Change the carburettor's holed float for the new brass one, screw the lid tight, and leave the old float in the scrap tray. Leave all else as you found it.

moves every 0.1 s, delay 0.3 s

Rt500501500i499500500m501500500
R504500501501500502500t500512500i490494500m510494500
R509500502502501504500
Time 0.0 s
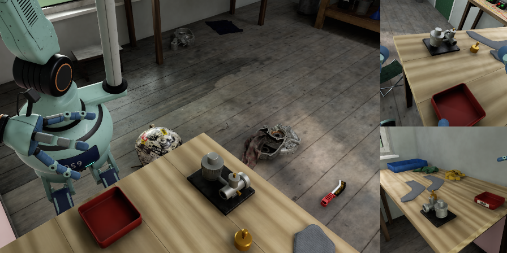C541 R439616367592538507497524403142t500418647i571541647m429541647e403519405

R519500504503502508500t500510499i491495499m509495499
R529501505504503512500t500507499i491495499m509495499
R536501506505503515500t500506500i490495500m510495500
R538501507505504517500t500505500i490494500m510494500
R538500507505505517500t500506500i489494500m511494500
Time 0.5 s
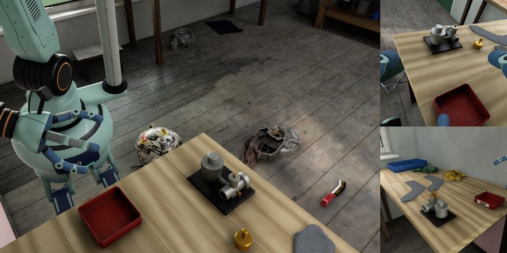C541 R447616369587549506492528404119t500432646i558533647m442533647e407516415

R539500507504506517500t500507500i490494500m510494500
R540501506504506517500t500508500i490494500m510494500
R540500506504506517500t500508500i496497500m504497500
R540500506504507517500t500509500i496497500m504497500
R540500506503507516500t500509500i497498500m503498500
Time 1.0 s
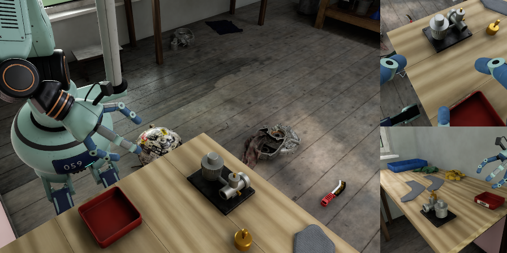C541 R468618372568573506474532409088t500443647i542525647m457525647e402514430

R541500505502507516500t500505500i499499500m501499500
R541501505502508516500t500507500i487493498m513493498
R540502506502508516500t500504500i498499500m502499500
R539502506502508516500t500510499i488494498m512494498
R536505505501509516500t500501500i505503501m496503501
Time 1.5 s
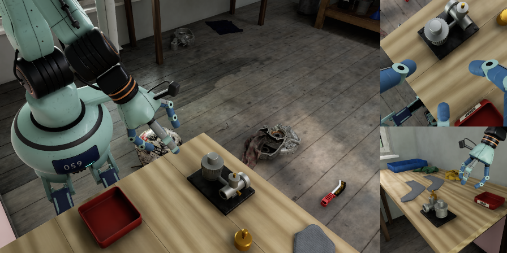C541 R490618376543590503453525415071t500454647i537521646m463521646e405515419

R532509504500509516500
R527513504500508515500
R524515503500508515500
R518513502499507512500
R512509502499505508500m499500500
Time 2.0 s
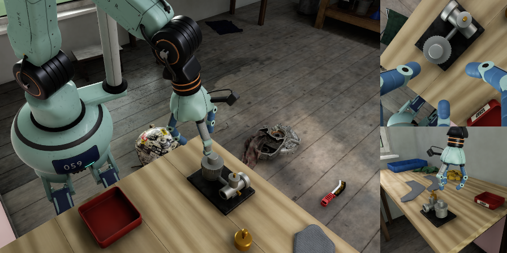C541 R508622379514599501435510424068t500458646i536521647m464521647e428522409

R506505502499502504500
hold
hold
hold
R500504501
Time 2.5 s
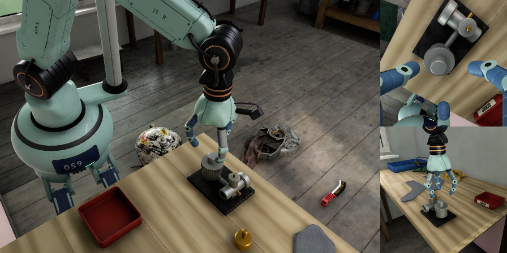C541 R514627380500600500429499429070t500457647i537522647m463521647e439528406

R500508501
R501515503
R501520504
R501522503
R501521502
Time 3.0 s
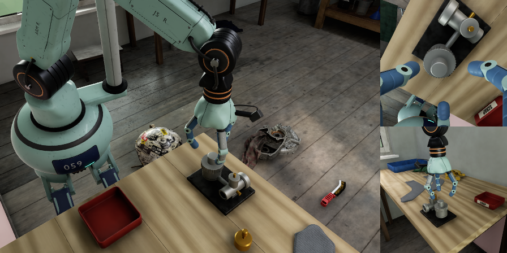C541 R514630380500600500429500429070t500457647i537522647m463521647e440529406

R500520501
R500518501
R500512500
R500508500
hold
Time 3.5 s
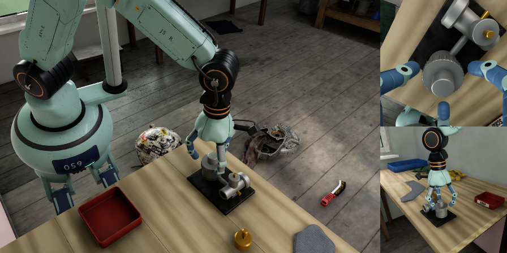C541 R514642381500600500429500429070t500457647i537522647m463521647e445532404

R500501500
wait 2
Rt500505500i495497500m505497500
hold
Rt500505500
R500499500500499500500t500505500i495497500m505497500
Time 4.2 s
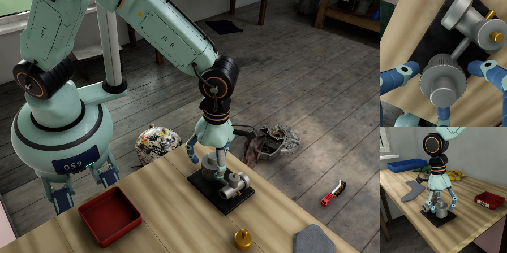C541 R514644381500600500429500429070t500458647i537522647m463521647e445533404

Rt500505500i495497500m505497500
Rt500499500i495497500m505497500
R500500500500499500500t500506499i493496498m507496498
R500500500501498500500t500518494i479487491m521488491
R500500500501493500500t500529489i467480482m533481482
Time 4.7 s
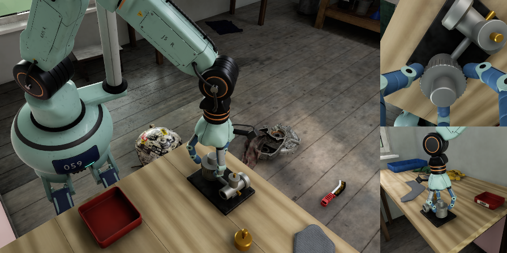C541 R514644381500600500430500429056t500463647i531518647m470517647e445533404

R500500500500487500500t500532486i463478478m537479478
R500500500500479500500i465477478m537481478
R499499500500470500500i468475479m539483478
R499499500500458500500t500530487i469474480
R499499500500448500500i469474480m539484478
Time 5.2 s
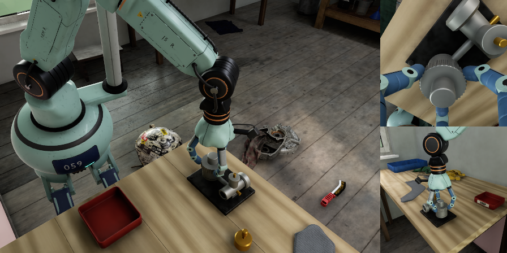C541 R515644381500600500441500419052t500465646i527520646m469514646e446533404

R499499500501444500500
R500499500501443500500i466476479m536482479
R500499501500444500500
R500499501500444500500
R500499501500444501500
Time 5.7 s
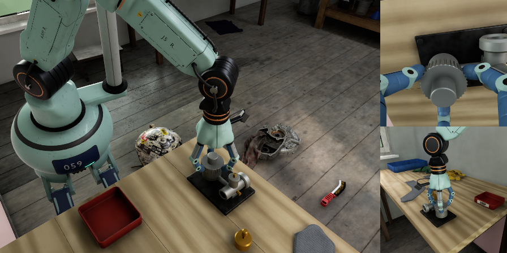C541 R514644381500600500524500403052t500465646i530517646m473517646e445533404

R500499501501444501500
R499499501501445501500
R499499501500445500500m534480479
R499499501500444500500
R498499501501444501500
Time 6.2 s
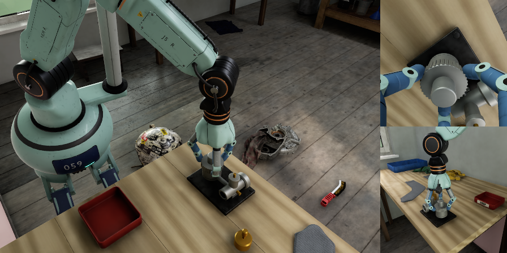C541 R515644381500600500596500474052t500466646i530518646m473517646e445533404

R498499501500444501500
R498499500500444501500
R498499500500444501500
R498499500500444501500
R498499500500444500500
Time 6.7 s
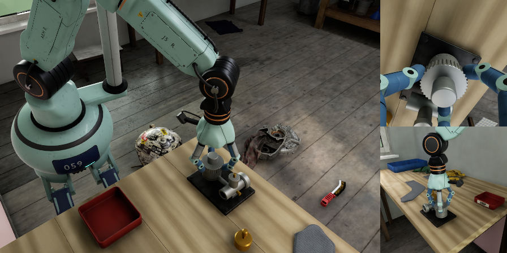C541 R515644381501600500570500571052t500466646i530518646m472517646e445533404

R498499499501444500500
R498499499500443501500
R498499499500445501500
R498499499500444500500
R498499498500448500500
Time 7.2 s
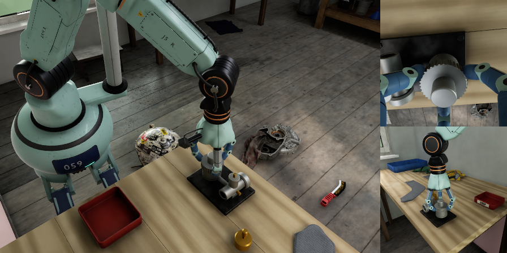C541 R515644382500600501473500596052t500466646i530518646m472517646e446533404

R499499498500468500500
R499499498500488500500
Ri465475478m535481479
hold
R500500500500500500500
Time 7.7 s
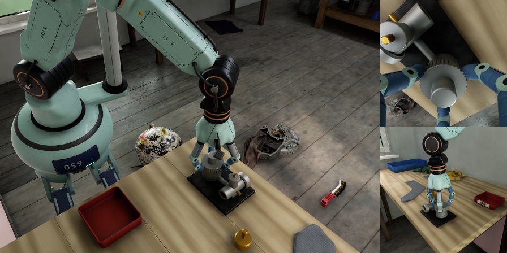C541 R515644382500600500411500546052t500466646i530518646m472516646e445533404

hold
hold
hold
R500500500
hold
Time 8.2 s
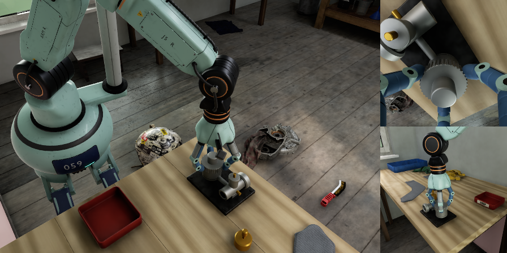C541 R515644382500600500411500545052t500465646i530517646m473517646e445533404

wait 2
Rt500529488i466477480m533481481
R499500499t500514495i482487493m517490493
R499499498500501500500t500499500i500500501m500500501
Rt500498500i502501500m498501500
R500500498500502500500t500497500i504502500m497502500
R500500499500504500500t500495500i505503499m495503499
R500500500500509500500t500495500m494503500
R500500500500528500500t500498500
R500500500499548500500i501500500m498501500
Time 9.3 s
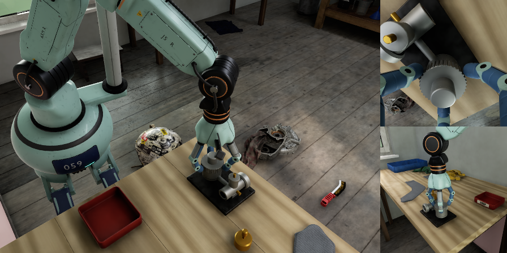C541 R514643381500600500412500548061t500461646i534519647m468519646e445533404

R500500500499558500500
R500500500500560500500
R500500500500559500500
R500500500500560500500
R500500500499559500500
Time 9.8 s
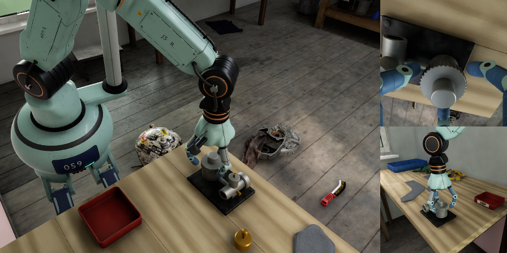C541 R514643381500600500478500597067t500459646i536521646m464521646e445533404

R500500500499558500500
R500500500500558500500
R500500500500559500500
R500500500500560500500
R500500500500559500500
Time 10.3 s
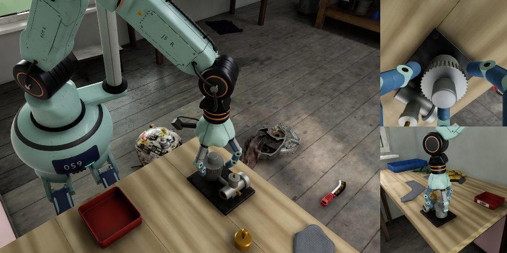C541 R514643381500600500578500563067t500459646i536521646m464521646e445533404

R500500500499559500500
R500500500499559500500
R500500500500560500500
R500500500500559500500
R500500500499559500500
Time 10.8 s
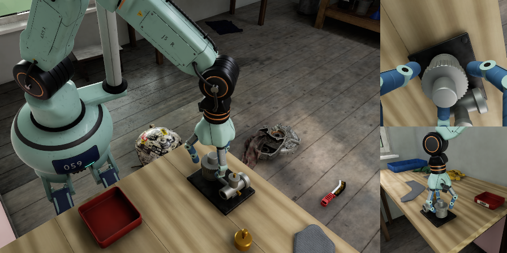C541 R514643381500600500590500456067t500459646i536520646m464521646e445533404

R500500500499559500500
R500500500499559499500
R500500500499559499500
R500500500500558500500
R500500500500559500500
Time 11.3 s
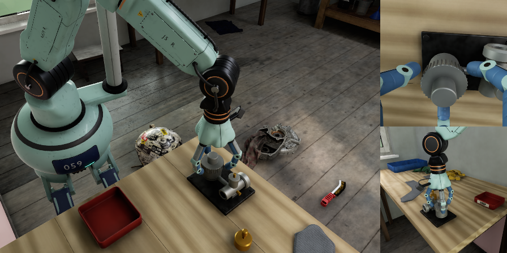C541 R514643381500600500499500400067t500459646i536520646m464521646e445533404

R500500500499559500500
R500500500499560500500
R500500500499559500500
R500500500500555500500
R500500500500534500500
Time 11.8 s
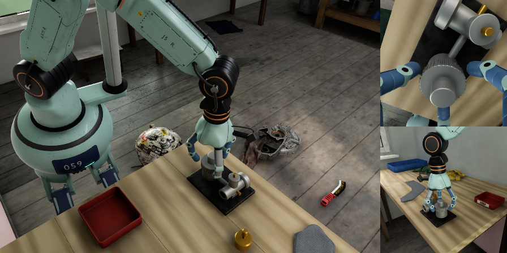C541 R514643381500600500410500457067t500459646i536520646m464521646e445533404

R500500500500512500500
hold
hold
Rt500504500i496498500m504498500
hold
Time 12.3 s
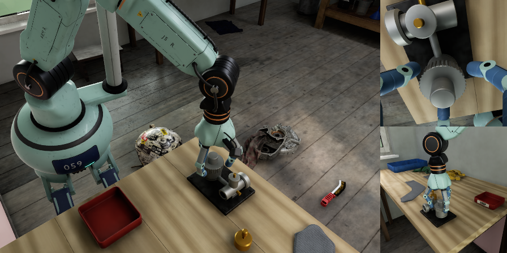C541 R514643381500600500400500509067t500459646i536520646m464521646e445533404

Rt500504500i496498500m504498500
R500500500500499500500t500504500i496498500m504498500
Rt500504500i496498500m504498500
R500500500500498500500t500499500i496498500m504498500
R500500500500494500500t500505499i494497499m506496499
R500500500500487500500t500517495i480488492m520488492
R500500500500469500500t500528489i468481483m533482483
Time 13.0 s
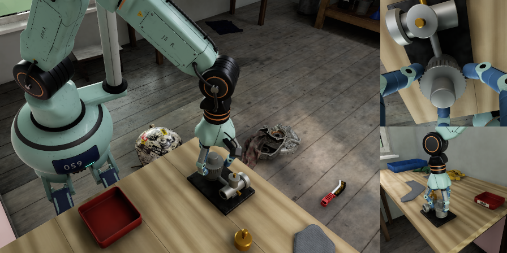C541 R514643381500600500400500507057t500463647i531518646m469518646e445533404

R500500500500451500500t500531487i465479479m536480479
R500500500500443500500t500530487
R500499500501442500500i466478480m535481480
R499499500501441500500
R499499500501441500500
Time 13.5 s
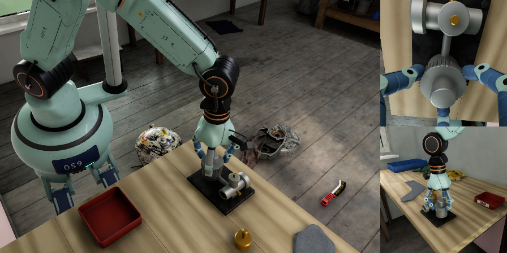C541 R514643381500600500412500452052t500465646i529518646m471517646e445533404

R499499500500441500500
R500499500500442500500
R500499500501441501500
R499499500501442501500
R499499500501441500500
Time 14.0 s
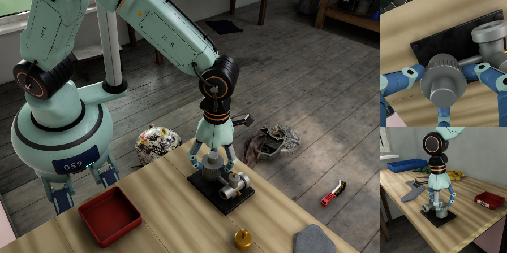C541 R515643381501600500504500400052t500466646i529517646m471517646e445532404

R499499500501441500500
R499499500500441501500
R499499500500442501500
R499499500501442501500
R499499500501441500500
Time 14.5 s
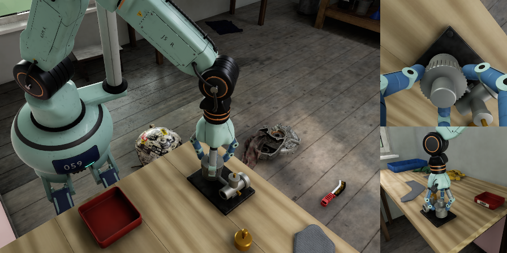C541 R515643381500600500591500459052t500466646i530517646m472517646e445533404

R499499500500441500500
R499499500500441501500i466477480
R499499500500441501500
R499499500500442500500
R499499499500441500500
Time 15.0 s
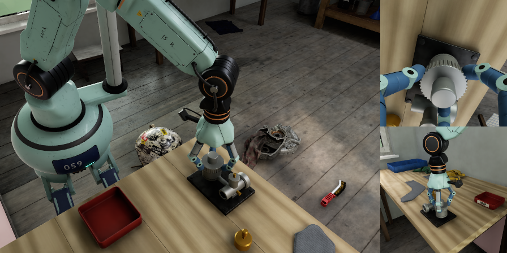C541 R515643381501600500577500563052t500466646i529518646m471517646e445533404

R499499499500441501500
R499499499500441501500
R499500499500442500500
R499499499500441500500
R499499499500445500500
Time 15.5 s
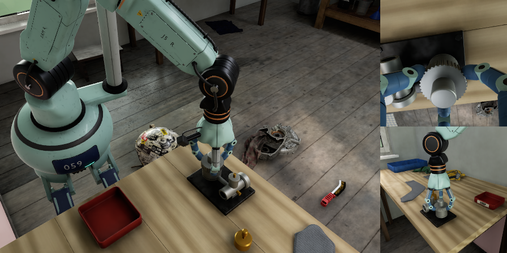C541 R515643382500600500478500598052t500466646i529517646m471517646e445533404

R499500499500466500500
R499500499500488500500
hold
hold
R500500500500500500500
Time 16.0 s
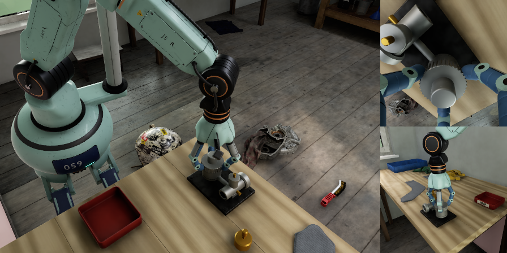C541 R514643382500600500412500547052t500466646i529517646m471517646e445532404

Rt500529488i467476480
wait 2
Rt500525491i470480484m529482485
R499500499500501500500t500511497i487491496m513492496
Rt500499500i500501500m499500500
R500500499500502500500t500498500i502501500m498501500
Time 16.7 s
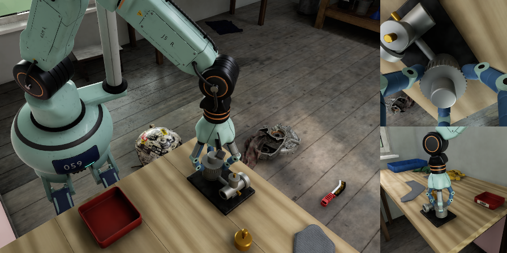C541 R515643382500600500411500547052t500465646i530517646m472517646e445533404

R500500499500504500500t500496500i504502500m497502500
R500500499500509500500i503502500m497502500
R500500500500528500500
R500500500499548500500
R500500500499557500500i502501500m498501500
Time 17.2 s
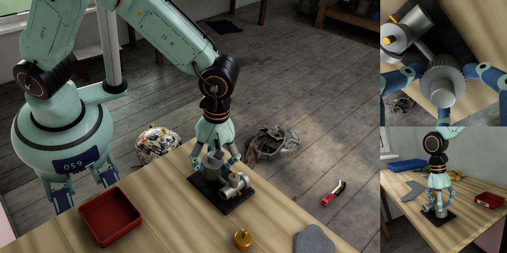C541 R514643381500600500414500551060t500461646i533518646m468519646e445532404

R500500500500559500500t500499500
R500500500500559500500
R500500500499559500500m499500500
R500500500499559500500
R500500500500559500500
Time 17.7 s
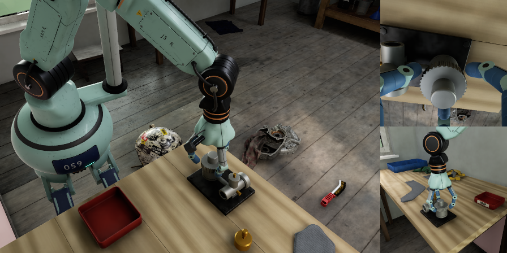C541 R514643381500600500491500600065t500460646i535520646m465521646e445532404

R500500500500559500500
R500500500500559500500
R500500500500558500500
R500500500499560500500
R500500500499560500500
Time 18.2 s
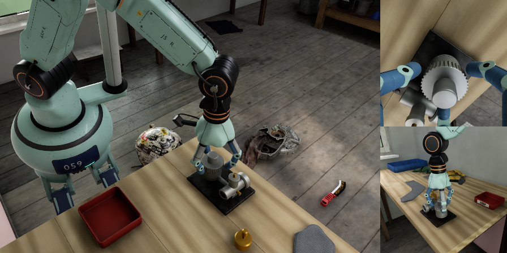C541 R514643381500600500586500552066t500459646i535520646m465520646e445532404

R500500500500560500500
R500500500500559500500
R500500500499559500500t500499500
R500500500499559500500
R500500500499559500500
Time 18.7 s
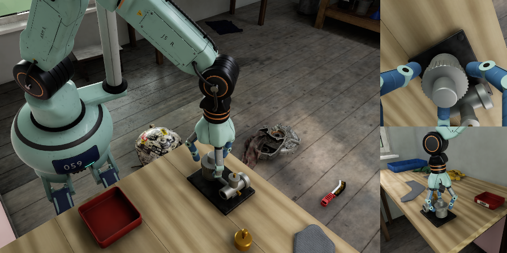C541 R514643381500600500583500445066t500459646i535520646m465520646e445533404

R500500500499559499500
R500500500499558499500
R500500500500559500500
R500500500500559500500
R500500500499559500500
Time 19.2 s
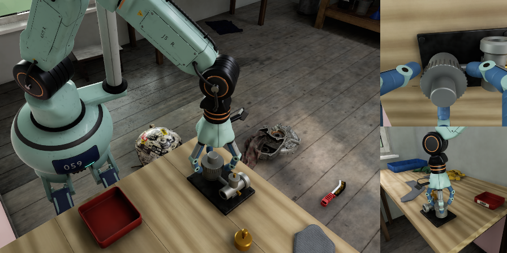C541 R514643381500600500487500401066t500459646i535520646m465520646e445532404

R500500500499559500500
R500500500499559500500
R500500500499556500500
R500500501500534500500
R500500500500511500500
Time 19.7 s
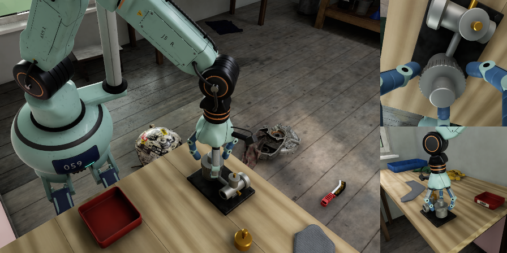C541 R514643381500600500405500469066t500459646i535520646m465520646e445533404

R500500500
hold
Rt500504500i496498500m504498500
hold
Rt500504500
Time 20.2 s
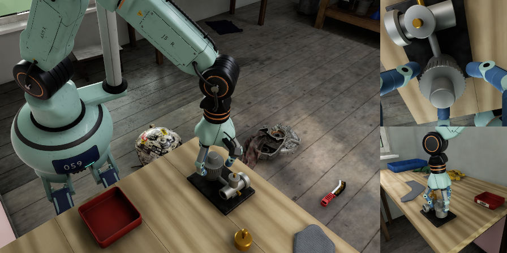C541 R514643381500600500400500510066t500459646i535520646m465520646e445533404

Rt500504500i496498500m504498500
R500500500500499500500t500499500m503498500
Ri496498500m500499500
R500500500500498500500t500506499i493496498m507496498
R500500500500494500500t500519495i479488492m522488492
R500500500500487500500t500529489i467481482m534481482
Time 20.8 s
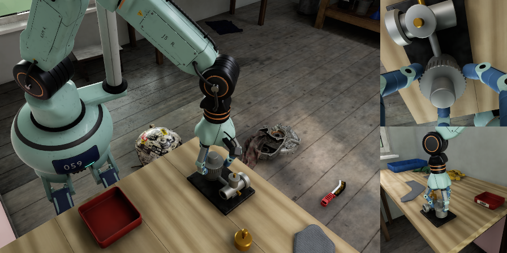C541 R514643381500600500400500509057t500462646i531518646m469518646e445533404

R500500500500469500500t500530487i465479479m536480479
R500500500501451500500m535480480
R500499500501443500500t500529488
R500499500501441500500
R500499500501441500500
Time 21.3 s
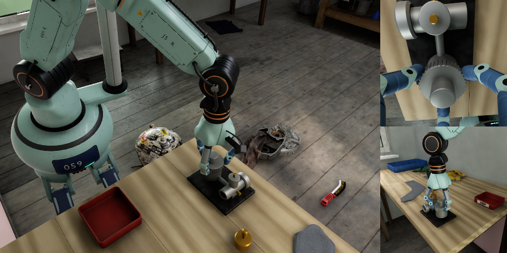C541 R514643381500600500403500474052t500465646i528518646m471517646e445533404

R500499500501441500500
R499499500501442500500
R499499500501441500500
R499499500501441500500
R499499501500440500500
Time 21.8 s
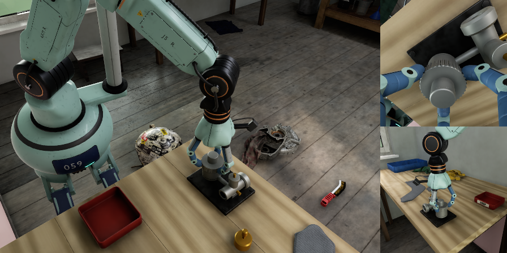C541 R515643381500600500480500402052t500465646i528518646m471517646e445533404

R499499501500441501500
R499499500501441501500
R498500500501441501500
R498499500501441501500
R498499500500441501500i466477480m535480480
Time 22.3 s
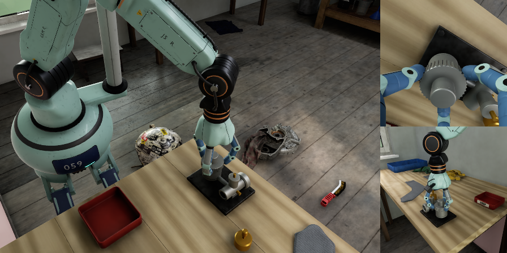C541 R515643381500600500579499439052t500465646i528518646m471517646e445532404

R498500500500441501500
R498499500501441501500
R499499499501441501500
R499500499500441500500
R498500499500442500500
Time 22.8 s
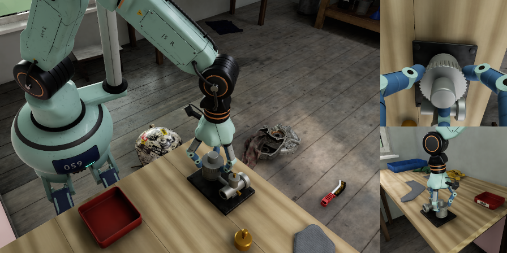C541 R515643382500600500590500544052t500466646i528518646m471517646e445532404

R499499499500442501500
R499499499500441501500
R499500499500441500500
R499500499500441500500
R499499499500441500500
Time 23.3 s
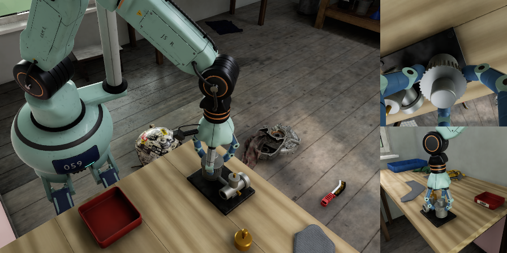C541 R515643382500600501501500600052t500465646i529518646m471517646e445533404

R499500499500445500500
R499500499500466500500
R500500499500488500500
R500500499500498500500
hold
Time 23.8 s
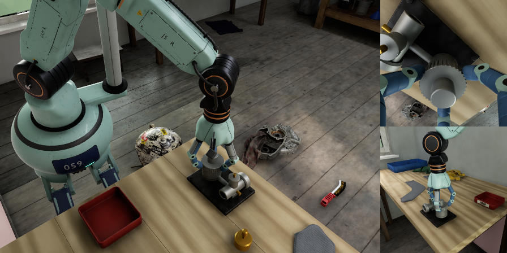C541 R514643382500600500414500551052t500465646i528518646m471517646e445532404

Rt500522492i473482486m528485487
Rt500508498i490493497m510495497
Rt500499500i501500500m499500500
R500500499500502500500t500497500i503501500m498501500
Rt500496500i504502500m497502500
R500500500500504500500
R500500500500509500500m498501500
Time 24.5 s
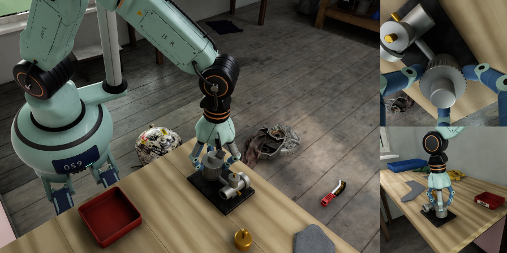C541 R514643381500600500412500547056t500463646i530519646m469518646e445532404

R500500500499526500500i502501500m498501500
R500500500499545500500t500499500i502501500m498501500
R500500500500553500500i502501500
R500500500500554500500t500499501
R500500500499555500500m499500501
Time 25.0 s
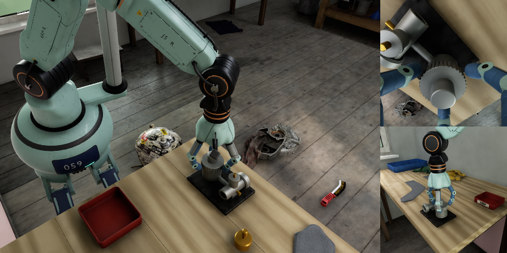C541 R514643381500600500430500571063t500460646i534520646m466520646e445532404

R500500500499555500500
R500500500500555500500
R500500500500554500500i501500501
R500500500499554500500
R500500500499555500500
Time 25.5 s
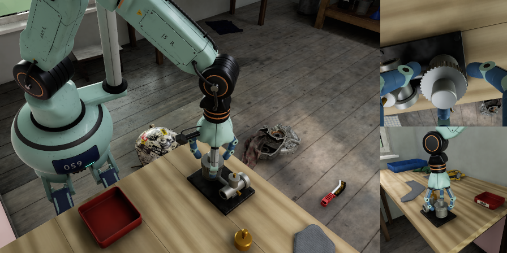C541 R514643381500600500525500597066t500459647i535521646m464521647e445532404

R500500500500555500500
R500500500500555500500
R500500500499555500500
R500500500499550500500
R500500500500532500500
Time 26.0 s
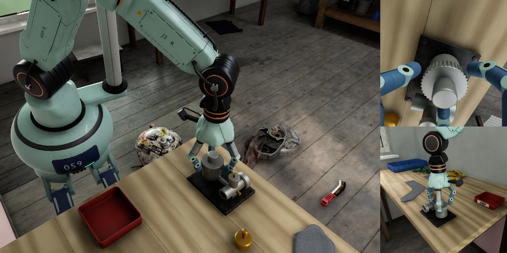C541 R514643381500600500596500528067t500459647i536521647m464521647e445532404

hold
R500500500500502500500
hold
hold
R500500500500499500500t500505500i495497500m505497500
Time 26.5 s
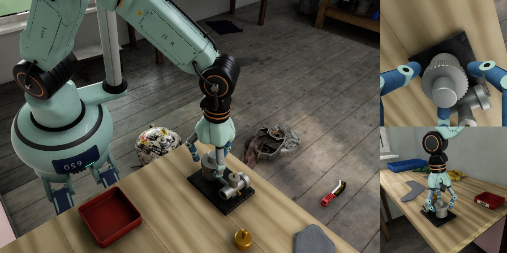C541 R514643381500600500595500470067t500459647i536521647m464521647e445533404

hold
Rt500506500i495497500m505497500
R500500500500499500500t500506500i495497500m505497500
Rt500503500i499499500m501499500
R500500500500498500500t500511497i485491495m515491495
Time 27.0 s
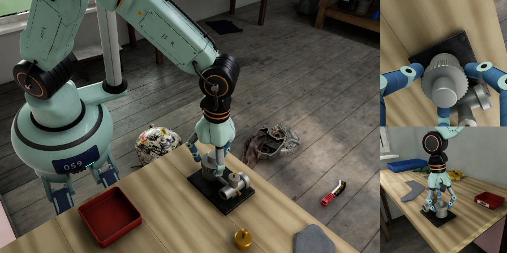C541 R514643381500600500595500470058t500464647i532519647m468518647e445532404

R500500500500494500500t500523491i471483486m529484486
R500500500500487500500t500531485i462477477m538478477
R500500500500471500500t500530486i463478478m537479478
R500499500501455500500
R500499500501448500500i464478479
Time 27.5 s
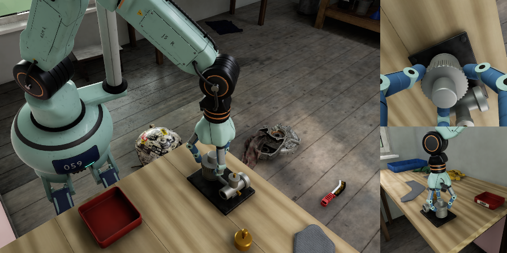C541 R514643381500600500598500480053t500467646i530518646m470517646e445533404

R500499500501447500500
R500499500500447500500
R500499500500446500500
R500499501501446500500
R499499501501446501500
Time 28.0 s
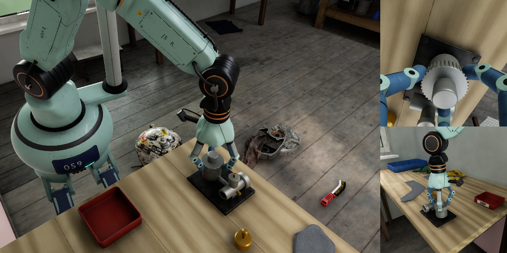C541 R514643381500600500574500567052t500467646i530518646m470518646e445532404

R499499500500446501500
R499498500501447500500
R499498501501446500500
R499497501500447501500
R499498500500447501500
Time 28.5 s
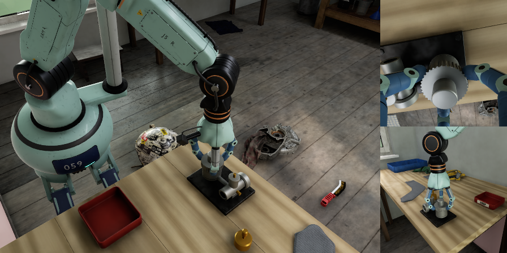C541 R515643381500600500482500598052t500467646i529518646m470517646e445532404

R499499500501450500500
R499499500501469500500
R499500500
hold
R500500500500500500500
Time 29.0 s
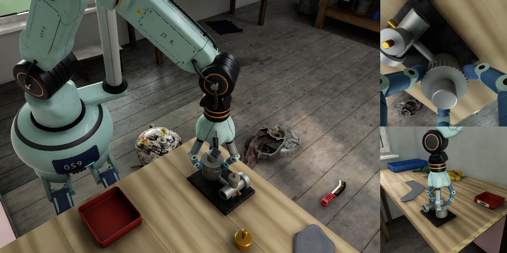C541 R514642381500600500413500549052t500467646i529518646m470517646e445532404

hold
R500501500t500522491i472483486m529483485
R500502500t500508498i490494497m511494497
R499503500t500499500i501500500m499500500
R499503500500501500500t500497500i502502500m498502500
R500502500500502501500t500496500i504502500m496503500
R500501500500504501500t500495500i505503500m495503500
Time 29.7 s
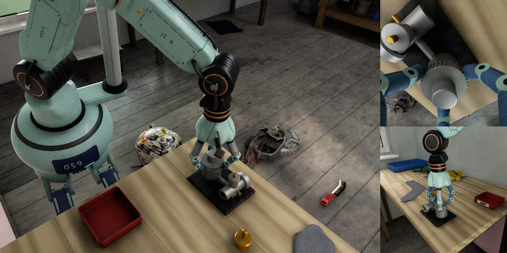C541 R514642381500600500412500548055t500465646i531518647m469518647e445532404

R500500500499509500500t500495500i504502500m496502500
R500499500499528500500t500497500m498501500
R500499500500547500500i501500500
R500500500500555500500
R500500500499558500500
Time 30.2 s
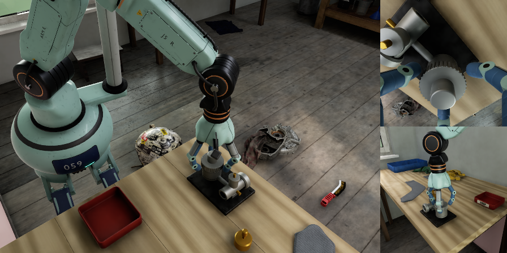C541 R514643381500600500425500567067t500458646i535521646m464521647e445532404

R500500500499558500500
R500500500499554500500
R500500500500534500500
hold
hold
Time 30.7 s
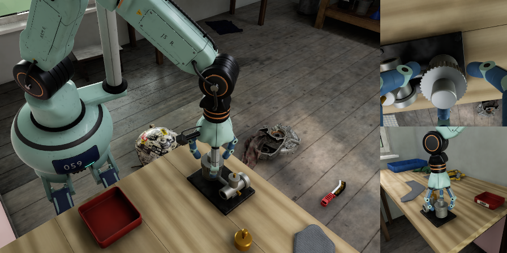C541 R514643381500600500520500598067t500458646i536521646m464521647e445532404

R500500500500500500500
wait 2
Rt500505500i496497500m504497500
R500500500500499500500
Ri496497500m504497500
Rt500504500i496498500m505498500
R500500500500499500500t500504500i496498500m501500500
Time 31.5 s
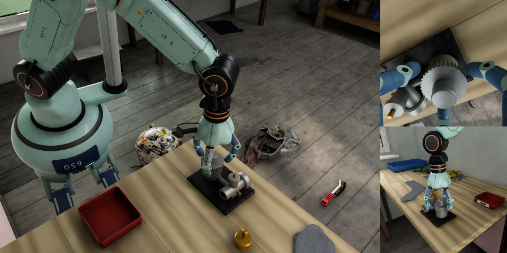C541 R514642381500600500531500595063t500461646i534520646m466520647e445532404

R500500500500498500500t500504500i500501500
R500500500500494500500t500505499i492496498m509495498
R500500500500487500500t500516495i478487491m524486491
R500500500500470500500t500526489i466479482m536479481
R500499500500454500500t500529487i464479479m538479478
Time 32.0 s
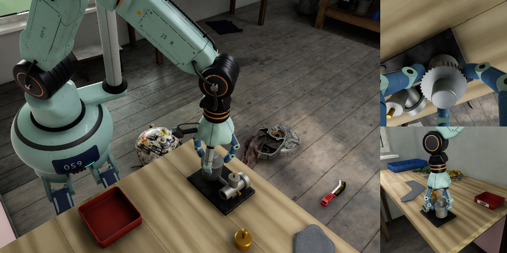C541 R514642381500600500528500596057t500465647i531519647m467519647e445532404

R500498500500447500500
R500498500501446500500
R500499500501445500500
R499499500500449500500
R499499501500467500500
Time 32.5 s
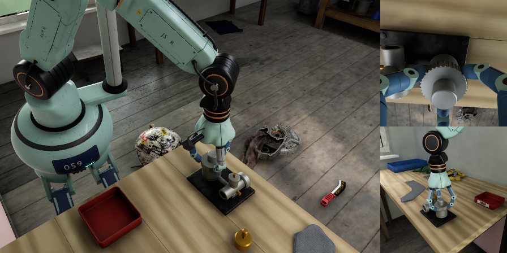C541 R514642381500600500456500590052t500467646i530517646m469517646e445532404

hold
R500500500
hold
R500501500t500521492i471485486m530484486
R500502500t500507498i489494497m511494497
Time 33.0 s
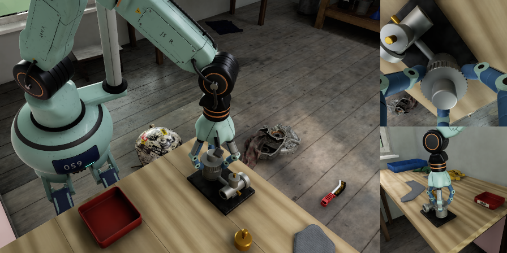C541 R514642381500600500413500550052t500467646i530517646m469517646e444532404

R500503500t500499500i501500500m499500500
R500503500t500497500i503501500m498502500
R500502500500502500500t500496500i504502500m496503500
R500501500500504500500t500495500i505504500m496503500
R500500500500509500500t500495500
R500499500500528500500t500497501i502502500m499501500
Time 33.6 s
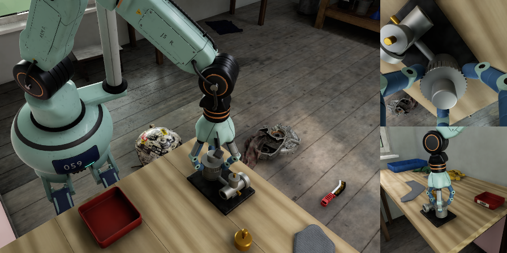C541 R514643381500600500414500550058t500464646i532518646m467518647e445532404

R500499500500547500500
R500500500499556500500
R500500500499558500500
R500500500500558500500
R500500500500554500500
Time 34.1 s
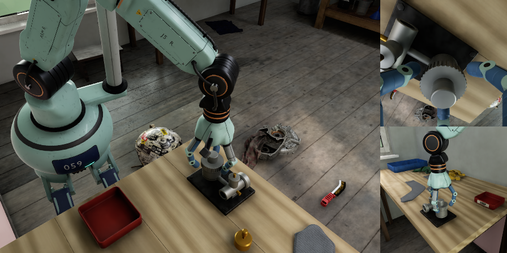C541 R514642381500600500450500587067t500458647i536521646m464521647e445532404

R500500500500533500500
R500500500500511500500
R500500500500502500500
hold
hold
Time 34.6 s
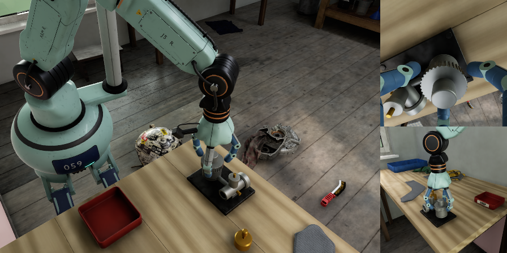C541 R514642381500600500532500595067t500459647i536521646m464521647e445532404

Rt500505500i496498500m504498500
R500500500500499500500
Rt500506500i496498500m504497500
Rt500506500i496498500m505497500
R500500500500499500500t500506500i496498500m501499500
R500500500500498500500t500500499i496498500
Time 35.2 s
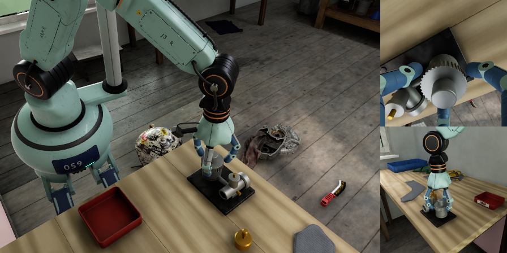C541 R514643381500600500532500595060t500463647i533519646m467519647e445532404

R500500500500494500500t500512496i487492496m515491495
R500500500500487500500t500523491i474484488m529483487
R500500500500470500500t500532486i464479479m539478478
R500499500500454500500m537478478
R500498500500447500500i465480480
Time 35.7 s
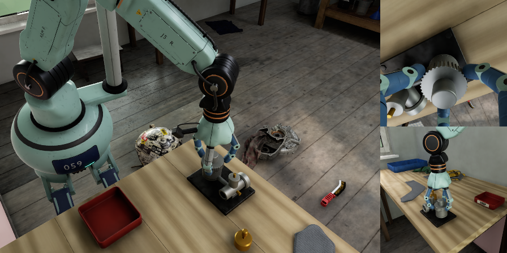C541 R514642381500600500525500597054t500466646i530518646m469518647e445532404

R500498500501446500500
R500499500501445501500
R500499500500449500500
R500499501500468500500
hold
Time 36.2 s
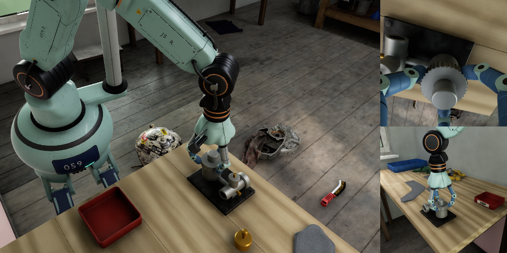C541 R514642381500600500440500580052t500467646i529517646m470518646e445532404

hold
R500500500500500500500
Rm536476479
Rt500523491i472485487m528481486
R500502500t500508498i490494497m510493497
R500503500500501500500t500499500i501500500m500501500
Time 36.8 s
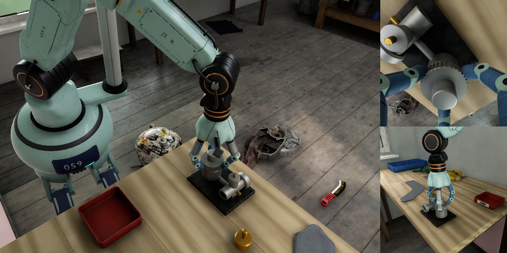C541 R514642381500600500414500551052t500467646i529517646m470518646e445532404

Rt500497500i503501500m498502500
R499501500500501500500t500496500i504503500m496503500
R499500500500503500500t500494500i505504500m495503500
R500500500500509500500t500494500i504503500m497501500
R500500500500528500500t500497500
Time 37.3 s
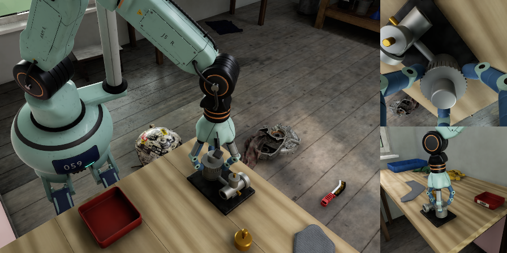C541 R514643381500600500415500552058t500463646i532518646m468519647e445532404

R500500500500547500500i501500500
R500500500499556500500
R500500500499558500500
R500500500500558500500
R500500500500554500500
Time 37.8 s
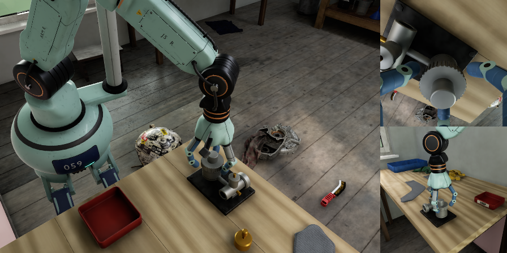C541 R514643381500600500452500588067t500458646i536521646m464521647e445532404

R500500500499534500500
R501500500500512500500
hold
hold
Rt500505500i496498500m504497500
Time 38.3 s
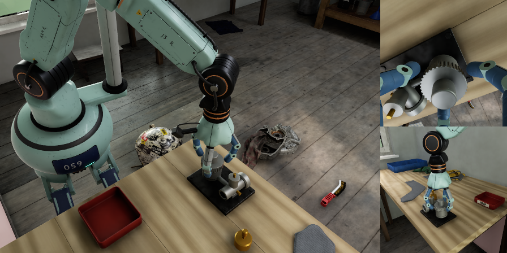C541 R514643381500600500534500594067t500458646i536521646m464521647e445532404

hold
R499500500500499500500t500505500m504497500
Rt500505500i496498500m504498500
R500500500500499500500t500505500i496498500m501500500
R500500500500498500500t500505500
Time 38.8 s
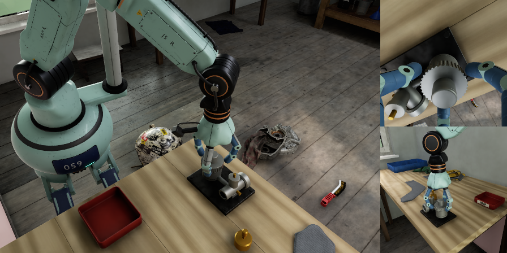C541 R514643381500600500534500594060t500462647i533519646m467519647e445532404

R500500500500494500500t500505499i493496499m508495498
R500500500500487500500t500517494i479487492m523486491
R500500500500470500500t500527488i467480482m536479481
R500499500500454500500t500530486i464479479m538479478
R500498500500446500500t500529487
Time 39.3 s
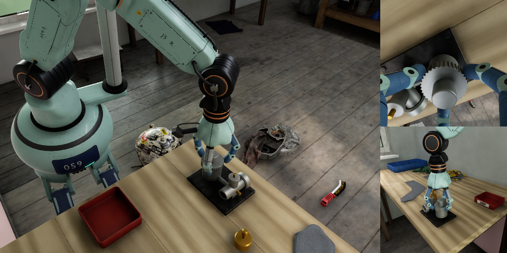C541 R514642381500600500527500596055t500466647i530518647m468518647e445532404

R500498501501445500500i465480480m537480479
R500498501501445500500t500528487
R499499500500449500500
R499500500500468500500
hold
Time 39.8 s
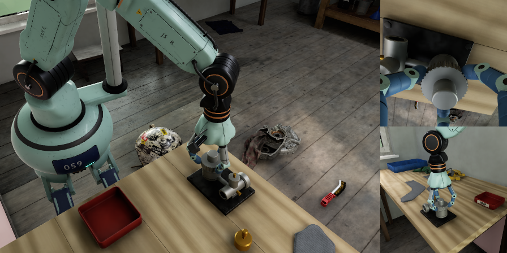C541 R515642381500600500441500581052t500468646i529517646m469517646e445532404

R500500500
hold
Rt500521492i472484487m529484487
R500502500t500507498i490494497m511494497
R500503500t500499500i501500500m499500500
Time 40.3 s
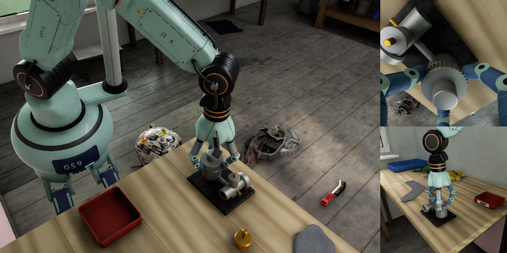C541 R514642381500600500415500553052t500468646i530517646m469518646e445532404

R500503500500501500500t500497500i502501500m497501500
Rt500496500i504503500m496502500
R499501500500503500500t500494500i505503500m496503500
R500500500500509500500t500494500i504502500
R500499500500528500500t500496500m499501500
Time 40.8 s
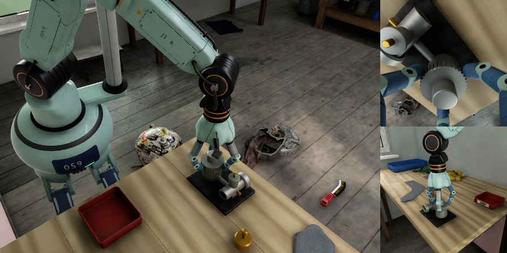C541 R514643381500600500416500554059t500464646i532519646m466519646e445532404

R500500500500548500500
R500500500499557500500
R500500500499557500500
R500500500500558500500
R500500500500554500500
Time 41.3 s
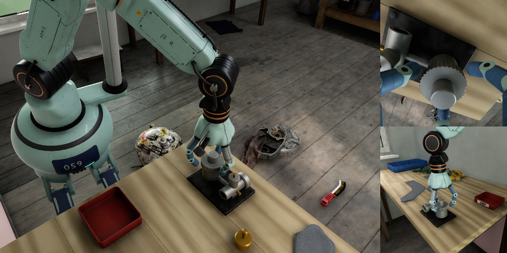C541 R514643381500600500464500593067t500458646i536520646m464521646e445532404

R501500500500534500500
R501500500500512500500
R500500500
hold
Rt500504500i496498500m504498500
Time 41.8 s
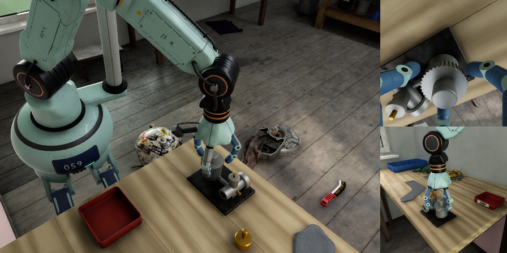C541 R514643381500600500536500593067t500458646i536520646m464521646e445532404

hold
Rt500504500i496498500m504498500
Rt500504500i496498500m504498500
R500500500500499500500t500504500i496498500m504498500
Rt500504500i499500500m500501500
R500500500500498500500i494497498m506496498
R500500500500494500500t500515495i479488492m521488492
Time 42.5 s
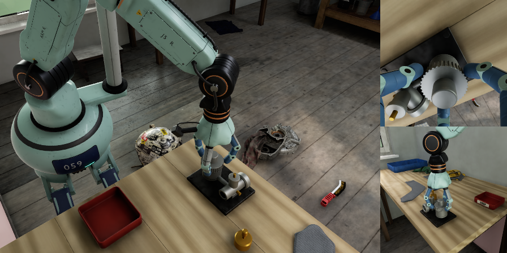C541 R514643381500600500535500594058t500463646i532518646m468518647e445532404

R500500500500487500500t500525490i467481483m534480483
R500499500500470500500t500529487i464479480m537479479
R500499500500454500500
R500499500500447500500t500528488
R500498500501445500500
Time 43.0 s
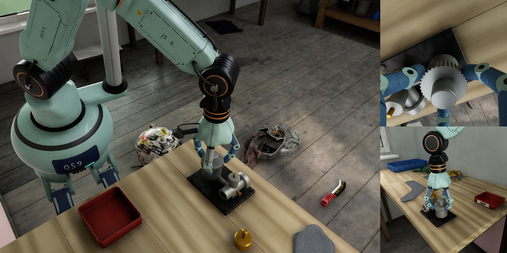C541 R514643381500600500519500598053t500466646i529517646m470517646e445532404

R500498500501445500500
R500499500500449500500
R500499500500469500500
R500499500500489500500
R499500500
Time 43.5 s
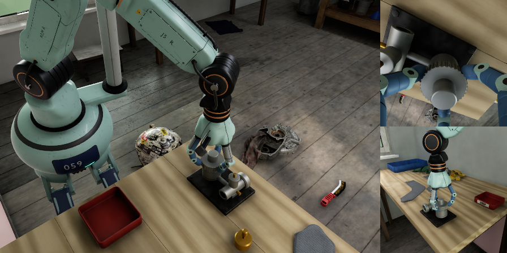C541 R514642381500600500428500569052t500466645i529517646m470518646e445532404

hold
Rt500521492i472485487m528483487
R500502500t500507498i490495497m510494497
R500503500t500499500i501500500m499500500
R500502500500501500500t500497500i503501500m498502500
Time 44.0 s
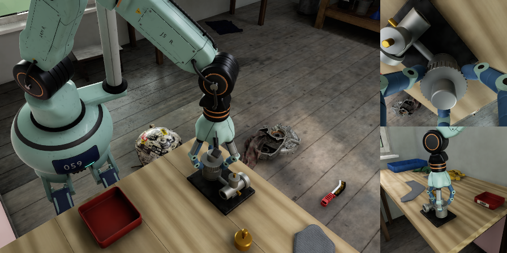C541 R514642381500600500416500554052t500466645i529517646m470518646e444532404

R500501500500502500500t500496500i504502500m497503500
R500500500500503500500
R500500500500509500500i503502500m498501500
R500500500500528500500t500498500m498500500
R500500500500547500500
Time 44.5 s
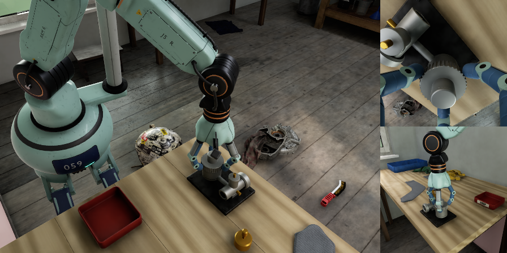C541 R514642381500600500417500556060t500462646i533518646m467520646e445532404

R500500500499556500500t500498501i501501501
R500500500499558500500
R500500500500557500500
R500500500500554500500
R500500500500534500500
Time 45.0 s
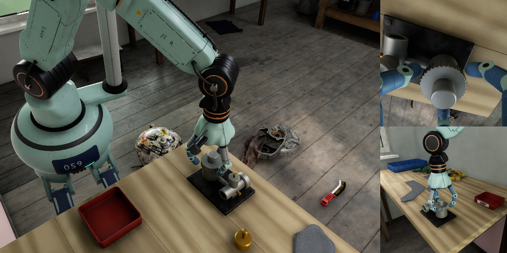C541 R514643381500600500476500597066t500459646i535520646m465520646e445532404

R500500500500511500500
hold
hold
Rt500505500i495497500m504498501
hold
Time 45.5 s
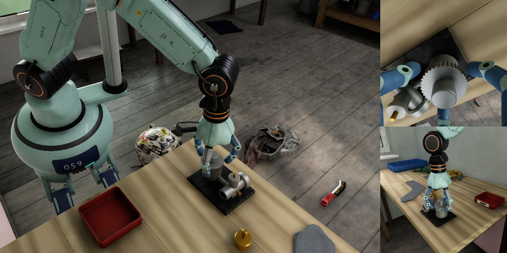C541 R514643381500600500537500593066t500459647i536520647m465520646e445532404

Rt500505500i495497500m504498500
R500500500500499500500t500505500i495497500m505497500
R500500500500498500500t500505500i499500500m501500500
R500500500500498500500t500501500i498499499m501499499
R500500500500494500500t500511496i484491494m516491494
R500500500500487500500t500522491i470483485m530483486
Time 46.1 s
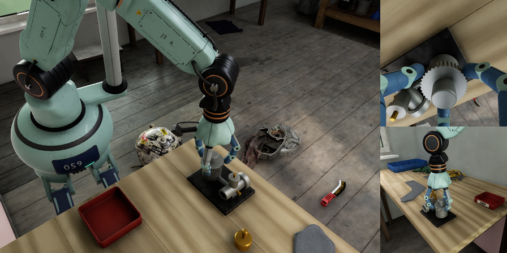C541 R514643381500600500536500593056t500465647i531518647m468518647e445532404

R500500500500471500500t500530486i462478477m538478478
R500499500500454500500t500529487i463479478
R500498500500447500500
R500498501501446500500m538480479
R500499501501445501500i464479479
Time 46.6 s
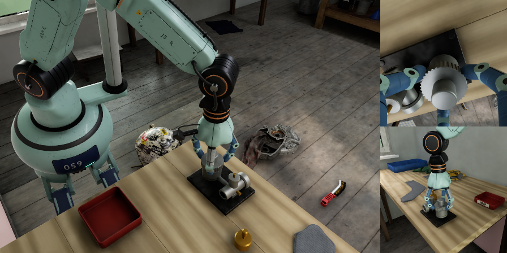C541 R514643381500600500503500600052t500468646i529517646m469517646e445532404

R500499500500448500500
R500499500500467500500
hold
R500500500
R500500500500500500500
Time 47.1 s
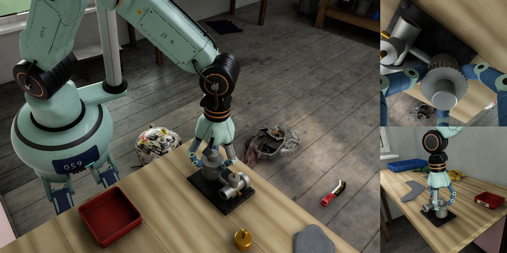C541 R514642381500600500419500559052t500468646i529517646m469518646e445532404

hold
R500500500t500522491i471484486m530484486
R500502500t500508498i489494497m511494497
R500503500500501500500t500499500i501500500m499500500
Rt500497500i502501500m497501500
R499502500500502500500t500496500i504502500m496502500
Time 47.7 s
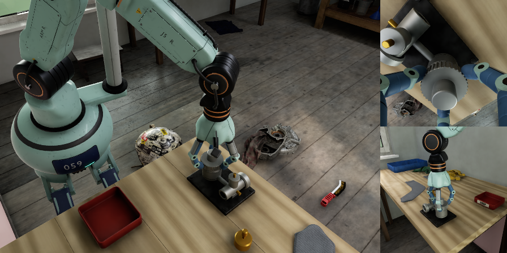C541 R514642381500600500417500556053t500467646i530517646m469518646e445532404

R499501500500504500500t500494500i505503500m496503500
R500500500500509500500t500494500i504503500m498502500
R501500500500527500500
R500500500500547500500t500499500
R500500500500556500500
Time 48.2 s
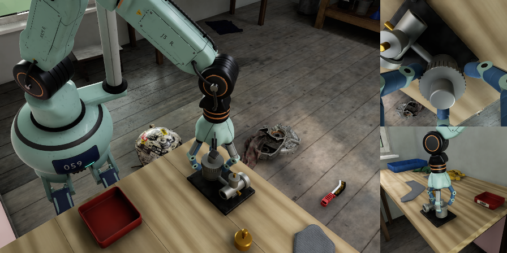C541 R514643381500600500422500562065t500460646i535520646m464520646e445532404

R500500500499558500500
R500500500499558500500
R500500500500554500500
R500500500500533500500
R500500500500512500500
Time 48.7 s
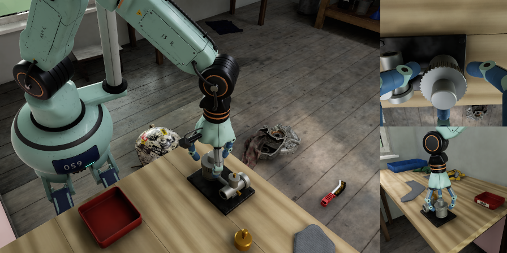C541 R514643381500600500510500599067t500458646i536521646m464521646e445532404

hold
hold
Rt500504500i496498500m504498500
R500500500500499500500
Ri496498500m504498500
R500500500500499500500t500504500i496498500m504498500
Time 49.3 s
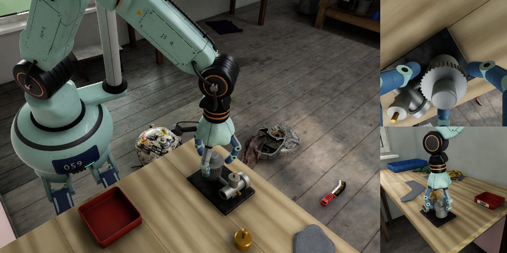C541 R514643381500600500539500592066t500459646i535520646m465520646e445532404

R500500500500499500500i496498500m499500500
R500500500500498500500t500504501i496497500m499500500
R500500500500494500500t500499501i499499500m501500500
R500500500500487500500t500510497i486491495m516491495
R500500500500470500500t500522491i472483486m530483487
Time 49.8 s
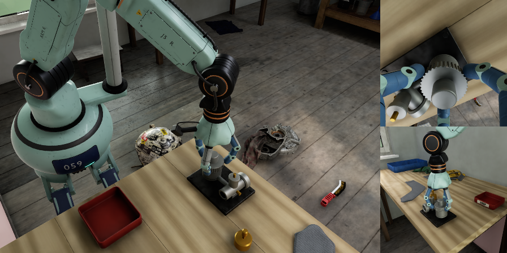C541 R514643381500600500537500593057t500464646i531518647m467519647e445532404

R500499500500454500500t500530486i464478478m537479479
R500498500500446500500t500528487i467475479m539484480
R501497500501444500500t500528488i472471481m542492481
R499496501501444500500i476463480m543501482
R498496501500447500500i481456480m542509484
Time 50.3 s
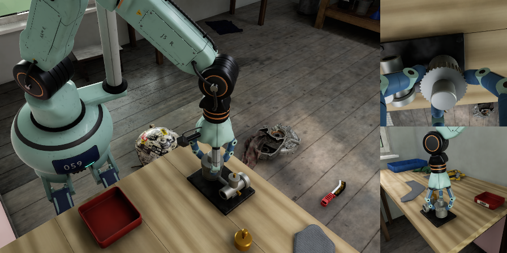C541 R514643381500600500475500597052t500468645i522527645m465504645e445532404

R496498500500467500500i477457478m539509485
R498500499500487500500t500526489m532505488
Ri458472476m524497490
Rt500525489i454477476m520492490
Ri453479476m519490490
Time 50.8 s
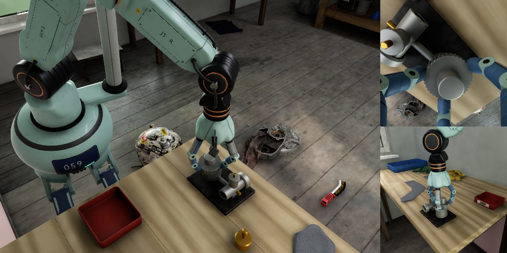C541 R515641382501600500418501557051t500469645i542513647m482516643e444532404

R500500500
R501498501500501501500
R502492502500503501500t501524490m522492490
R502486503500506500500
R500480500500515499500
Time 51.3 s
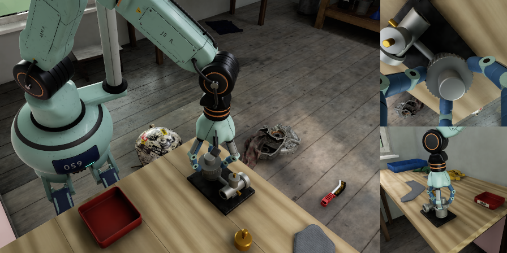C541 R515641382500600500418500557050t500470645i541517647m480515643e445532404

R495478495500525500500t501523490i454476476
R485483485500536500500
R476490477500545500500t501523490m521491490
R468497470500549500500
R464503466500548501500t501523490i454476475m521492490
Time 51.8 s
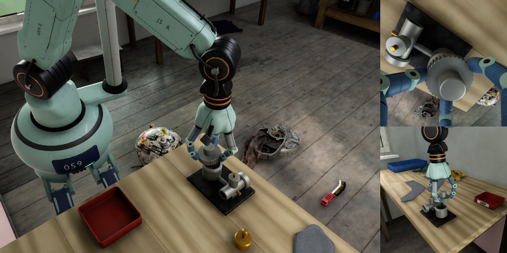C541 R512632379500600500444500583051t500470644i540518647m479516644e439529405

R465508467500549501500t501522490
R471512472499549500500t501522490m521493491
R479520480499550501500t502522491m521493491
R489527489499549501500t502521491
R496531495499545501500t502521491
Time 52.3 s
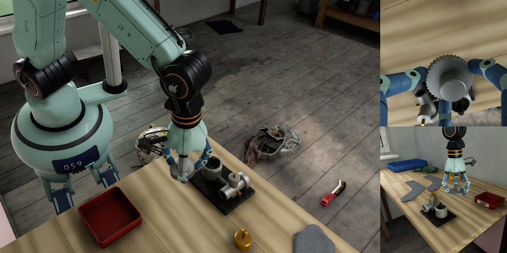C541 R494634363501600501534499594050t500471644i538520647m478515645e431526402

R499530499499541500500t502521491
R499523500499531500500t502521491m522494490
R500514500500520500500t502521491
R500507500500510500500t502521492
R500502500t502521492m523495491
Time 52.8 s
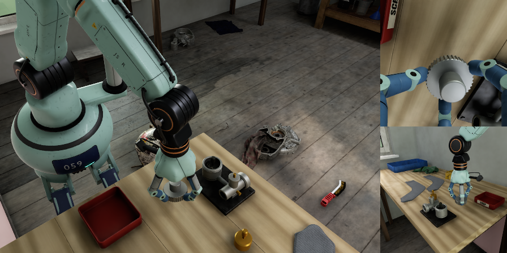C541 R491649360500600500591500542051t500471644i538520647m477515645e436530397

Rt502520492
Rt502520492
Rt502520491m523495490
R500502500502500500500t502520491
R500504499503500500500t502520491
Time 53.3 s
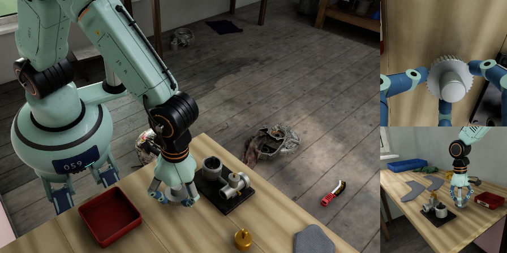C541 R491651360500600500594500534051t500471645i537521647m477516645e437531396

R500507498505500500500t502520492
R500509499506500499500t502520492m523496490
R500509499505500499500t502520492i456473474
R500509499503500500500t502519492
R500506499t502519492
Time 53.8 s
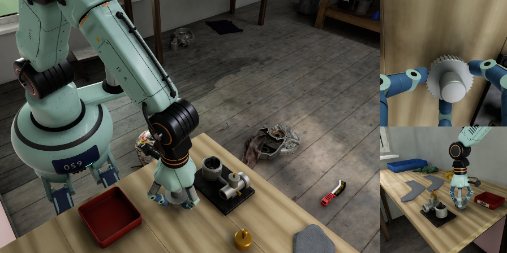C541 R491654359500600507594497534051t500471644i538521647m477516645e438533393

R500503500501500500500t502519492
Rt502519492m524497490
Rt502519492
R500500500t502519492
Rt502519492
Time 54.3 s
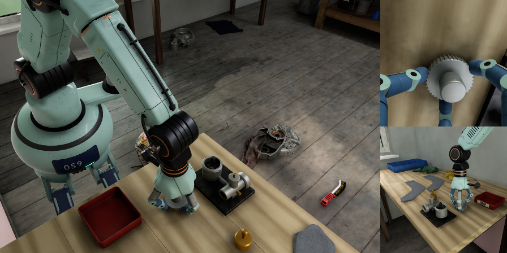C541 R491657359500599510594496534051t500471644i538520647m477516645e440535391

Rt501514495i465479484m516494494
R500500501t500505498i487492497m506499498
R500500502t500499500i501500500m499501500
R500500502t500497500i503501500m498503500
R500500503t500496500i503502500m496504500
R500496502t500491501i503502499m488506501
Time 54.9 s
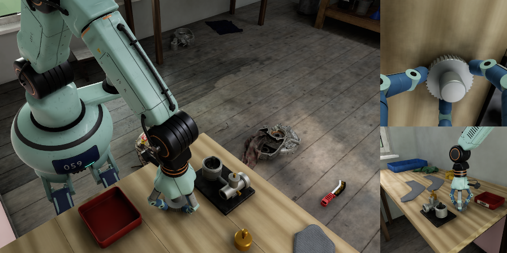C541 R491657359500599510594496534052t500470645i539521647m477516645e440535392

R500491501500502500500t500491501i501502499m486505501
R501483501499507500500t500494501i497500499m491502501
R502474502498515499500t500497501i494498500
R502467504497526497500m500499500
R502463504497535496500
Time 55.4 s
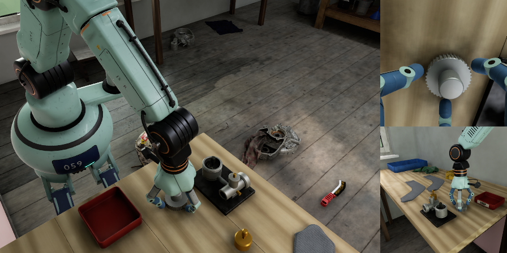C541 R491654360501600510595496531071t500460646i542524647m465522646e438533394

R504462505498540495500
R506464507499542494500
R510471512500543492500
R513481519501543491500
R518491526502542491500
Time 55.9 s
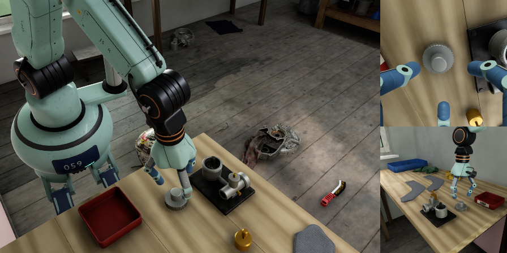C541 R493635362511599502596490473069t500458646i537521647m464521646e426523404

R522498531503542490500
R523501531505540489500
R521501529505537488500
R515501522504529490500
R510500515504518493500
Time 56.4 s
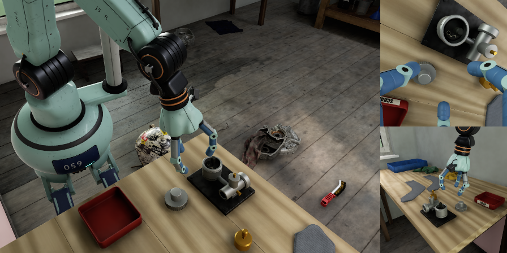C541 R503628375525596490545479413068t500458646i537521647m464521646e421520411

R505500507503509497500
hold
hold
hold
R500502500t500512500i490494500m510494500
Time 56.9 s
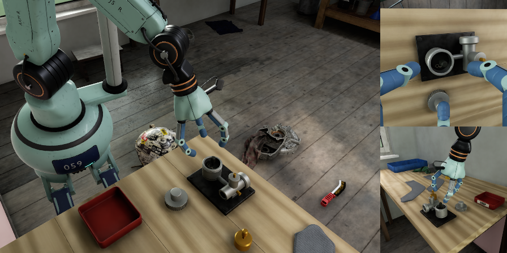C541 R510628384532593485507482402068t500458646i537521647m464521646e421519413

R501504499
R502506499t500512500i489494500m510494500
R504508498t500512500i489494500m510494500
R504510498t500502500i498499499m502499500
R504511498t500508497i489493495m511494496
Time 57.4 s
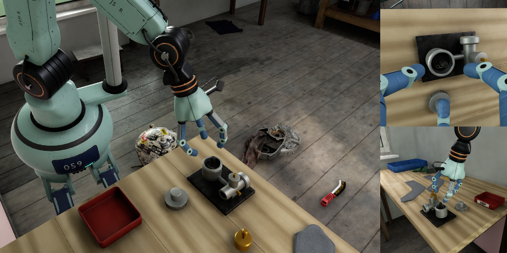C541 R510629383532593486507482402049t500469646i529517647m472517646e422520412

R504510498t500503500i496497500m504498500
R504510498i498499501
R504510499t500499501i501501501m499500501
R503509499t500511495i486492493m514492493
R503508499t500501500i500499500m500499500
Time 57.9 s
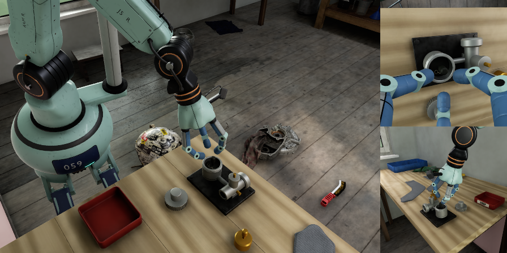C541 R512634382532594486507482402027t500479646i518510645m481511645e427522410

R503507499t500506498i493496497m507496497
R502506499t500495503i506504504m494503504
R502505499
R501504499
R501503499
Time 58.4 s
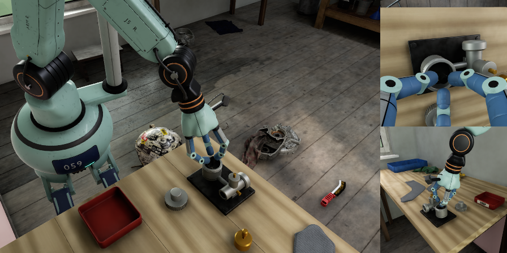C541 R514639382532594486507482402015t500484644i513507644m487507644e430523409

Rm499501500
hold
hold
Rt500505500i495497500m504498500
hold
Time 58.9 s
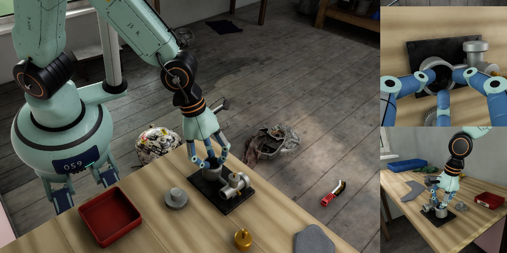C541 R514641381532593486507482402025t500479647i518511647m482510646e432524409

Rt500505500
Rt500505500i495497500m504497500
Rt500505500i495497500m504497500
Rt500505500i495497500m504497500
Rt500501500i499499500m503499500
Rt500504497i494496496m505497497
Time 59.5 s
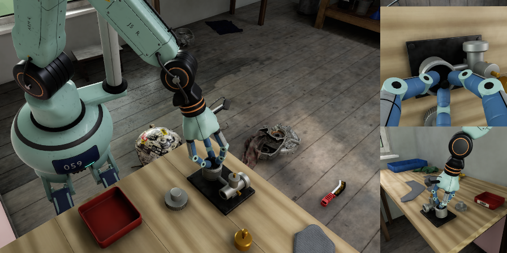C541 R514641381532593486507482402011t500487647i511507647m487507647e432524409

Rt500508495i490494493m510495494
Rt500511494i486492491m513493492
R500498500i488493493m512493493
R500494500t500509496
R500488500
R500482500
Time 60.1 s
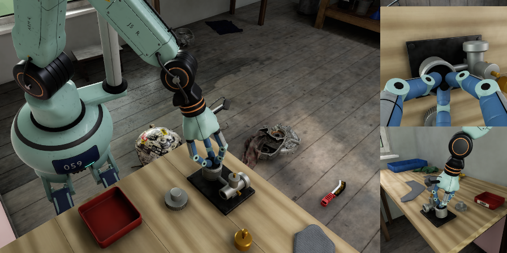C541 R514641381532594486507482402007t500489646i509506646m489506646e431524409

R500475500500502500500
R499468500500505501500
R493469496501507501500
R482474491502509501500
R468483484502510502500
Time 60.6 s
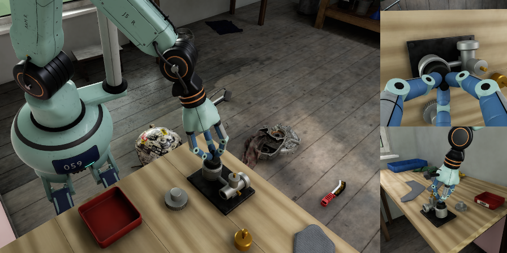C541 R514631381532594485505483402007t500489646i509505646m489506646e425521411

R455493478501511502500
R447500474501511502500
R443503473501511502500
R443504472501512502500
R443505472501512502500
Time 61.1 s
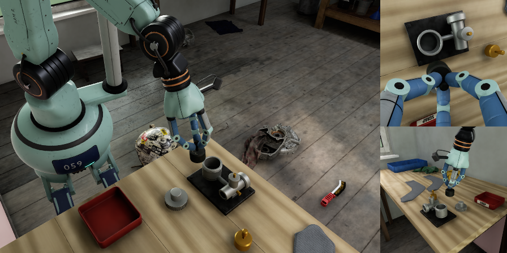C541 R498621373527595482488485402007t500489646i509505646m489506646e411517416

R445506473501511502500
R447509474500511502500
R454515478500511502500
R463524482500511502500
R474526486500509502500
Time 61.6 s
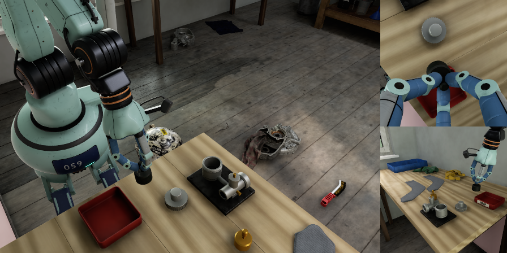C541 R467624358521596480467487406007t500489646i509505646m489506646e403515423

R484521492500506502500
R491512496
R496505499499502501500
hold
R501500500500500500500i489494494m512492493
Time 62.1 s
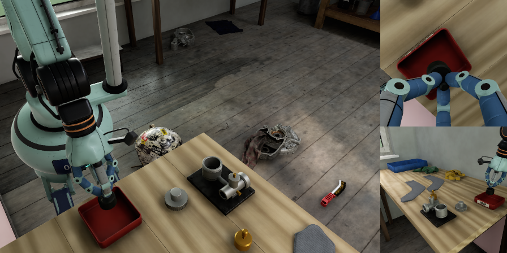C541 R451635351515596477453487412007t500489646i509505646m489506646e406516419

hold
hold
hold
R500504499
R500509499
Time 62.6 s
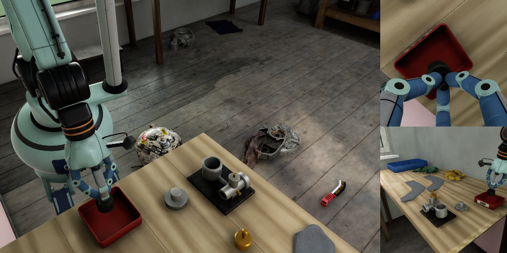C541 R451635351515596477453486413007t500489646i509506646m489506646e407516419

R501515498
R501519498
R501518499
R500514499
R500509500
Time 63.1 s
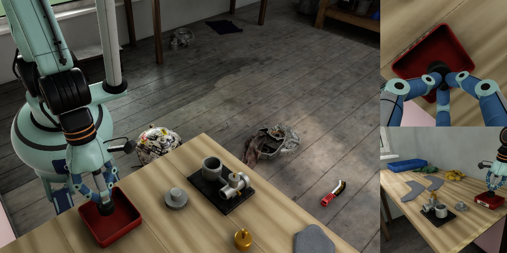C541 R451640350515596477453486413007t500489646i509506646m489506646e410517414

R500505500
R500502500
hold
hold
Rt500507497i492495496m509494495
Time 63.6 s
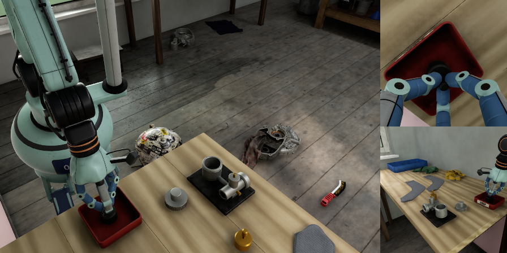C541 R451646350515596477453486413007t500489646i509506646m489506646e412518410

R500500500500499500500t500502499i497498499m503498498
Rt500499500i501501500m499501500
R500499500t500497500i503502500m497502500
R500495500t500495500i504503500m496502500
R500490500t500491500i509505500m492505500
R500481500i507504500m495504500
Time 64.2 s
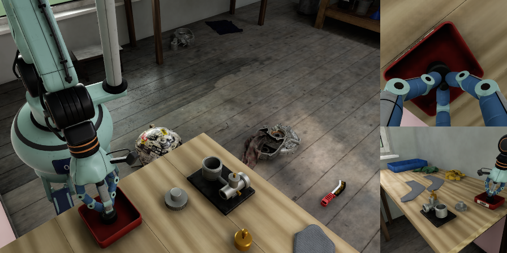C541 R451646350515596477453486413010t500487647i510506647m487507647e412518410

R503473499499498499500
R512472498498496498500t500499500
R523474496498495497500
R538484493498494497500
R551493490498493498500
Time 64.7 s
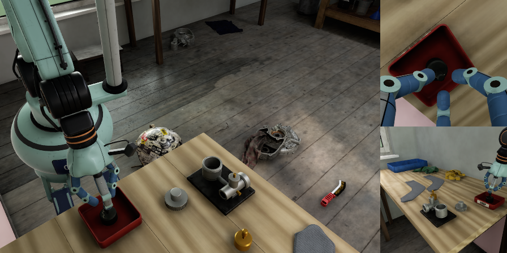C541 R452636349517596476455486412028t500478647i518511647m481511647e407516418

R558498489498493497500
R560499489497493497500
R560499490497493497500
R561499490497493496500
R559500489496493496500
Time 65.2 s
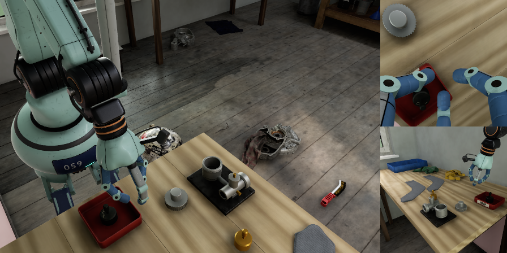C541 R477630345524594475465484408028t500478647i519511647m481511647e416519409

R557502489496493496500
R554507491497493496500
R546511492497494497500
R532512494497495497500
R519510496498497498500
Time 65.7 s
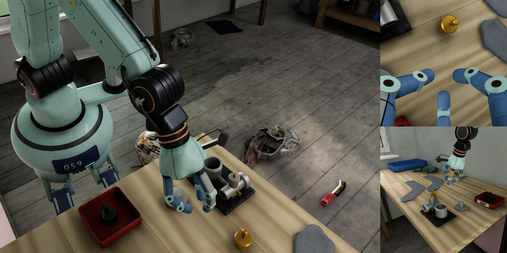C541 R510630339532591473476480405028t500478647i519511647m481511647e432528399

R508505498
hold
hold
hold
R502506499
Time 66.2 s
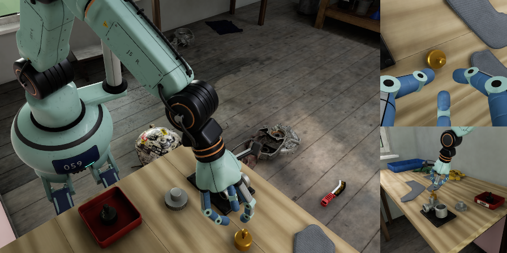C541 R523634337536589472482477404028t500478647i519511647m481511647e439533396

R506511498
R509518496500499500500
R511523495
R510522494
R508517496
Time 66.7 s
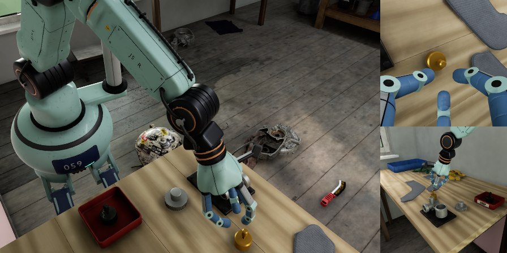C541 R524638336536589472482477404028t500478647i519511647m481511647e442535394

R505511497
R502506498
hold
R500501500
hold
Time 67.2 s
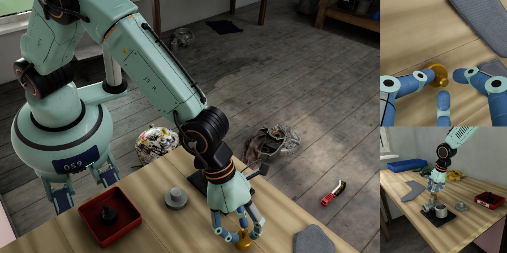C541 R528647334536589472482477404028t500478647i519511647m481511647e447541390

hold
Rt500506500i496497500m504497500
hold
Rt500506500i496497500m504497500
Rt500506500i495497500m504498500
Rt500505500i495497500m504498500
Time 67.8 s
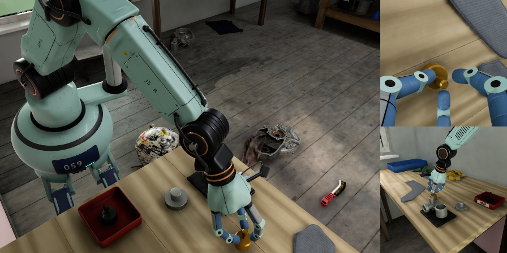C541 R529647333536589472482477404021t500482647i516510647m483510647e447541390

Rt500506500i495497500m505498500
Rt500506500i495497500m505497500
Rt500503498i496498498m503498498
Rt500505496i491495494m507495495
Rt500509494i487493491m512493492
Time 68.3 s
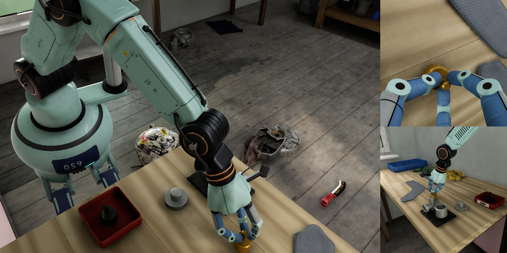C541 R529647333536589472482477404010t500489648i512507648m488508648e447541390

R500499500m513493492
R500496500m512493493
R500490501i490494494
R499480503500499500500
R499469506500498501500
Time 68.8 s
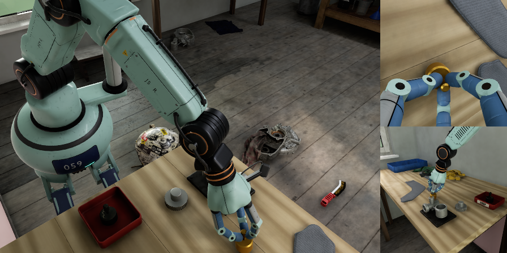C541 R528647333536589472482477404007t500490646i510505646m488507646e447540390

R497461511501496503500
R495458517502495503500
R491465527502495503500
R488474538502495504500
R486485547502495504500
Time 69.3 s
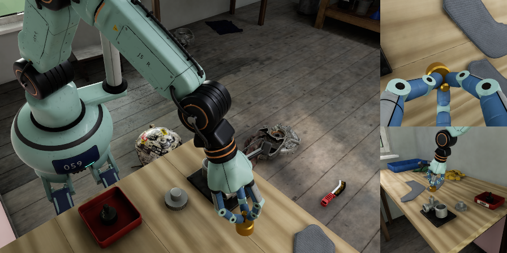C541 R527629339535590475488478403007t500490646i510505646m488507646e440533396

R484492555502495504500
R483496556503495504500
R483500553503495504500
R486507543503495503500
R490513534503495503500
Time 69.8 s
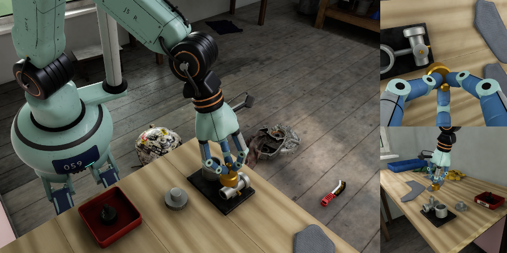C541 R519621365531593481499481402007t500490646i510505646m488507646e429523408

R494513521502496502500
R497511512501497502500
R498506505i490495495m512492493
hold
R500500500501500500500
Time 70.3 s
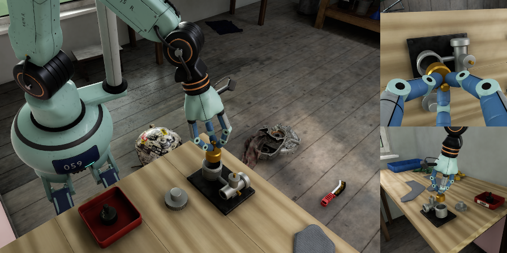C541 R514626381528595487507484402007t500490646i510505646m488507646e426521411

hold
hold
hold
R501502500
R502504500
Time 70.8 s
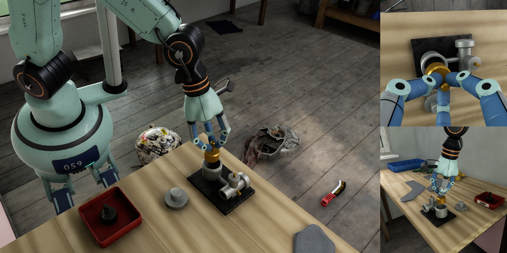C541 R514627382528595488508485401008t500490646i510505646m488506646e426521411

R502505501499500500500
R502505502
R501505501
R500506500
R500506500
R500506500
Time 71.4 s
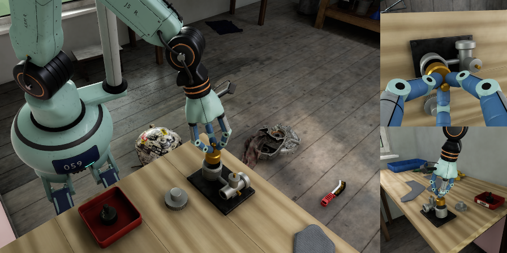C541 R515629382528595487508484402008t500490646i510505646m488506646e428522411

R500506500
R500505500
R500505500
R500505500
R500506500
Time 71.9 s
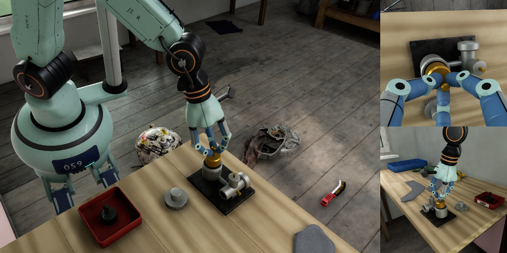C541 R515632382528595487508484402008t500490646i510505646m488506646e429523410

R500506500
R500505500
R500505500
R500506500
R500506500
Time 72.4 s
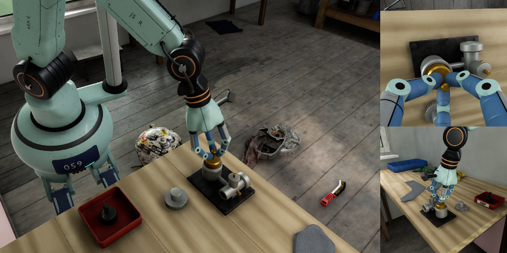C541 R515635382528595487508484402008t500490646i510505646m488506646e431523409

R499505500
R499505500
R500506500
R500506500
R500506500
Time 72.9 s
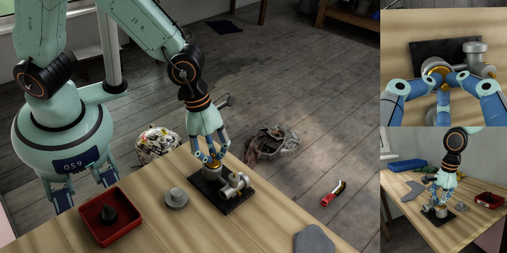C541 R515638382528595487508484402008t500490646i510505646m488506646e432524409

R500505500
Rt499510495i491495495m512491492
R500500500
hold
hold
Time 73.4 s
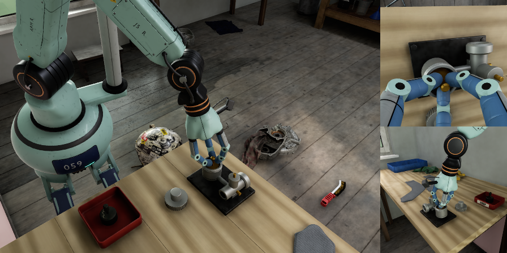C541 R515641382528595487508484402007t500490646i510505646m488506646e434525408

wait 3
Rt499508496i492496496m511492494
Rt500504498i496498498m505496497
R500500500500499500500t500499500i501500500m499500500
Rt500497500i502501500m498501500
R500497500t500496500i504502500m496502500
R500493500t500486500i511507500m489507500
R500486500499494502500t500475500i521512500m479513500
R499480499497486504500t500472500i524514500m477514500
R496479496495475507500m484509500
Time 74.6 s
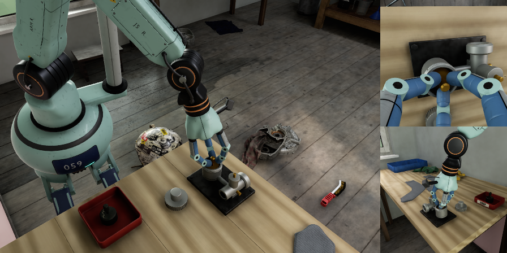C541 R515640382528595487509484402015t500486646i513507646m485508646e433524409

R491482491494465510500i510506500
R483489483494458511500
R476496477495455511500m499501500
R472499474496454510500
R471502473496454510500
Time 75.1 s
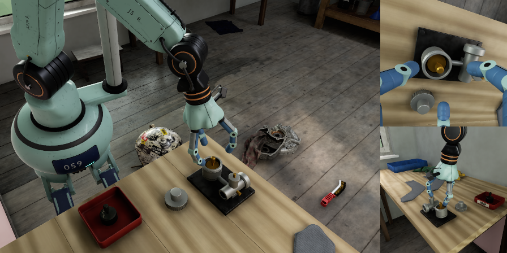C541 R512631379521597490552480417072t500456646i538522646m462522646e428523409

R473507476497453510500
R478512479499454509500
R484518484500455508500
R488522489500458507500
R493518493501469505500
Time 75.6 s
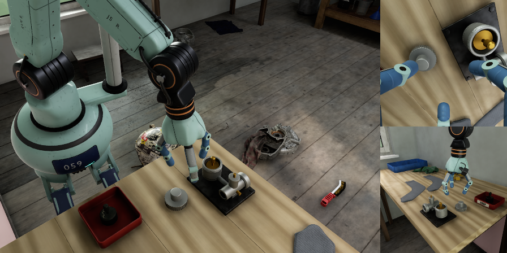C541 R496632366509600496599491488073t500455646i539522646m462522646e428524405

R496512496501480504500
R498506499500490502500
R500502500
hold
R500500500500500500500
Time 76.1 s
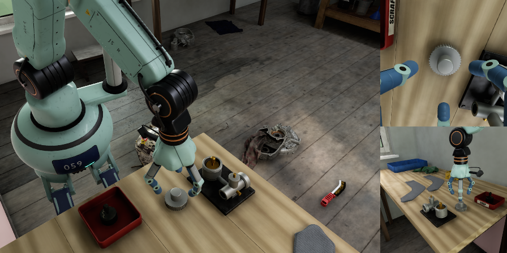C541 R491641361500600500589500545073t500455646i539522646m462522646e432527400

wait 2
R500505501
R500513502
R500522503
R499527504
R500526502
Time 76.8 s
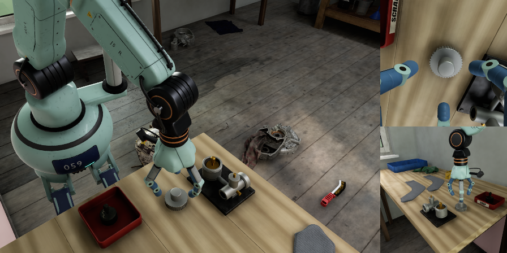C541 R491643362500600500589500546073t500455646i539522646m462522646e433528399

R500521501
R500514501
R500508500
R500503500
hold
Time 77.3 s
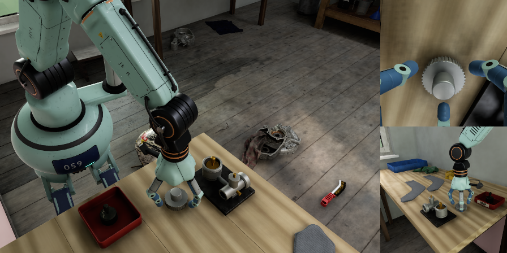C541 R491656363500600500589500546073t500455646i539522646m462522646e439532396

hold
hold
Rt500505500i496498500m504497500
hold
Rt500505500i496498500
Rt500505500i496498500m504498500
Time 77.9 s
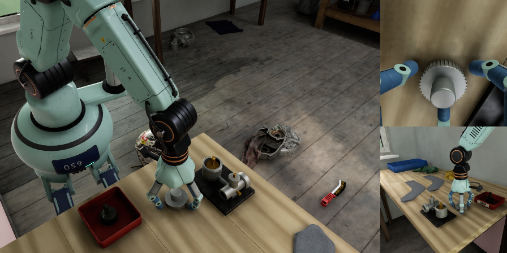C541 R491657363500600500589500546072t500456646i538522646m462522646e439533396

Rt500505500i496498500m504498500
Rt500505500i496497500m504498500
Rt500505500i496497500m504498500
Rt500502500i496497500m504498500
Rt500502499i497498499
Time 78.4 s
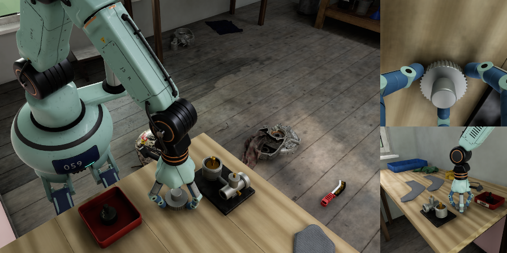C541 R491657363500600500589500546058t500464647i532519647m467519646e439533396

Rt500508497i489494496m510494497
Rt500515495i482490493m517490494
Rt500516495i481489493m520488493
R500498500500499500500
R500494500500498500500m519489493
R501487500500491500500
R502478501500481500500
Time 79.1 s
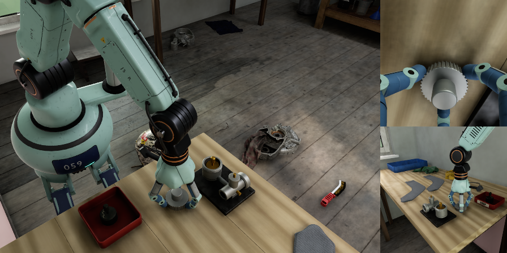C541 R491657363500600500589500546054t500467646i530518646m469518646e439532396

R503471503500470500500
R504466503500460500500
R505465504501454500500
R507467505501452501500
R512474509500451501500
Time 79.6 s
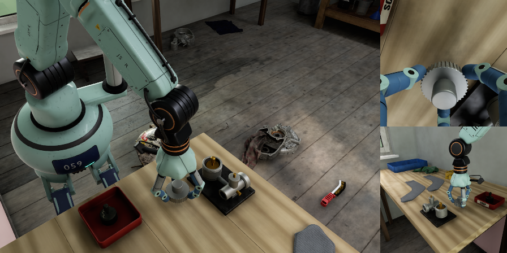C541 R492646364500600500567500574054t500467646i530517646m469518646e434528400

R518484514500452500500
R523493519501453500500
R527499522501452500500
R529501522501453500500
R527502521500455500500
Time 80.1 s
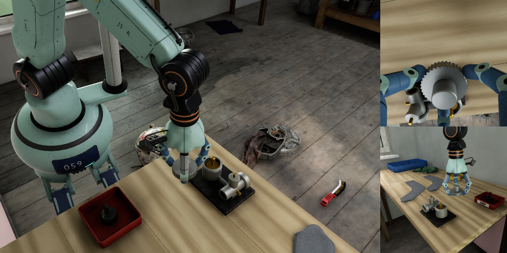C541 R499632369500600500483500598054t500467646i530517646m469518646e433526404

R522501518500462499500
R516500513501473499500
R509500507501485500500
R504501503500494500500
hold
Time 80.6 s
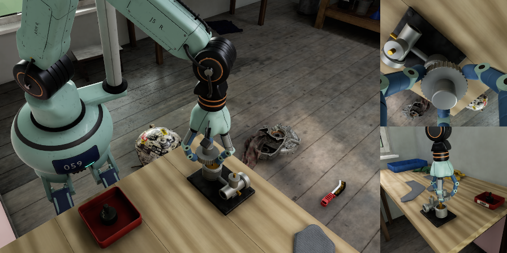C541 R513632380500600500417500556054t500467646i530517646m469518646e441529406

hold
hold
hold
R500502499
R500504499
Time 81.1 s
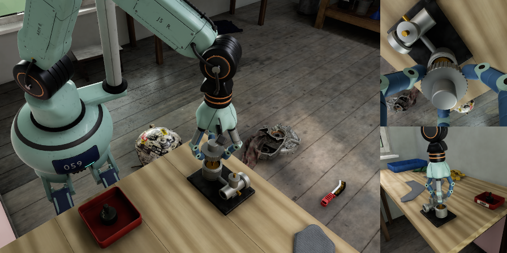C541 R514633381500600500412500548054t500467646i530517646m469518646e441530406

R501504499
R501504499
R501504500
R500504500i482489493m518488493
R500505500
R500505500
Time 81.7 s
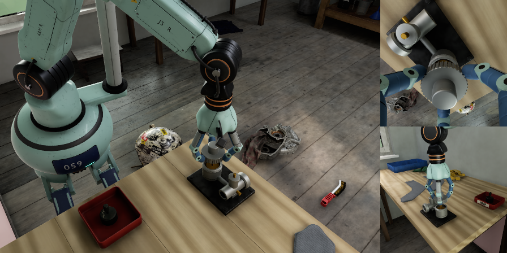C541 R515635381500600500412500548054t500467646i530517646m469518646e442530405

R500505500
R500505500
R500505500
R500505500
R500505500
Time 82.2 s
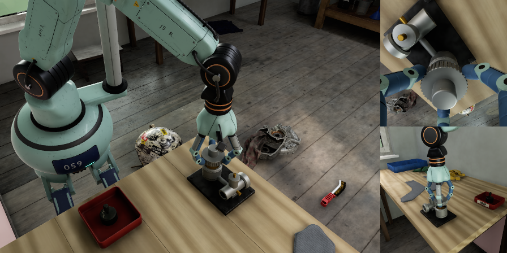C541 R515637381500600500412500548054t500467646i530517646m469518646e443531405

R500504500
R500504500
R500505500
R500505500
R500505500
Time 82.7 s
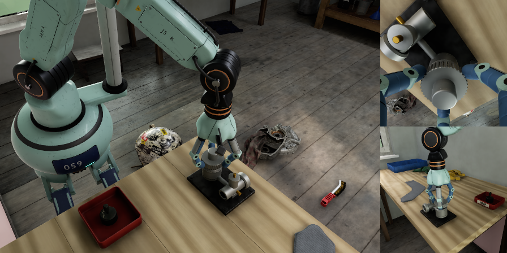C541 R515640381500600500412500548054t500466646i530517646m469518646e444532404

R500505500
R500504500
hold
R500501499500499500500
hold
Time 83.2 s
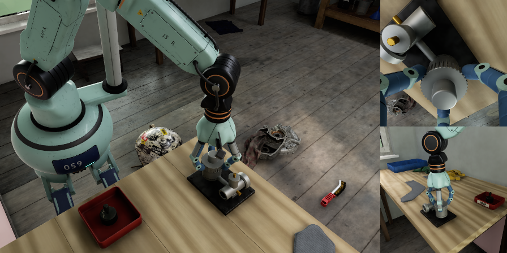C541 R515643381500600500412500548053t500467646i530518646m469518646e445533404

R500501499500500500500
R500501499500504500500t500523491i473482487m529483486
R500501499500512500500t500529488i467478481m535479480
R500501499500522500500i466479481m536478480
R499501499500533500500m535477480
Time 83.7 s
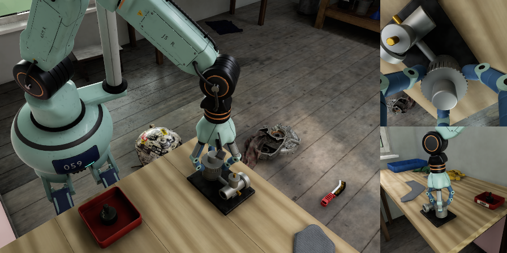C541 R515643381500600500412500548053t500467646i530518646m469518646e445533404

R499501499499544500500
R499501499499553500500
R499501499500558500500
R498501499500559500500
R498501499500560500500
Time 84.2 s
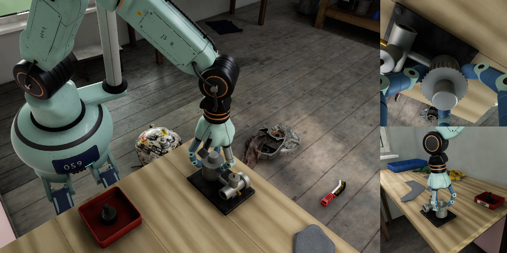C541 R515643381501600500454501589052t500468646i530516646m470519646e445532404

R498501500500560500500
R498501500500560501500
R499501500500560501500i465480481m534476480
R499501500499560500500
R499501500499560500500
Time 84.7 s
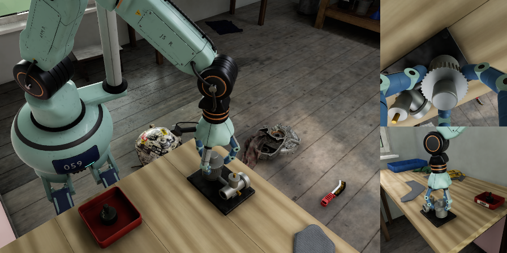C541 R514643381501600500560500580052t500468646i530517646m469519646e445532404

R499501500500559500500
R499501500500559500500
R499501500500560500500
R500501500499561500500
R500501500499560500500
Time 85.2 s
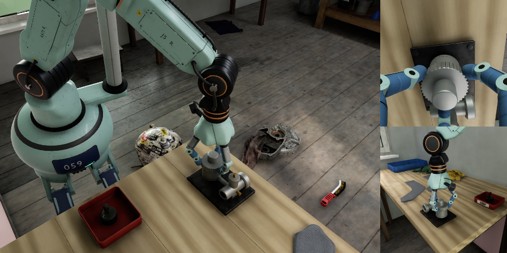C541 R514643382500600500598500482052t500468646i530517646m470519646e445532404

R500501500500559500500
R500501500500560500500
R500501500500560500500t500528487i464481480m534475479
R500501500499560500500
R500501499499560501500
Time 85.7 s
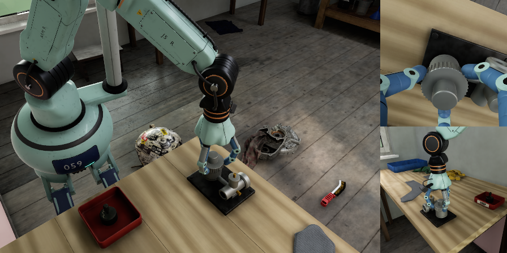C541 R515643382501600500526500403052t500468646i530517646m470519646e445532404

R500501499500560501500
R500501499500560500500
R500501499499560500500
R500501499499560500500
R500502499500546500500
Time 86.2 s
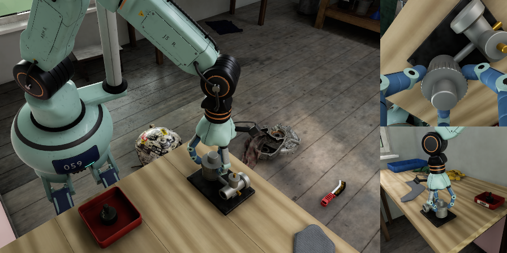C541 R515643381500600500424500435052t500467646i529517646m469518646e446533404

R500501500500521500500
R500501500
hold
R500501500500500500500
hold
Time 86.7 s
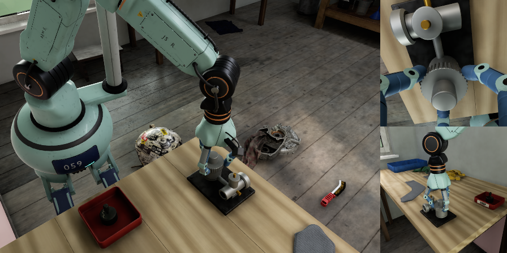C541 R515643381500600500400500505052t500468646i529517646m469518646e446533404

hold
R500500500t500515495i481489493m519487493
R500499500500499501500t500501500i499500500m501500500
R500499500t500498500i502501500m498501500
R500499500500498500500t500496500i503502500m497502500
R499499501500496500500t500494500i505503500m496502500
R499500501500491500500t500494500i505502500m496502500
R499500500500472500500m499501500
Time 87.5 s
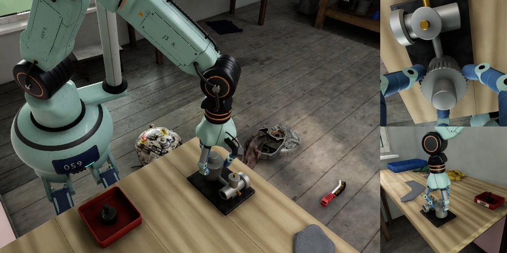C541 R515643381500600500400500505057t500465646i531519646m466519646e446533404

R499500500500452500500
R499500500501443500500
R500500500501441500500t500500501
R500500500501442500500
R500500500500441500500
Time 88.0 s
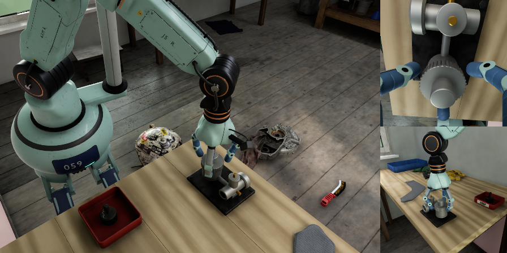C541 R514643381500600500412500453067t500459646i536521646m464521646e445532404

R500500500500441500500
R500500500501442500500
R500500500501442500500
R500500500500442500500
R500500500500441500500
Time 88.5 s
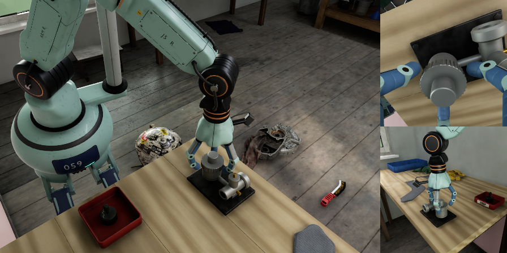C541 R514643381500600500503500400067t500459647i536521646m464521646e445532404

R500500500501441501500
R500500500501441501500
R500500500500442500500
R500500500500442500500
R500500500501442500500
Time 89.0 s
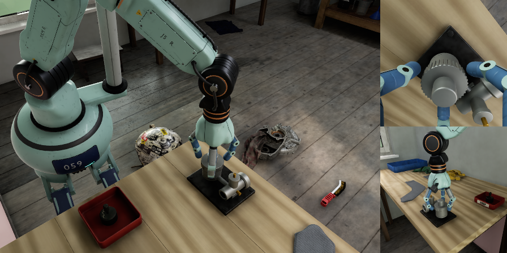C541 R514643381500600500591500459067t500459647i536521646m464521646e445533404

R500500500501441500500
R500500500500442500500
R500500500500441500500
R500500500500442500500
R500500500500441500500
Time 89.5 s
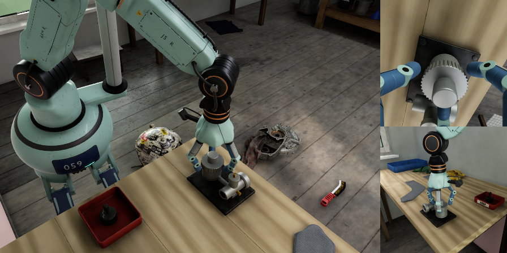C541 R514643381500600500577500563067t500459647i536521646m464521646e445532404

R500500500500441500500
R500500500501441501500
R500500500501441501500
R500500500500442500500
R500500500500446500500
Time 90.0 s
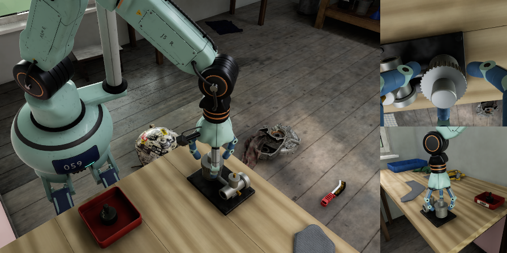C541 R514643381500600500477500597067t500459647i536521646m464521646e445532404

R500500500500466500500
R500500500500488500500
hold
hold
Rt500505500i496498501m504498501
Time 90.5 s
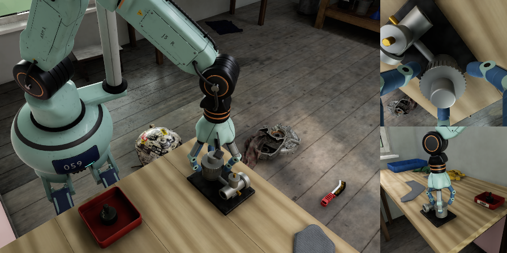C541 R514643381500600500412500547067t500459647i536521646m464521646e445532404

hold
R500500500500501500500t500506500i496498500m504498500
Rt500506500i495497500m505497500
R500501500500501500500t500501500i495497500m505497500
R500501500500502500500m500499500
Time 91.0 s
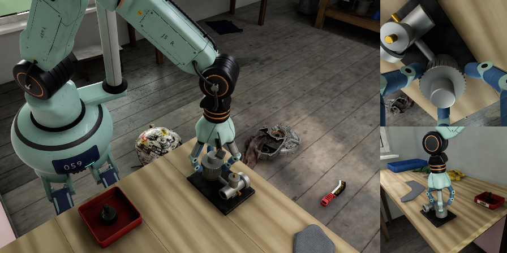C541 R514643381500600500412500547059t500463647i533519647m467519647e445532404

R500500500500506500500t500507498i493496498m507495498
R500500500500513500500t500520493i479488491m522487491
R500500500500531500500t500531488i467482482m534480482
R500500500500549500500t500533485i464480478m537477478
R500500500499557499500t500532486
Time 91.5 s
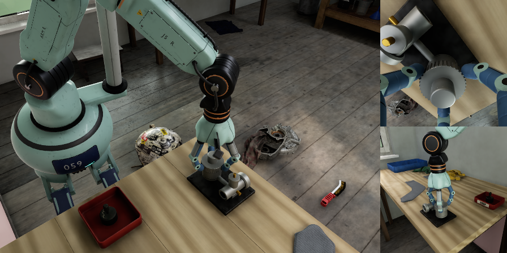C541 R514643381500600500417500556054t500465647i529516647m469518647e445533404

R500500500499558500500t500531486
R500499500500559500500
R500499500500559500500m535475478
R500500500499559500500
R500500500499559500500
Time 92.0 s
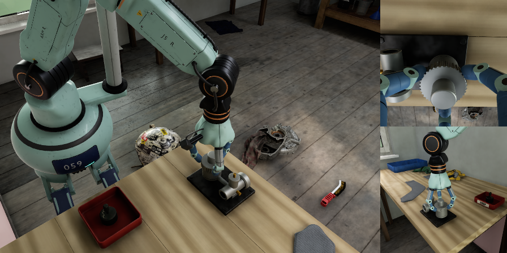C541 R514643381500600500505500600052t500467646i529516646m471519646e445533404

R500499499499559500500
R500499499499559500500
R500499499499558500500
R500499499500558500500
R500499499500559500500
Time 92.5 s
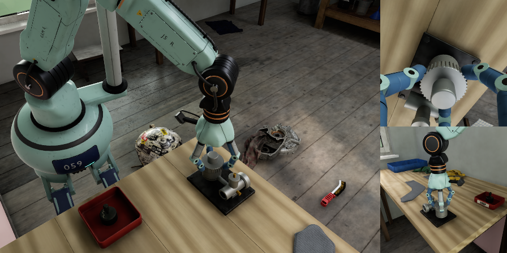C541 R514643382500600500592500539052t500467646i529516646m470519646e445532404

R499499498499560500500
R499499498499559500500i464481479
R499499499499559500500
R499499499500559500500m534474479
R499499499500558500500
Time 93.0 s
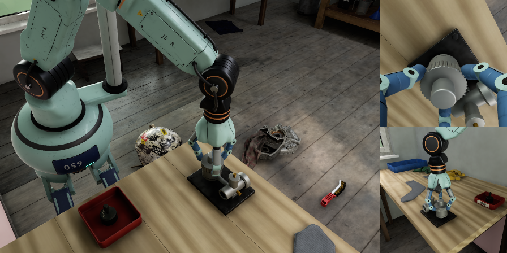C541 R515643382500600500576500435052t500466646i529516646m471519646e445532404

R498499499500559501500
R498499499499559501500
R498500499499559500500
R498500500499560500500
R498499500500559500500
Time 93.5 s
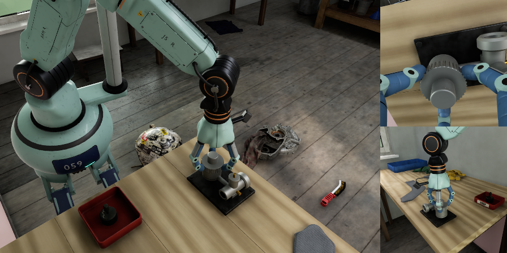C541 R515643381500600500476500403052t500466646i528516646m470518646e445533404

R498500500500558500500
R498500500500558501500
R498500501500555501500
R499500501500535500500
R499500501500512500500
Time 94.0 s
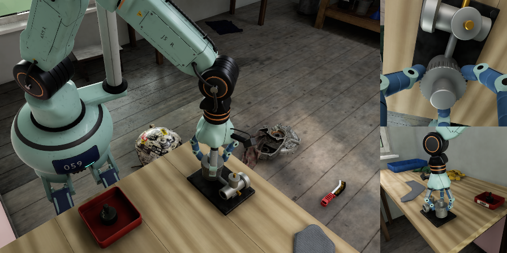C541 R515643381500600500402500478052t500466646i528517646m470518646e445533404

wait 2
R499499501t500524491i472485486m528481486
Rt500508498i490495497m510492497
R499499501500499501500t500499500i501500500m499500500
R499499501500498501500t500497500i502502500m497501500
R500500501500496500500t500496500i504503500m496503500
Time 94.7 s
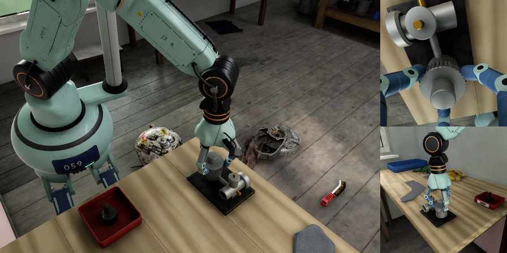C541 R515643381500600500400500510053t500466646i528517646m470518646e445533404

R500500500500490500500t500495500i506504500m495503500
R500500500500471500500m497502500
R500500500500452500500
R500500500501443500500i501500500
R500500500501441500500
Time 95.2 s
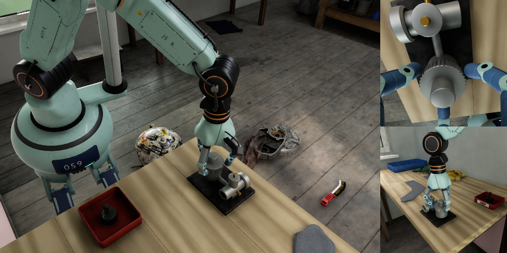C541 R514643381500600500401500487066t500459647i535521646m464521647e445533404

R500500500501441500500
R500500500500440500500
R500500500500441500500
R500500500501441500500
R500500500501441500500
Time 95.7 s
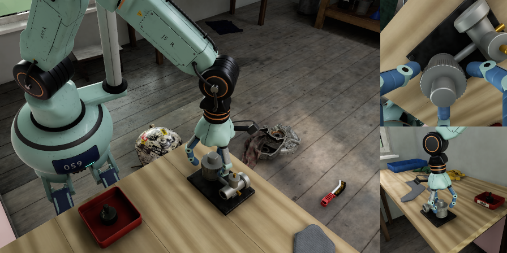C541 R514643381500600500467500406067t500458647i536521646m464521647e445533404

R500500500500441500500
R500500500500441500500
R500500500501441501500
R500500500501441501500
R500500500500441500500
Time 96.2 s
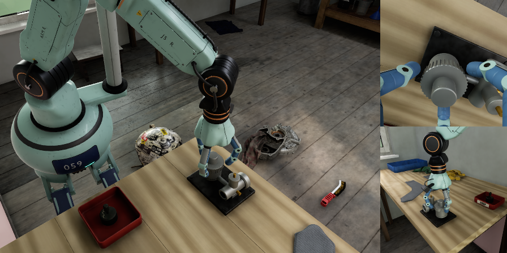C541 R514643381501600500571499429067t500458647i536521646m464521647e445532404

R500500500500441500500
R500500500501441500500
R500500500501441500500
R500500500500441500500
R500500500500441500500
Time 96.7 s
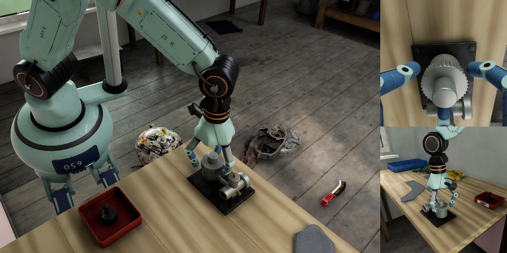C541 R514643381500600500594500533067t500458647i536521646m464521647e445533404

R500500500500441500500
R500500500500440500500
R500500500500441501500
R500500500501441501500
R500500500501441500500
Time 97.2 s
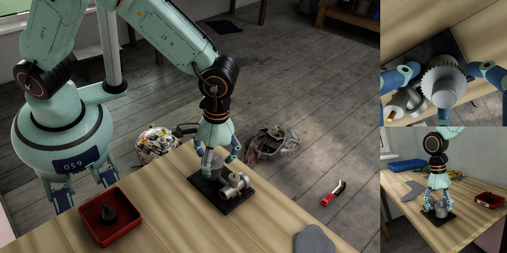C541 R514643381500600500511500599067t500458647i536521646m464521647e445532404

R500500500501441500500
R500500500500445500500
R500500500500465500500
hold
hold
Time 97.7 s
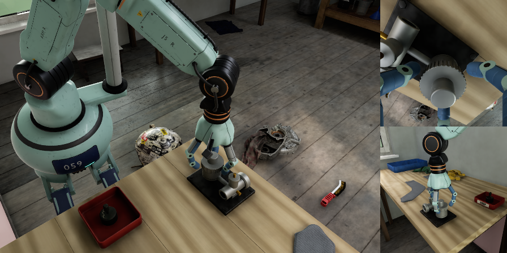C541 R514643381500600500417500555067t500458647i536521646m464521647e445533404

hold
Rt500505500i496498500m504497500
hold
Rt500505500i496498500m504497500
R500500500500501500500t500505500i496498500m504498500
Rt500501500i496498500m504498500
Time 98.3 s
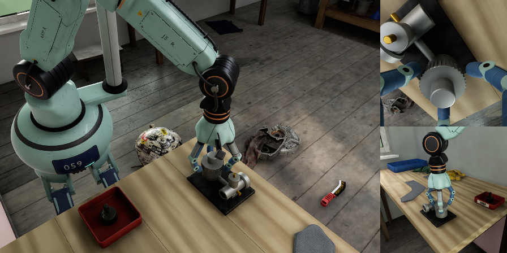C541 R514643381500600500411500546061t500462647i533519646m466519647e445533404

R500500500500502500500m501500500
R500500500500506500500t500502499i500499500m501499499
R500500500500513500500t500514496i486492495m515491495
R500500500500531500500t500525491i472485487m529482486
R500500500499549500500t500532486i464480479m537477478
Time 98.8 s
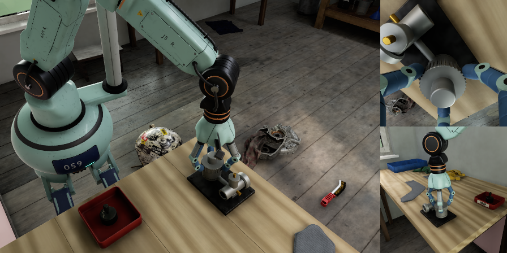C541 R514643381500600500414500551057t500463647i531517646m468519647e445533404

R500500500499557500500m536477479
R500500500499559499500t500530487i465481480
R500499500499560499500
R500499500500559500500m535476479
R500499499500558500500
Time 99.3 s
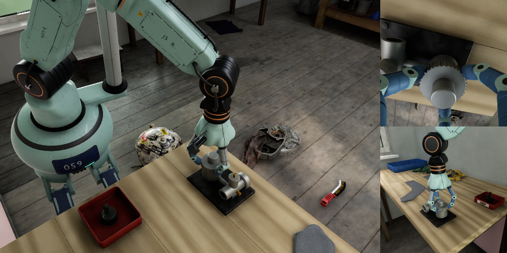C541 R514643381500600500483500599052t500466646i529516646m471519646e445533404

R500499499499559500500
R500499499499559500500
R500499499499559500500
R500499499499559500500
R500499499500558500500
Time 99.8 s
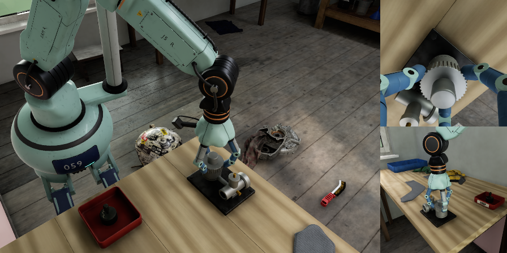C541 R514643382500600500581500559052t500466646i529517646m471519646e445533404

R499499499500559500500m534475479
R499499499499559500500
R499499499499559501500
R499499499500559500500
R499499499500559500500
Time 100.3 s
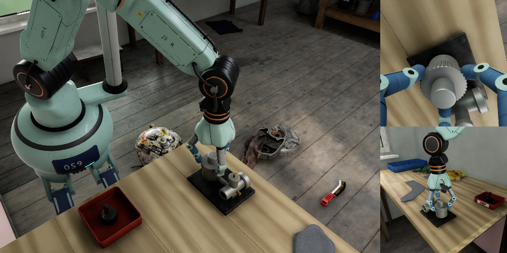C541 R515643382501600500589500454052t500466646i529516646m471519646e445533404

R498499499499558501500i464482480m534475479
R498499499499559501500
R498499499500559500500
R498499499500559500500
R498500500499559500500
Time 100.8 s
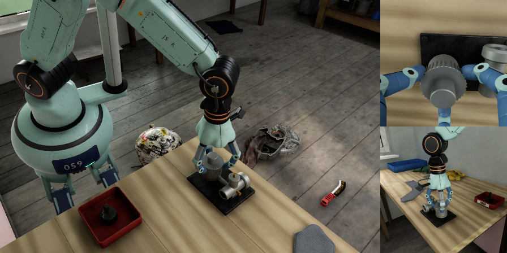C541 R515644381500600500497500400052t500466646i528517646m470518646e446533404

R498500500499559501500
R498500500500559500500
R498500500500558500500
R499500501500555500500
R499500501500534501500
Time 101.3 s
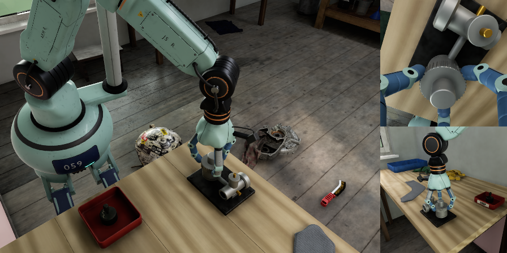C541 R515644381500600500409500458052t500466646i528517646m470518646e445533404

hold
R499500501500502500500
hold
hold
Rt500523492i473485487m527481487
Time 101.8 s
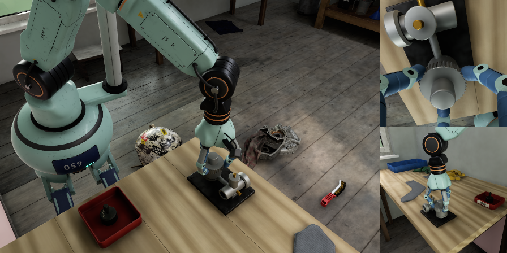C541 R515644381500600500401500510052t500466646i527517646m470518646e445533404

R499499501500499500500t500508498i490495497m510493497
R499499501500498500500t500499500i501500500m499500500
R500500501500494501500t500497500i502502500m498502500
R500500501500475501500t500496500i504503500m496503500
R500500501501455500500t500495500i506503500m496503500
R500500500501448500500i506502500
R500500499500449500500t500498500
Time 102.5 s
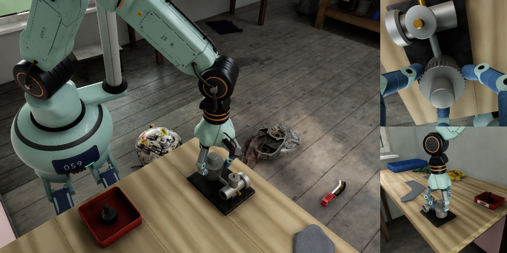C541 R514644381500600500400500502058t500462646i530519646m467519646e446533404

R500500500500450500500
R500500500501450500500
R500500500501450500500
R500500500501451500500
R500499500500450500500i501500501
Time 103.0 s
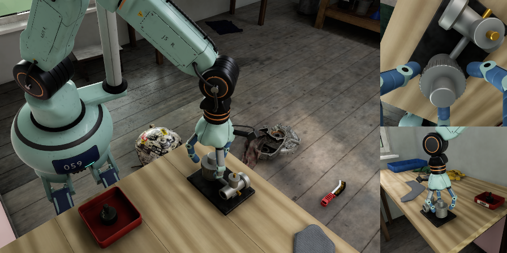C541 R514644381500600500441500419068t500458646i536521646m464521646e445533404

R500500500500450500500
R500500500501451500500
R500500500501454500500
R500500500500471500500
R500500500500490500500
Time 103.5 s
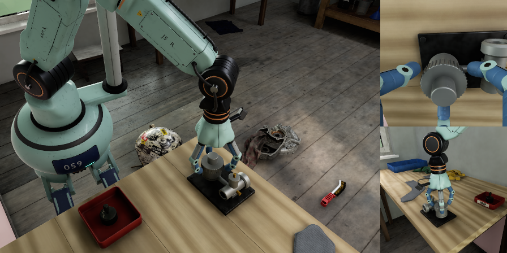C541 R514643381500600500530500405068t500458646i537521647m464521646e445533404

hold
hold
Rt500505500i495497500m504497500
hold
R500500500500501500500t500505500i495497500
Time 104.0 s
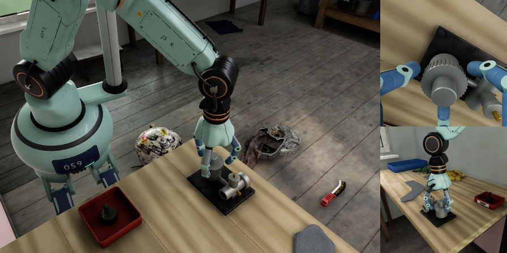C541 R514643381500600500562500421068t500458646i536521647m464521646e445533404

Rt500505500i495497500m504498500
R500500500500501500500t500505500i499499499m504498500
R500500500500503500500t500499500m504498500
R500500500500506500500t500506498i491495497m507496498
R500500500500512500500t500518494i476487491m520488492
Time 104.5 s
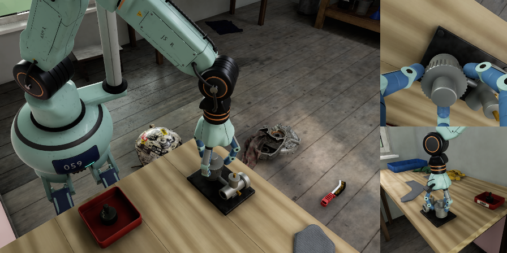C541 R514643381500600500561500420057t500464647i532518647m469518647e445533404

R500500500500529500500t500529489i464480482m532481483
R500500500499546500500t500531486i462479478m535479479
R500500499499552500500t500530487
R500500499500552500500i462480479
R500499499500540500500
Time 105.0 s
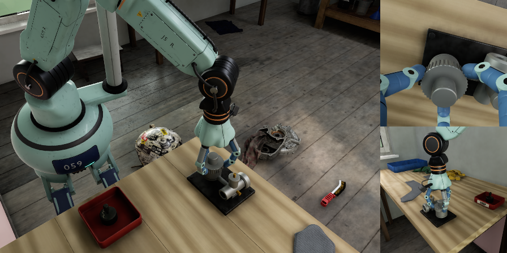C541 R514644382500600500522500402052t500466646i530517646m471517646e445533404

R500499499499528500500
R500500499499520500500
R499499499500517500500
R500499499500514500500
R500500499500512500500
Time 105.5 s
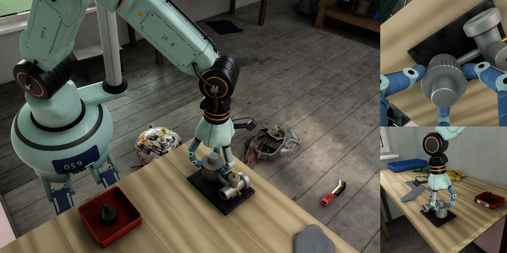C541 R515644382500600500455500411052t500467646i531516646m471517646e445533404

R500499499499511500500
R500499499499510500500i461482479m533478480
R500499499500507500500
R500499498500505500500
R500500498500504500500i460483479m533477480
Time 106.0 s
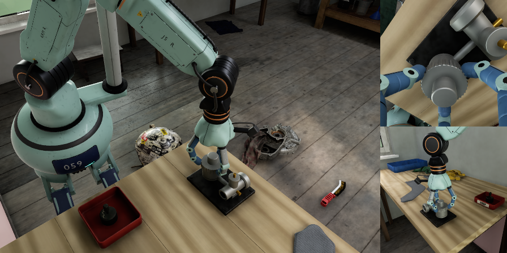C541 R514644382500600500437500423052t500467646i531515646m472518646e445533404

R500499499500504500500
R500499499500504500500
R500499499500504500500
R500499499500504500500i460484479m533477480
R500499499499504500500
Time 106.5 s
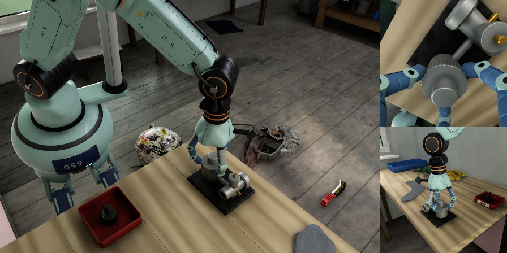C541 R515644382500600500431501427052t500467646i531516646m472518646e445533404

R499499499499503501500
R499499498500503501500
R500500498500504500500i459485479m532476480
R500500499500505500500
R499499499500504500500
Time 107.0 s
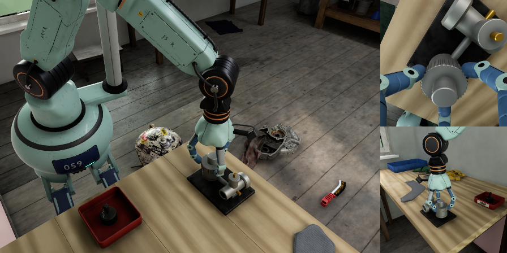C541 R514644382500600500428500431052t500466646i531515646m472518646e446533404

R499499499500504500500i458487479m531474480
R500500500500499500500
hold
hold
R500500500500502500500
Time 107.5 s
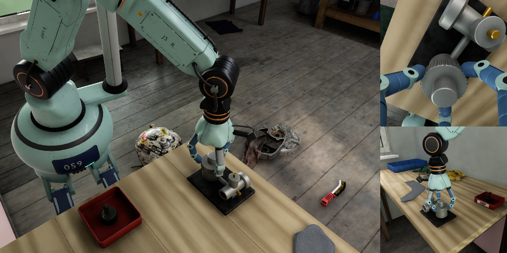C541 R515644382500600500426500433052t500467646i532515646m472518646e446533404

hold
Rt500515495i478491493m518486493
Rt500499500i499500500m501500500
R500500500500501500500t500498500i502501500m498501500
Rt500496500i503502500m497501500
R500500500500500500500t500490500i507506500m491504500
Rt500489500i507507500m489504500
R500498500t500493500i505505500m492503500
R500495500500501500500m497501500
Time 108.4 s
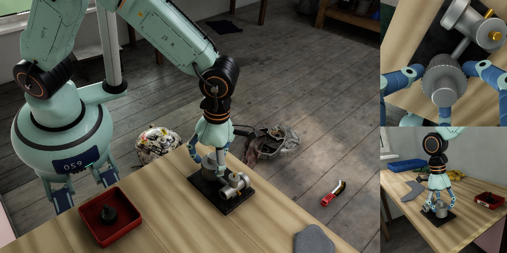C541 R515644382500600500427500432059t500463646i535517647m469520646e446533404

R500488500500499499500i500501500
R500480500499495498500
R498473500497487496500
R496467502495477493500
R490465505493470491500
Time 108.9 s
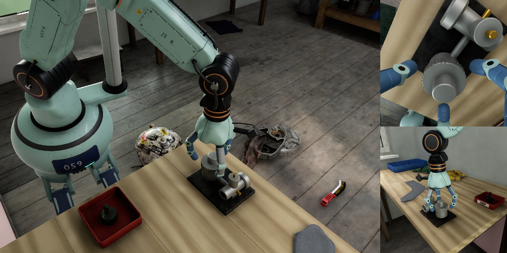C541 R515640382501600500428501431076t500454646i540523647m460523646e443531405

R481466508491466491500
R474469511490465491500
R470472513489466492500
R473477512489472494500
R481485509492481496500
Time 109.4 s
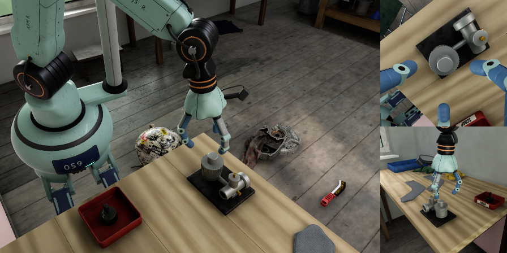C541 R509622384518598491470497405076t500454646i540523647m460523646e420519413

R489492504496489498500
R496497501
hold
hold
hold
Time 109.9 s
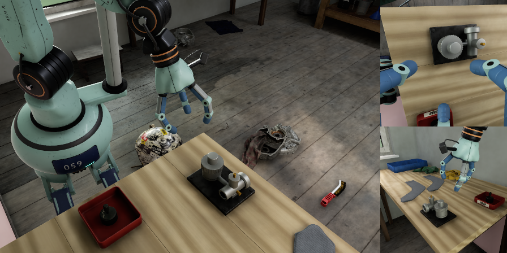C541 R498613389532594486508483402076t500454646i540523647m460523646e404515419

hold
hold
hold
R500500500499500500500
hold
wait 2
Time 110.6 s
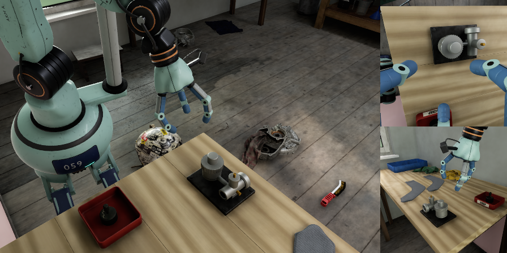C541 R499613389531594487507483402076t500454646i540523647m460523646e404515419

hold
hold
hold
hold
hold
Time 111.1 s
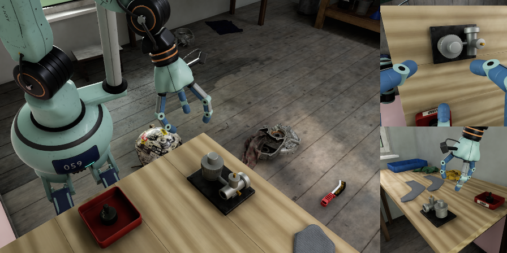C541 R499613389531594486508483402076t500454646i540523647m460523646e404515419

hold
hold
hold
hold
hold
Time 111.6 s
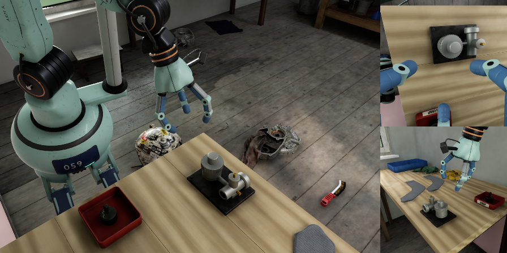C541 R499613389531594486508483402076t500454646i540523647m460523646e404515419

done
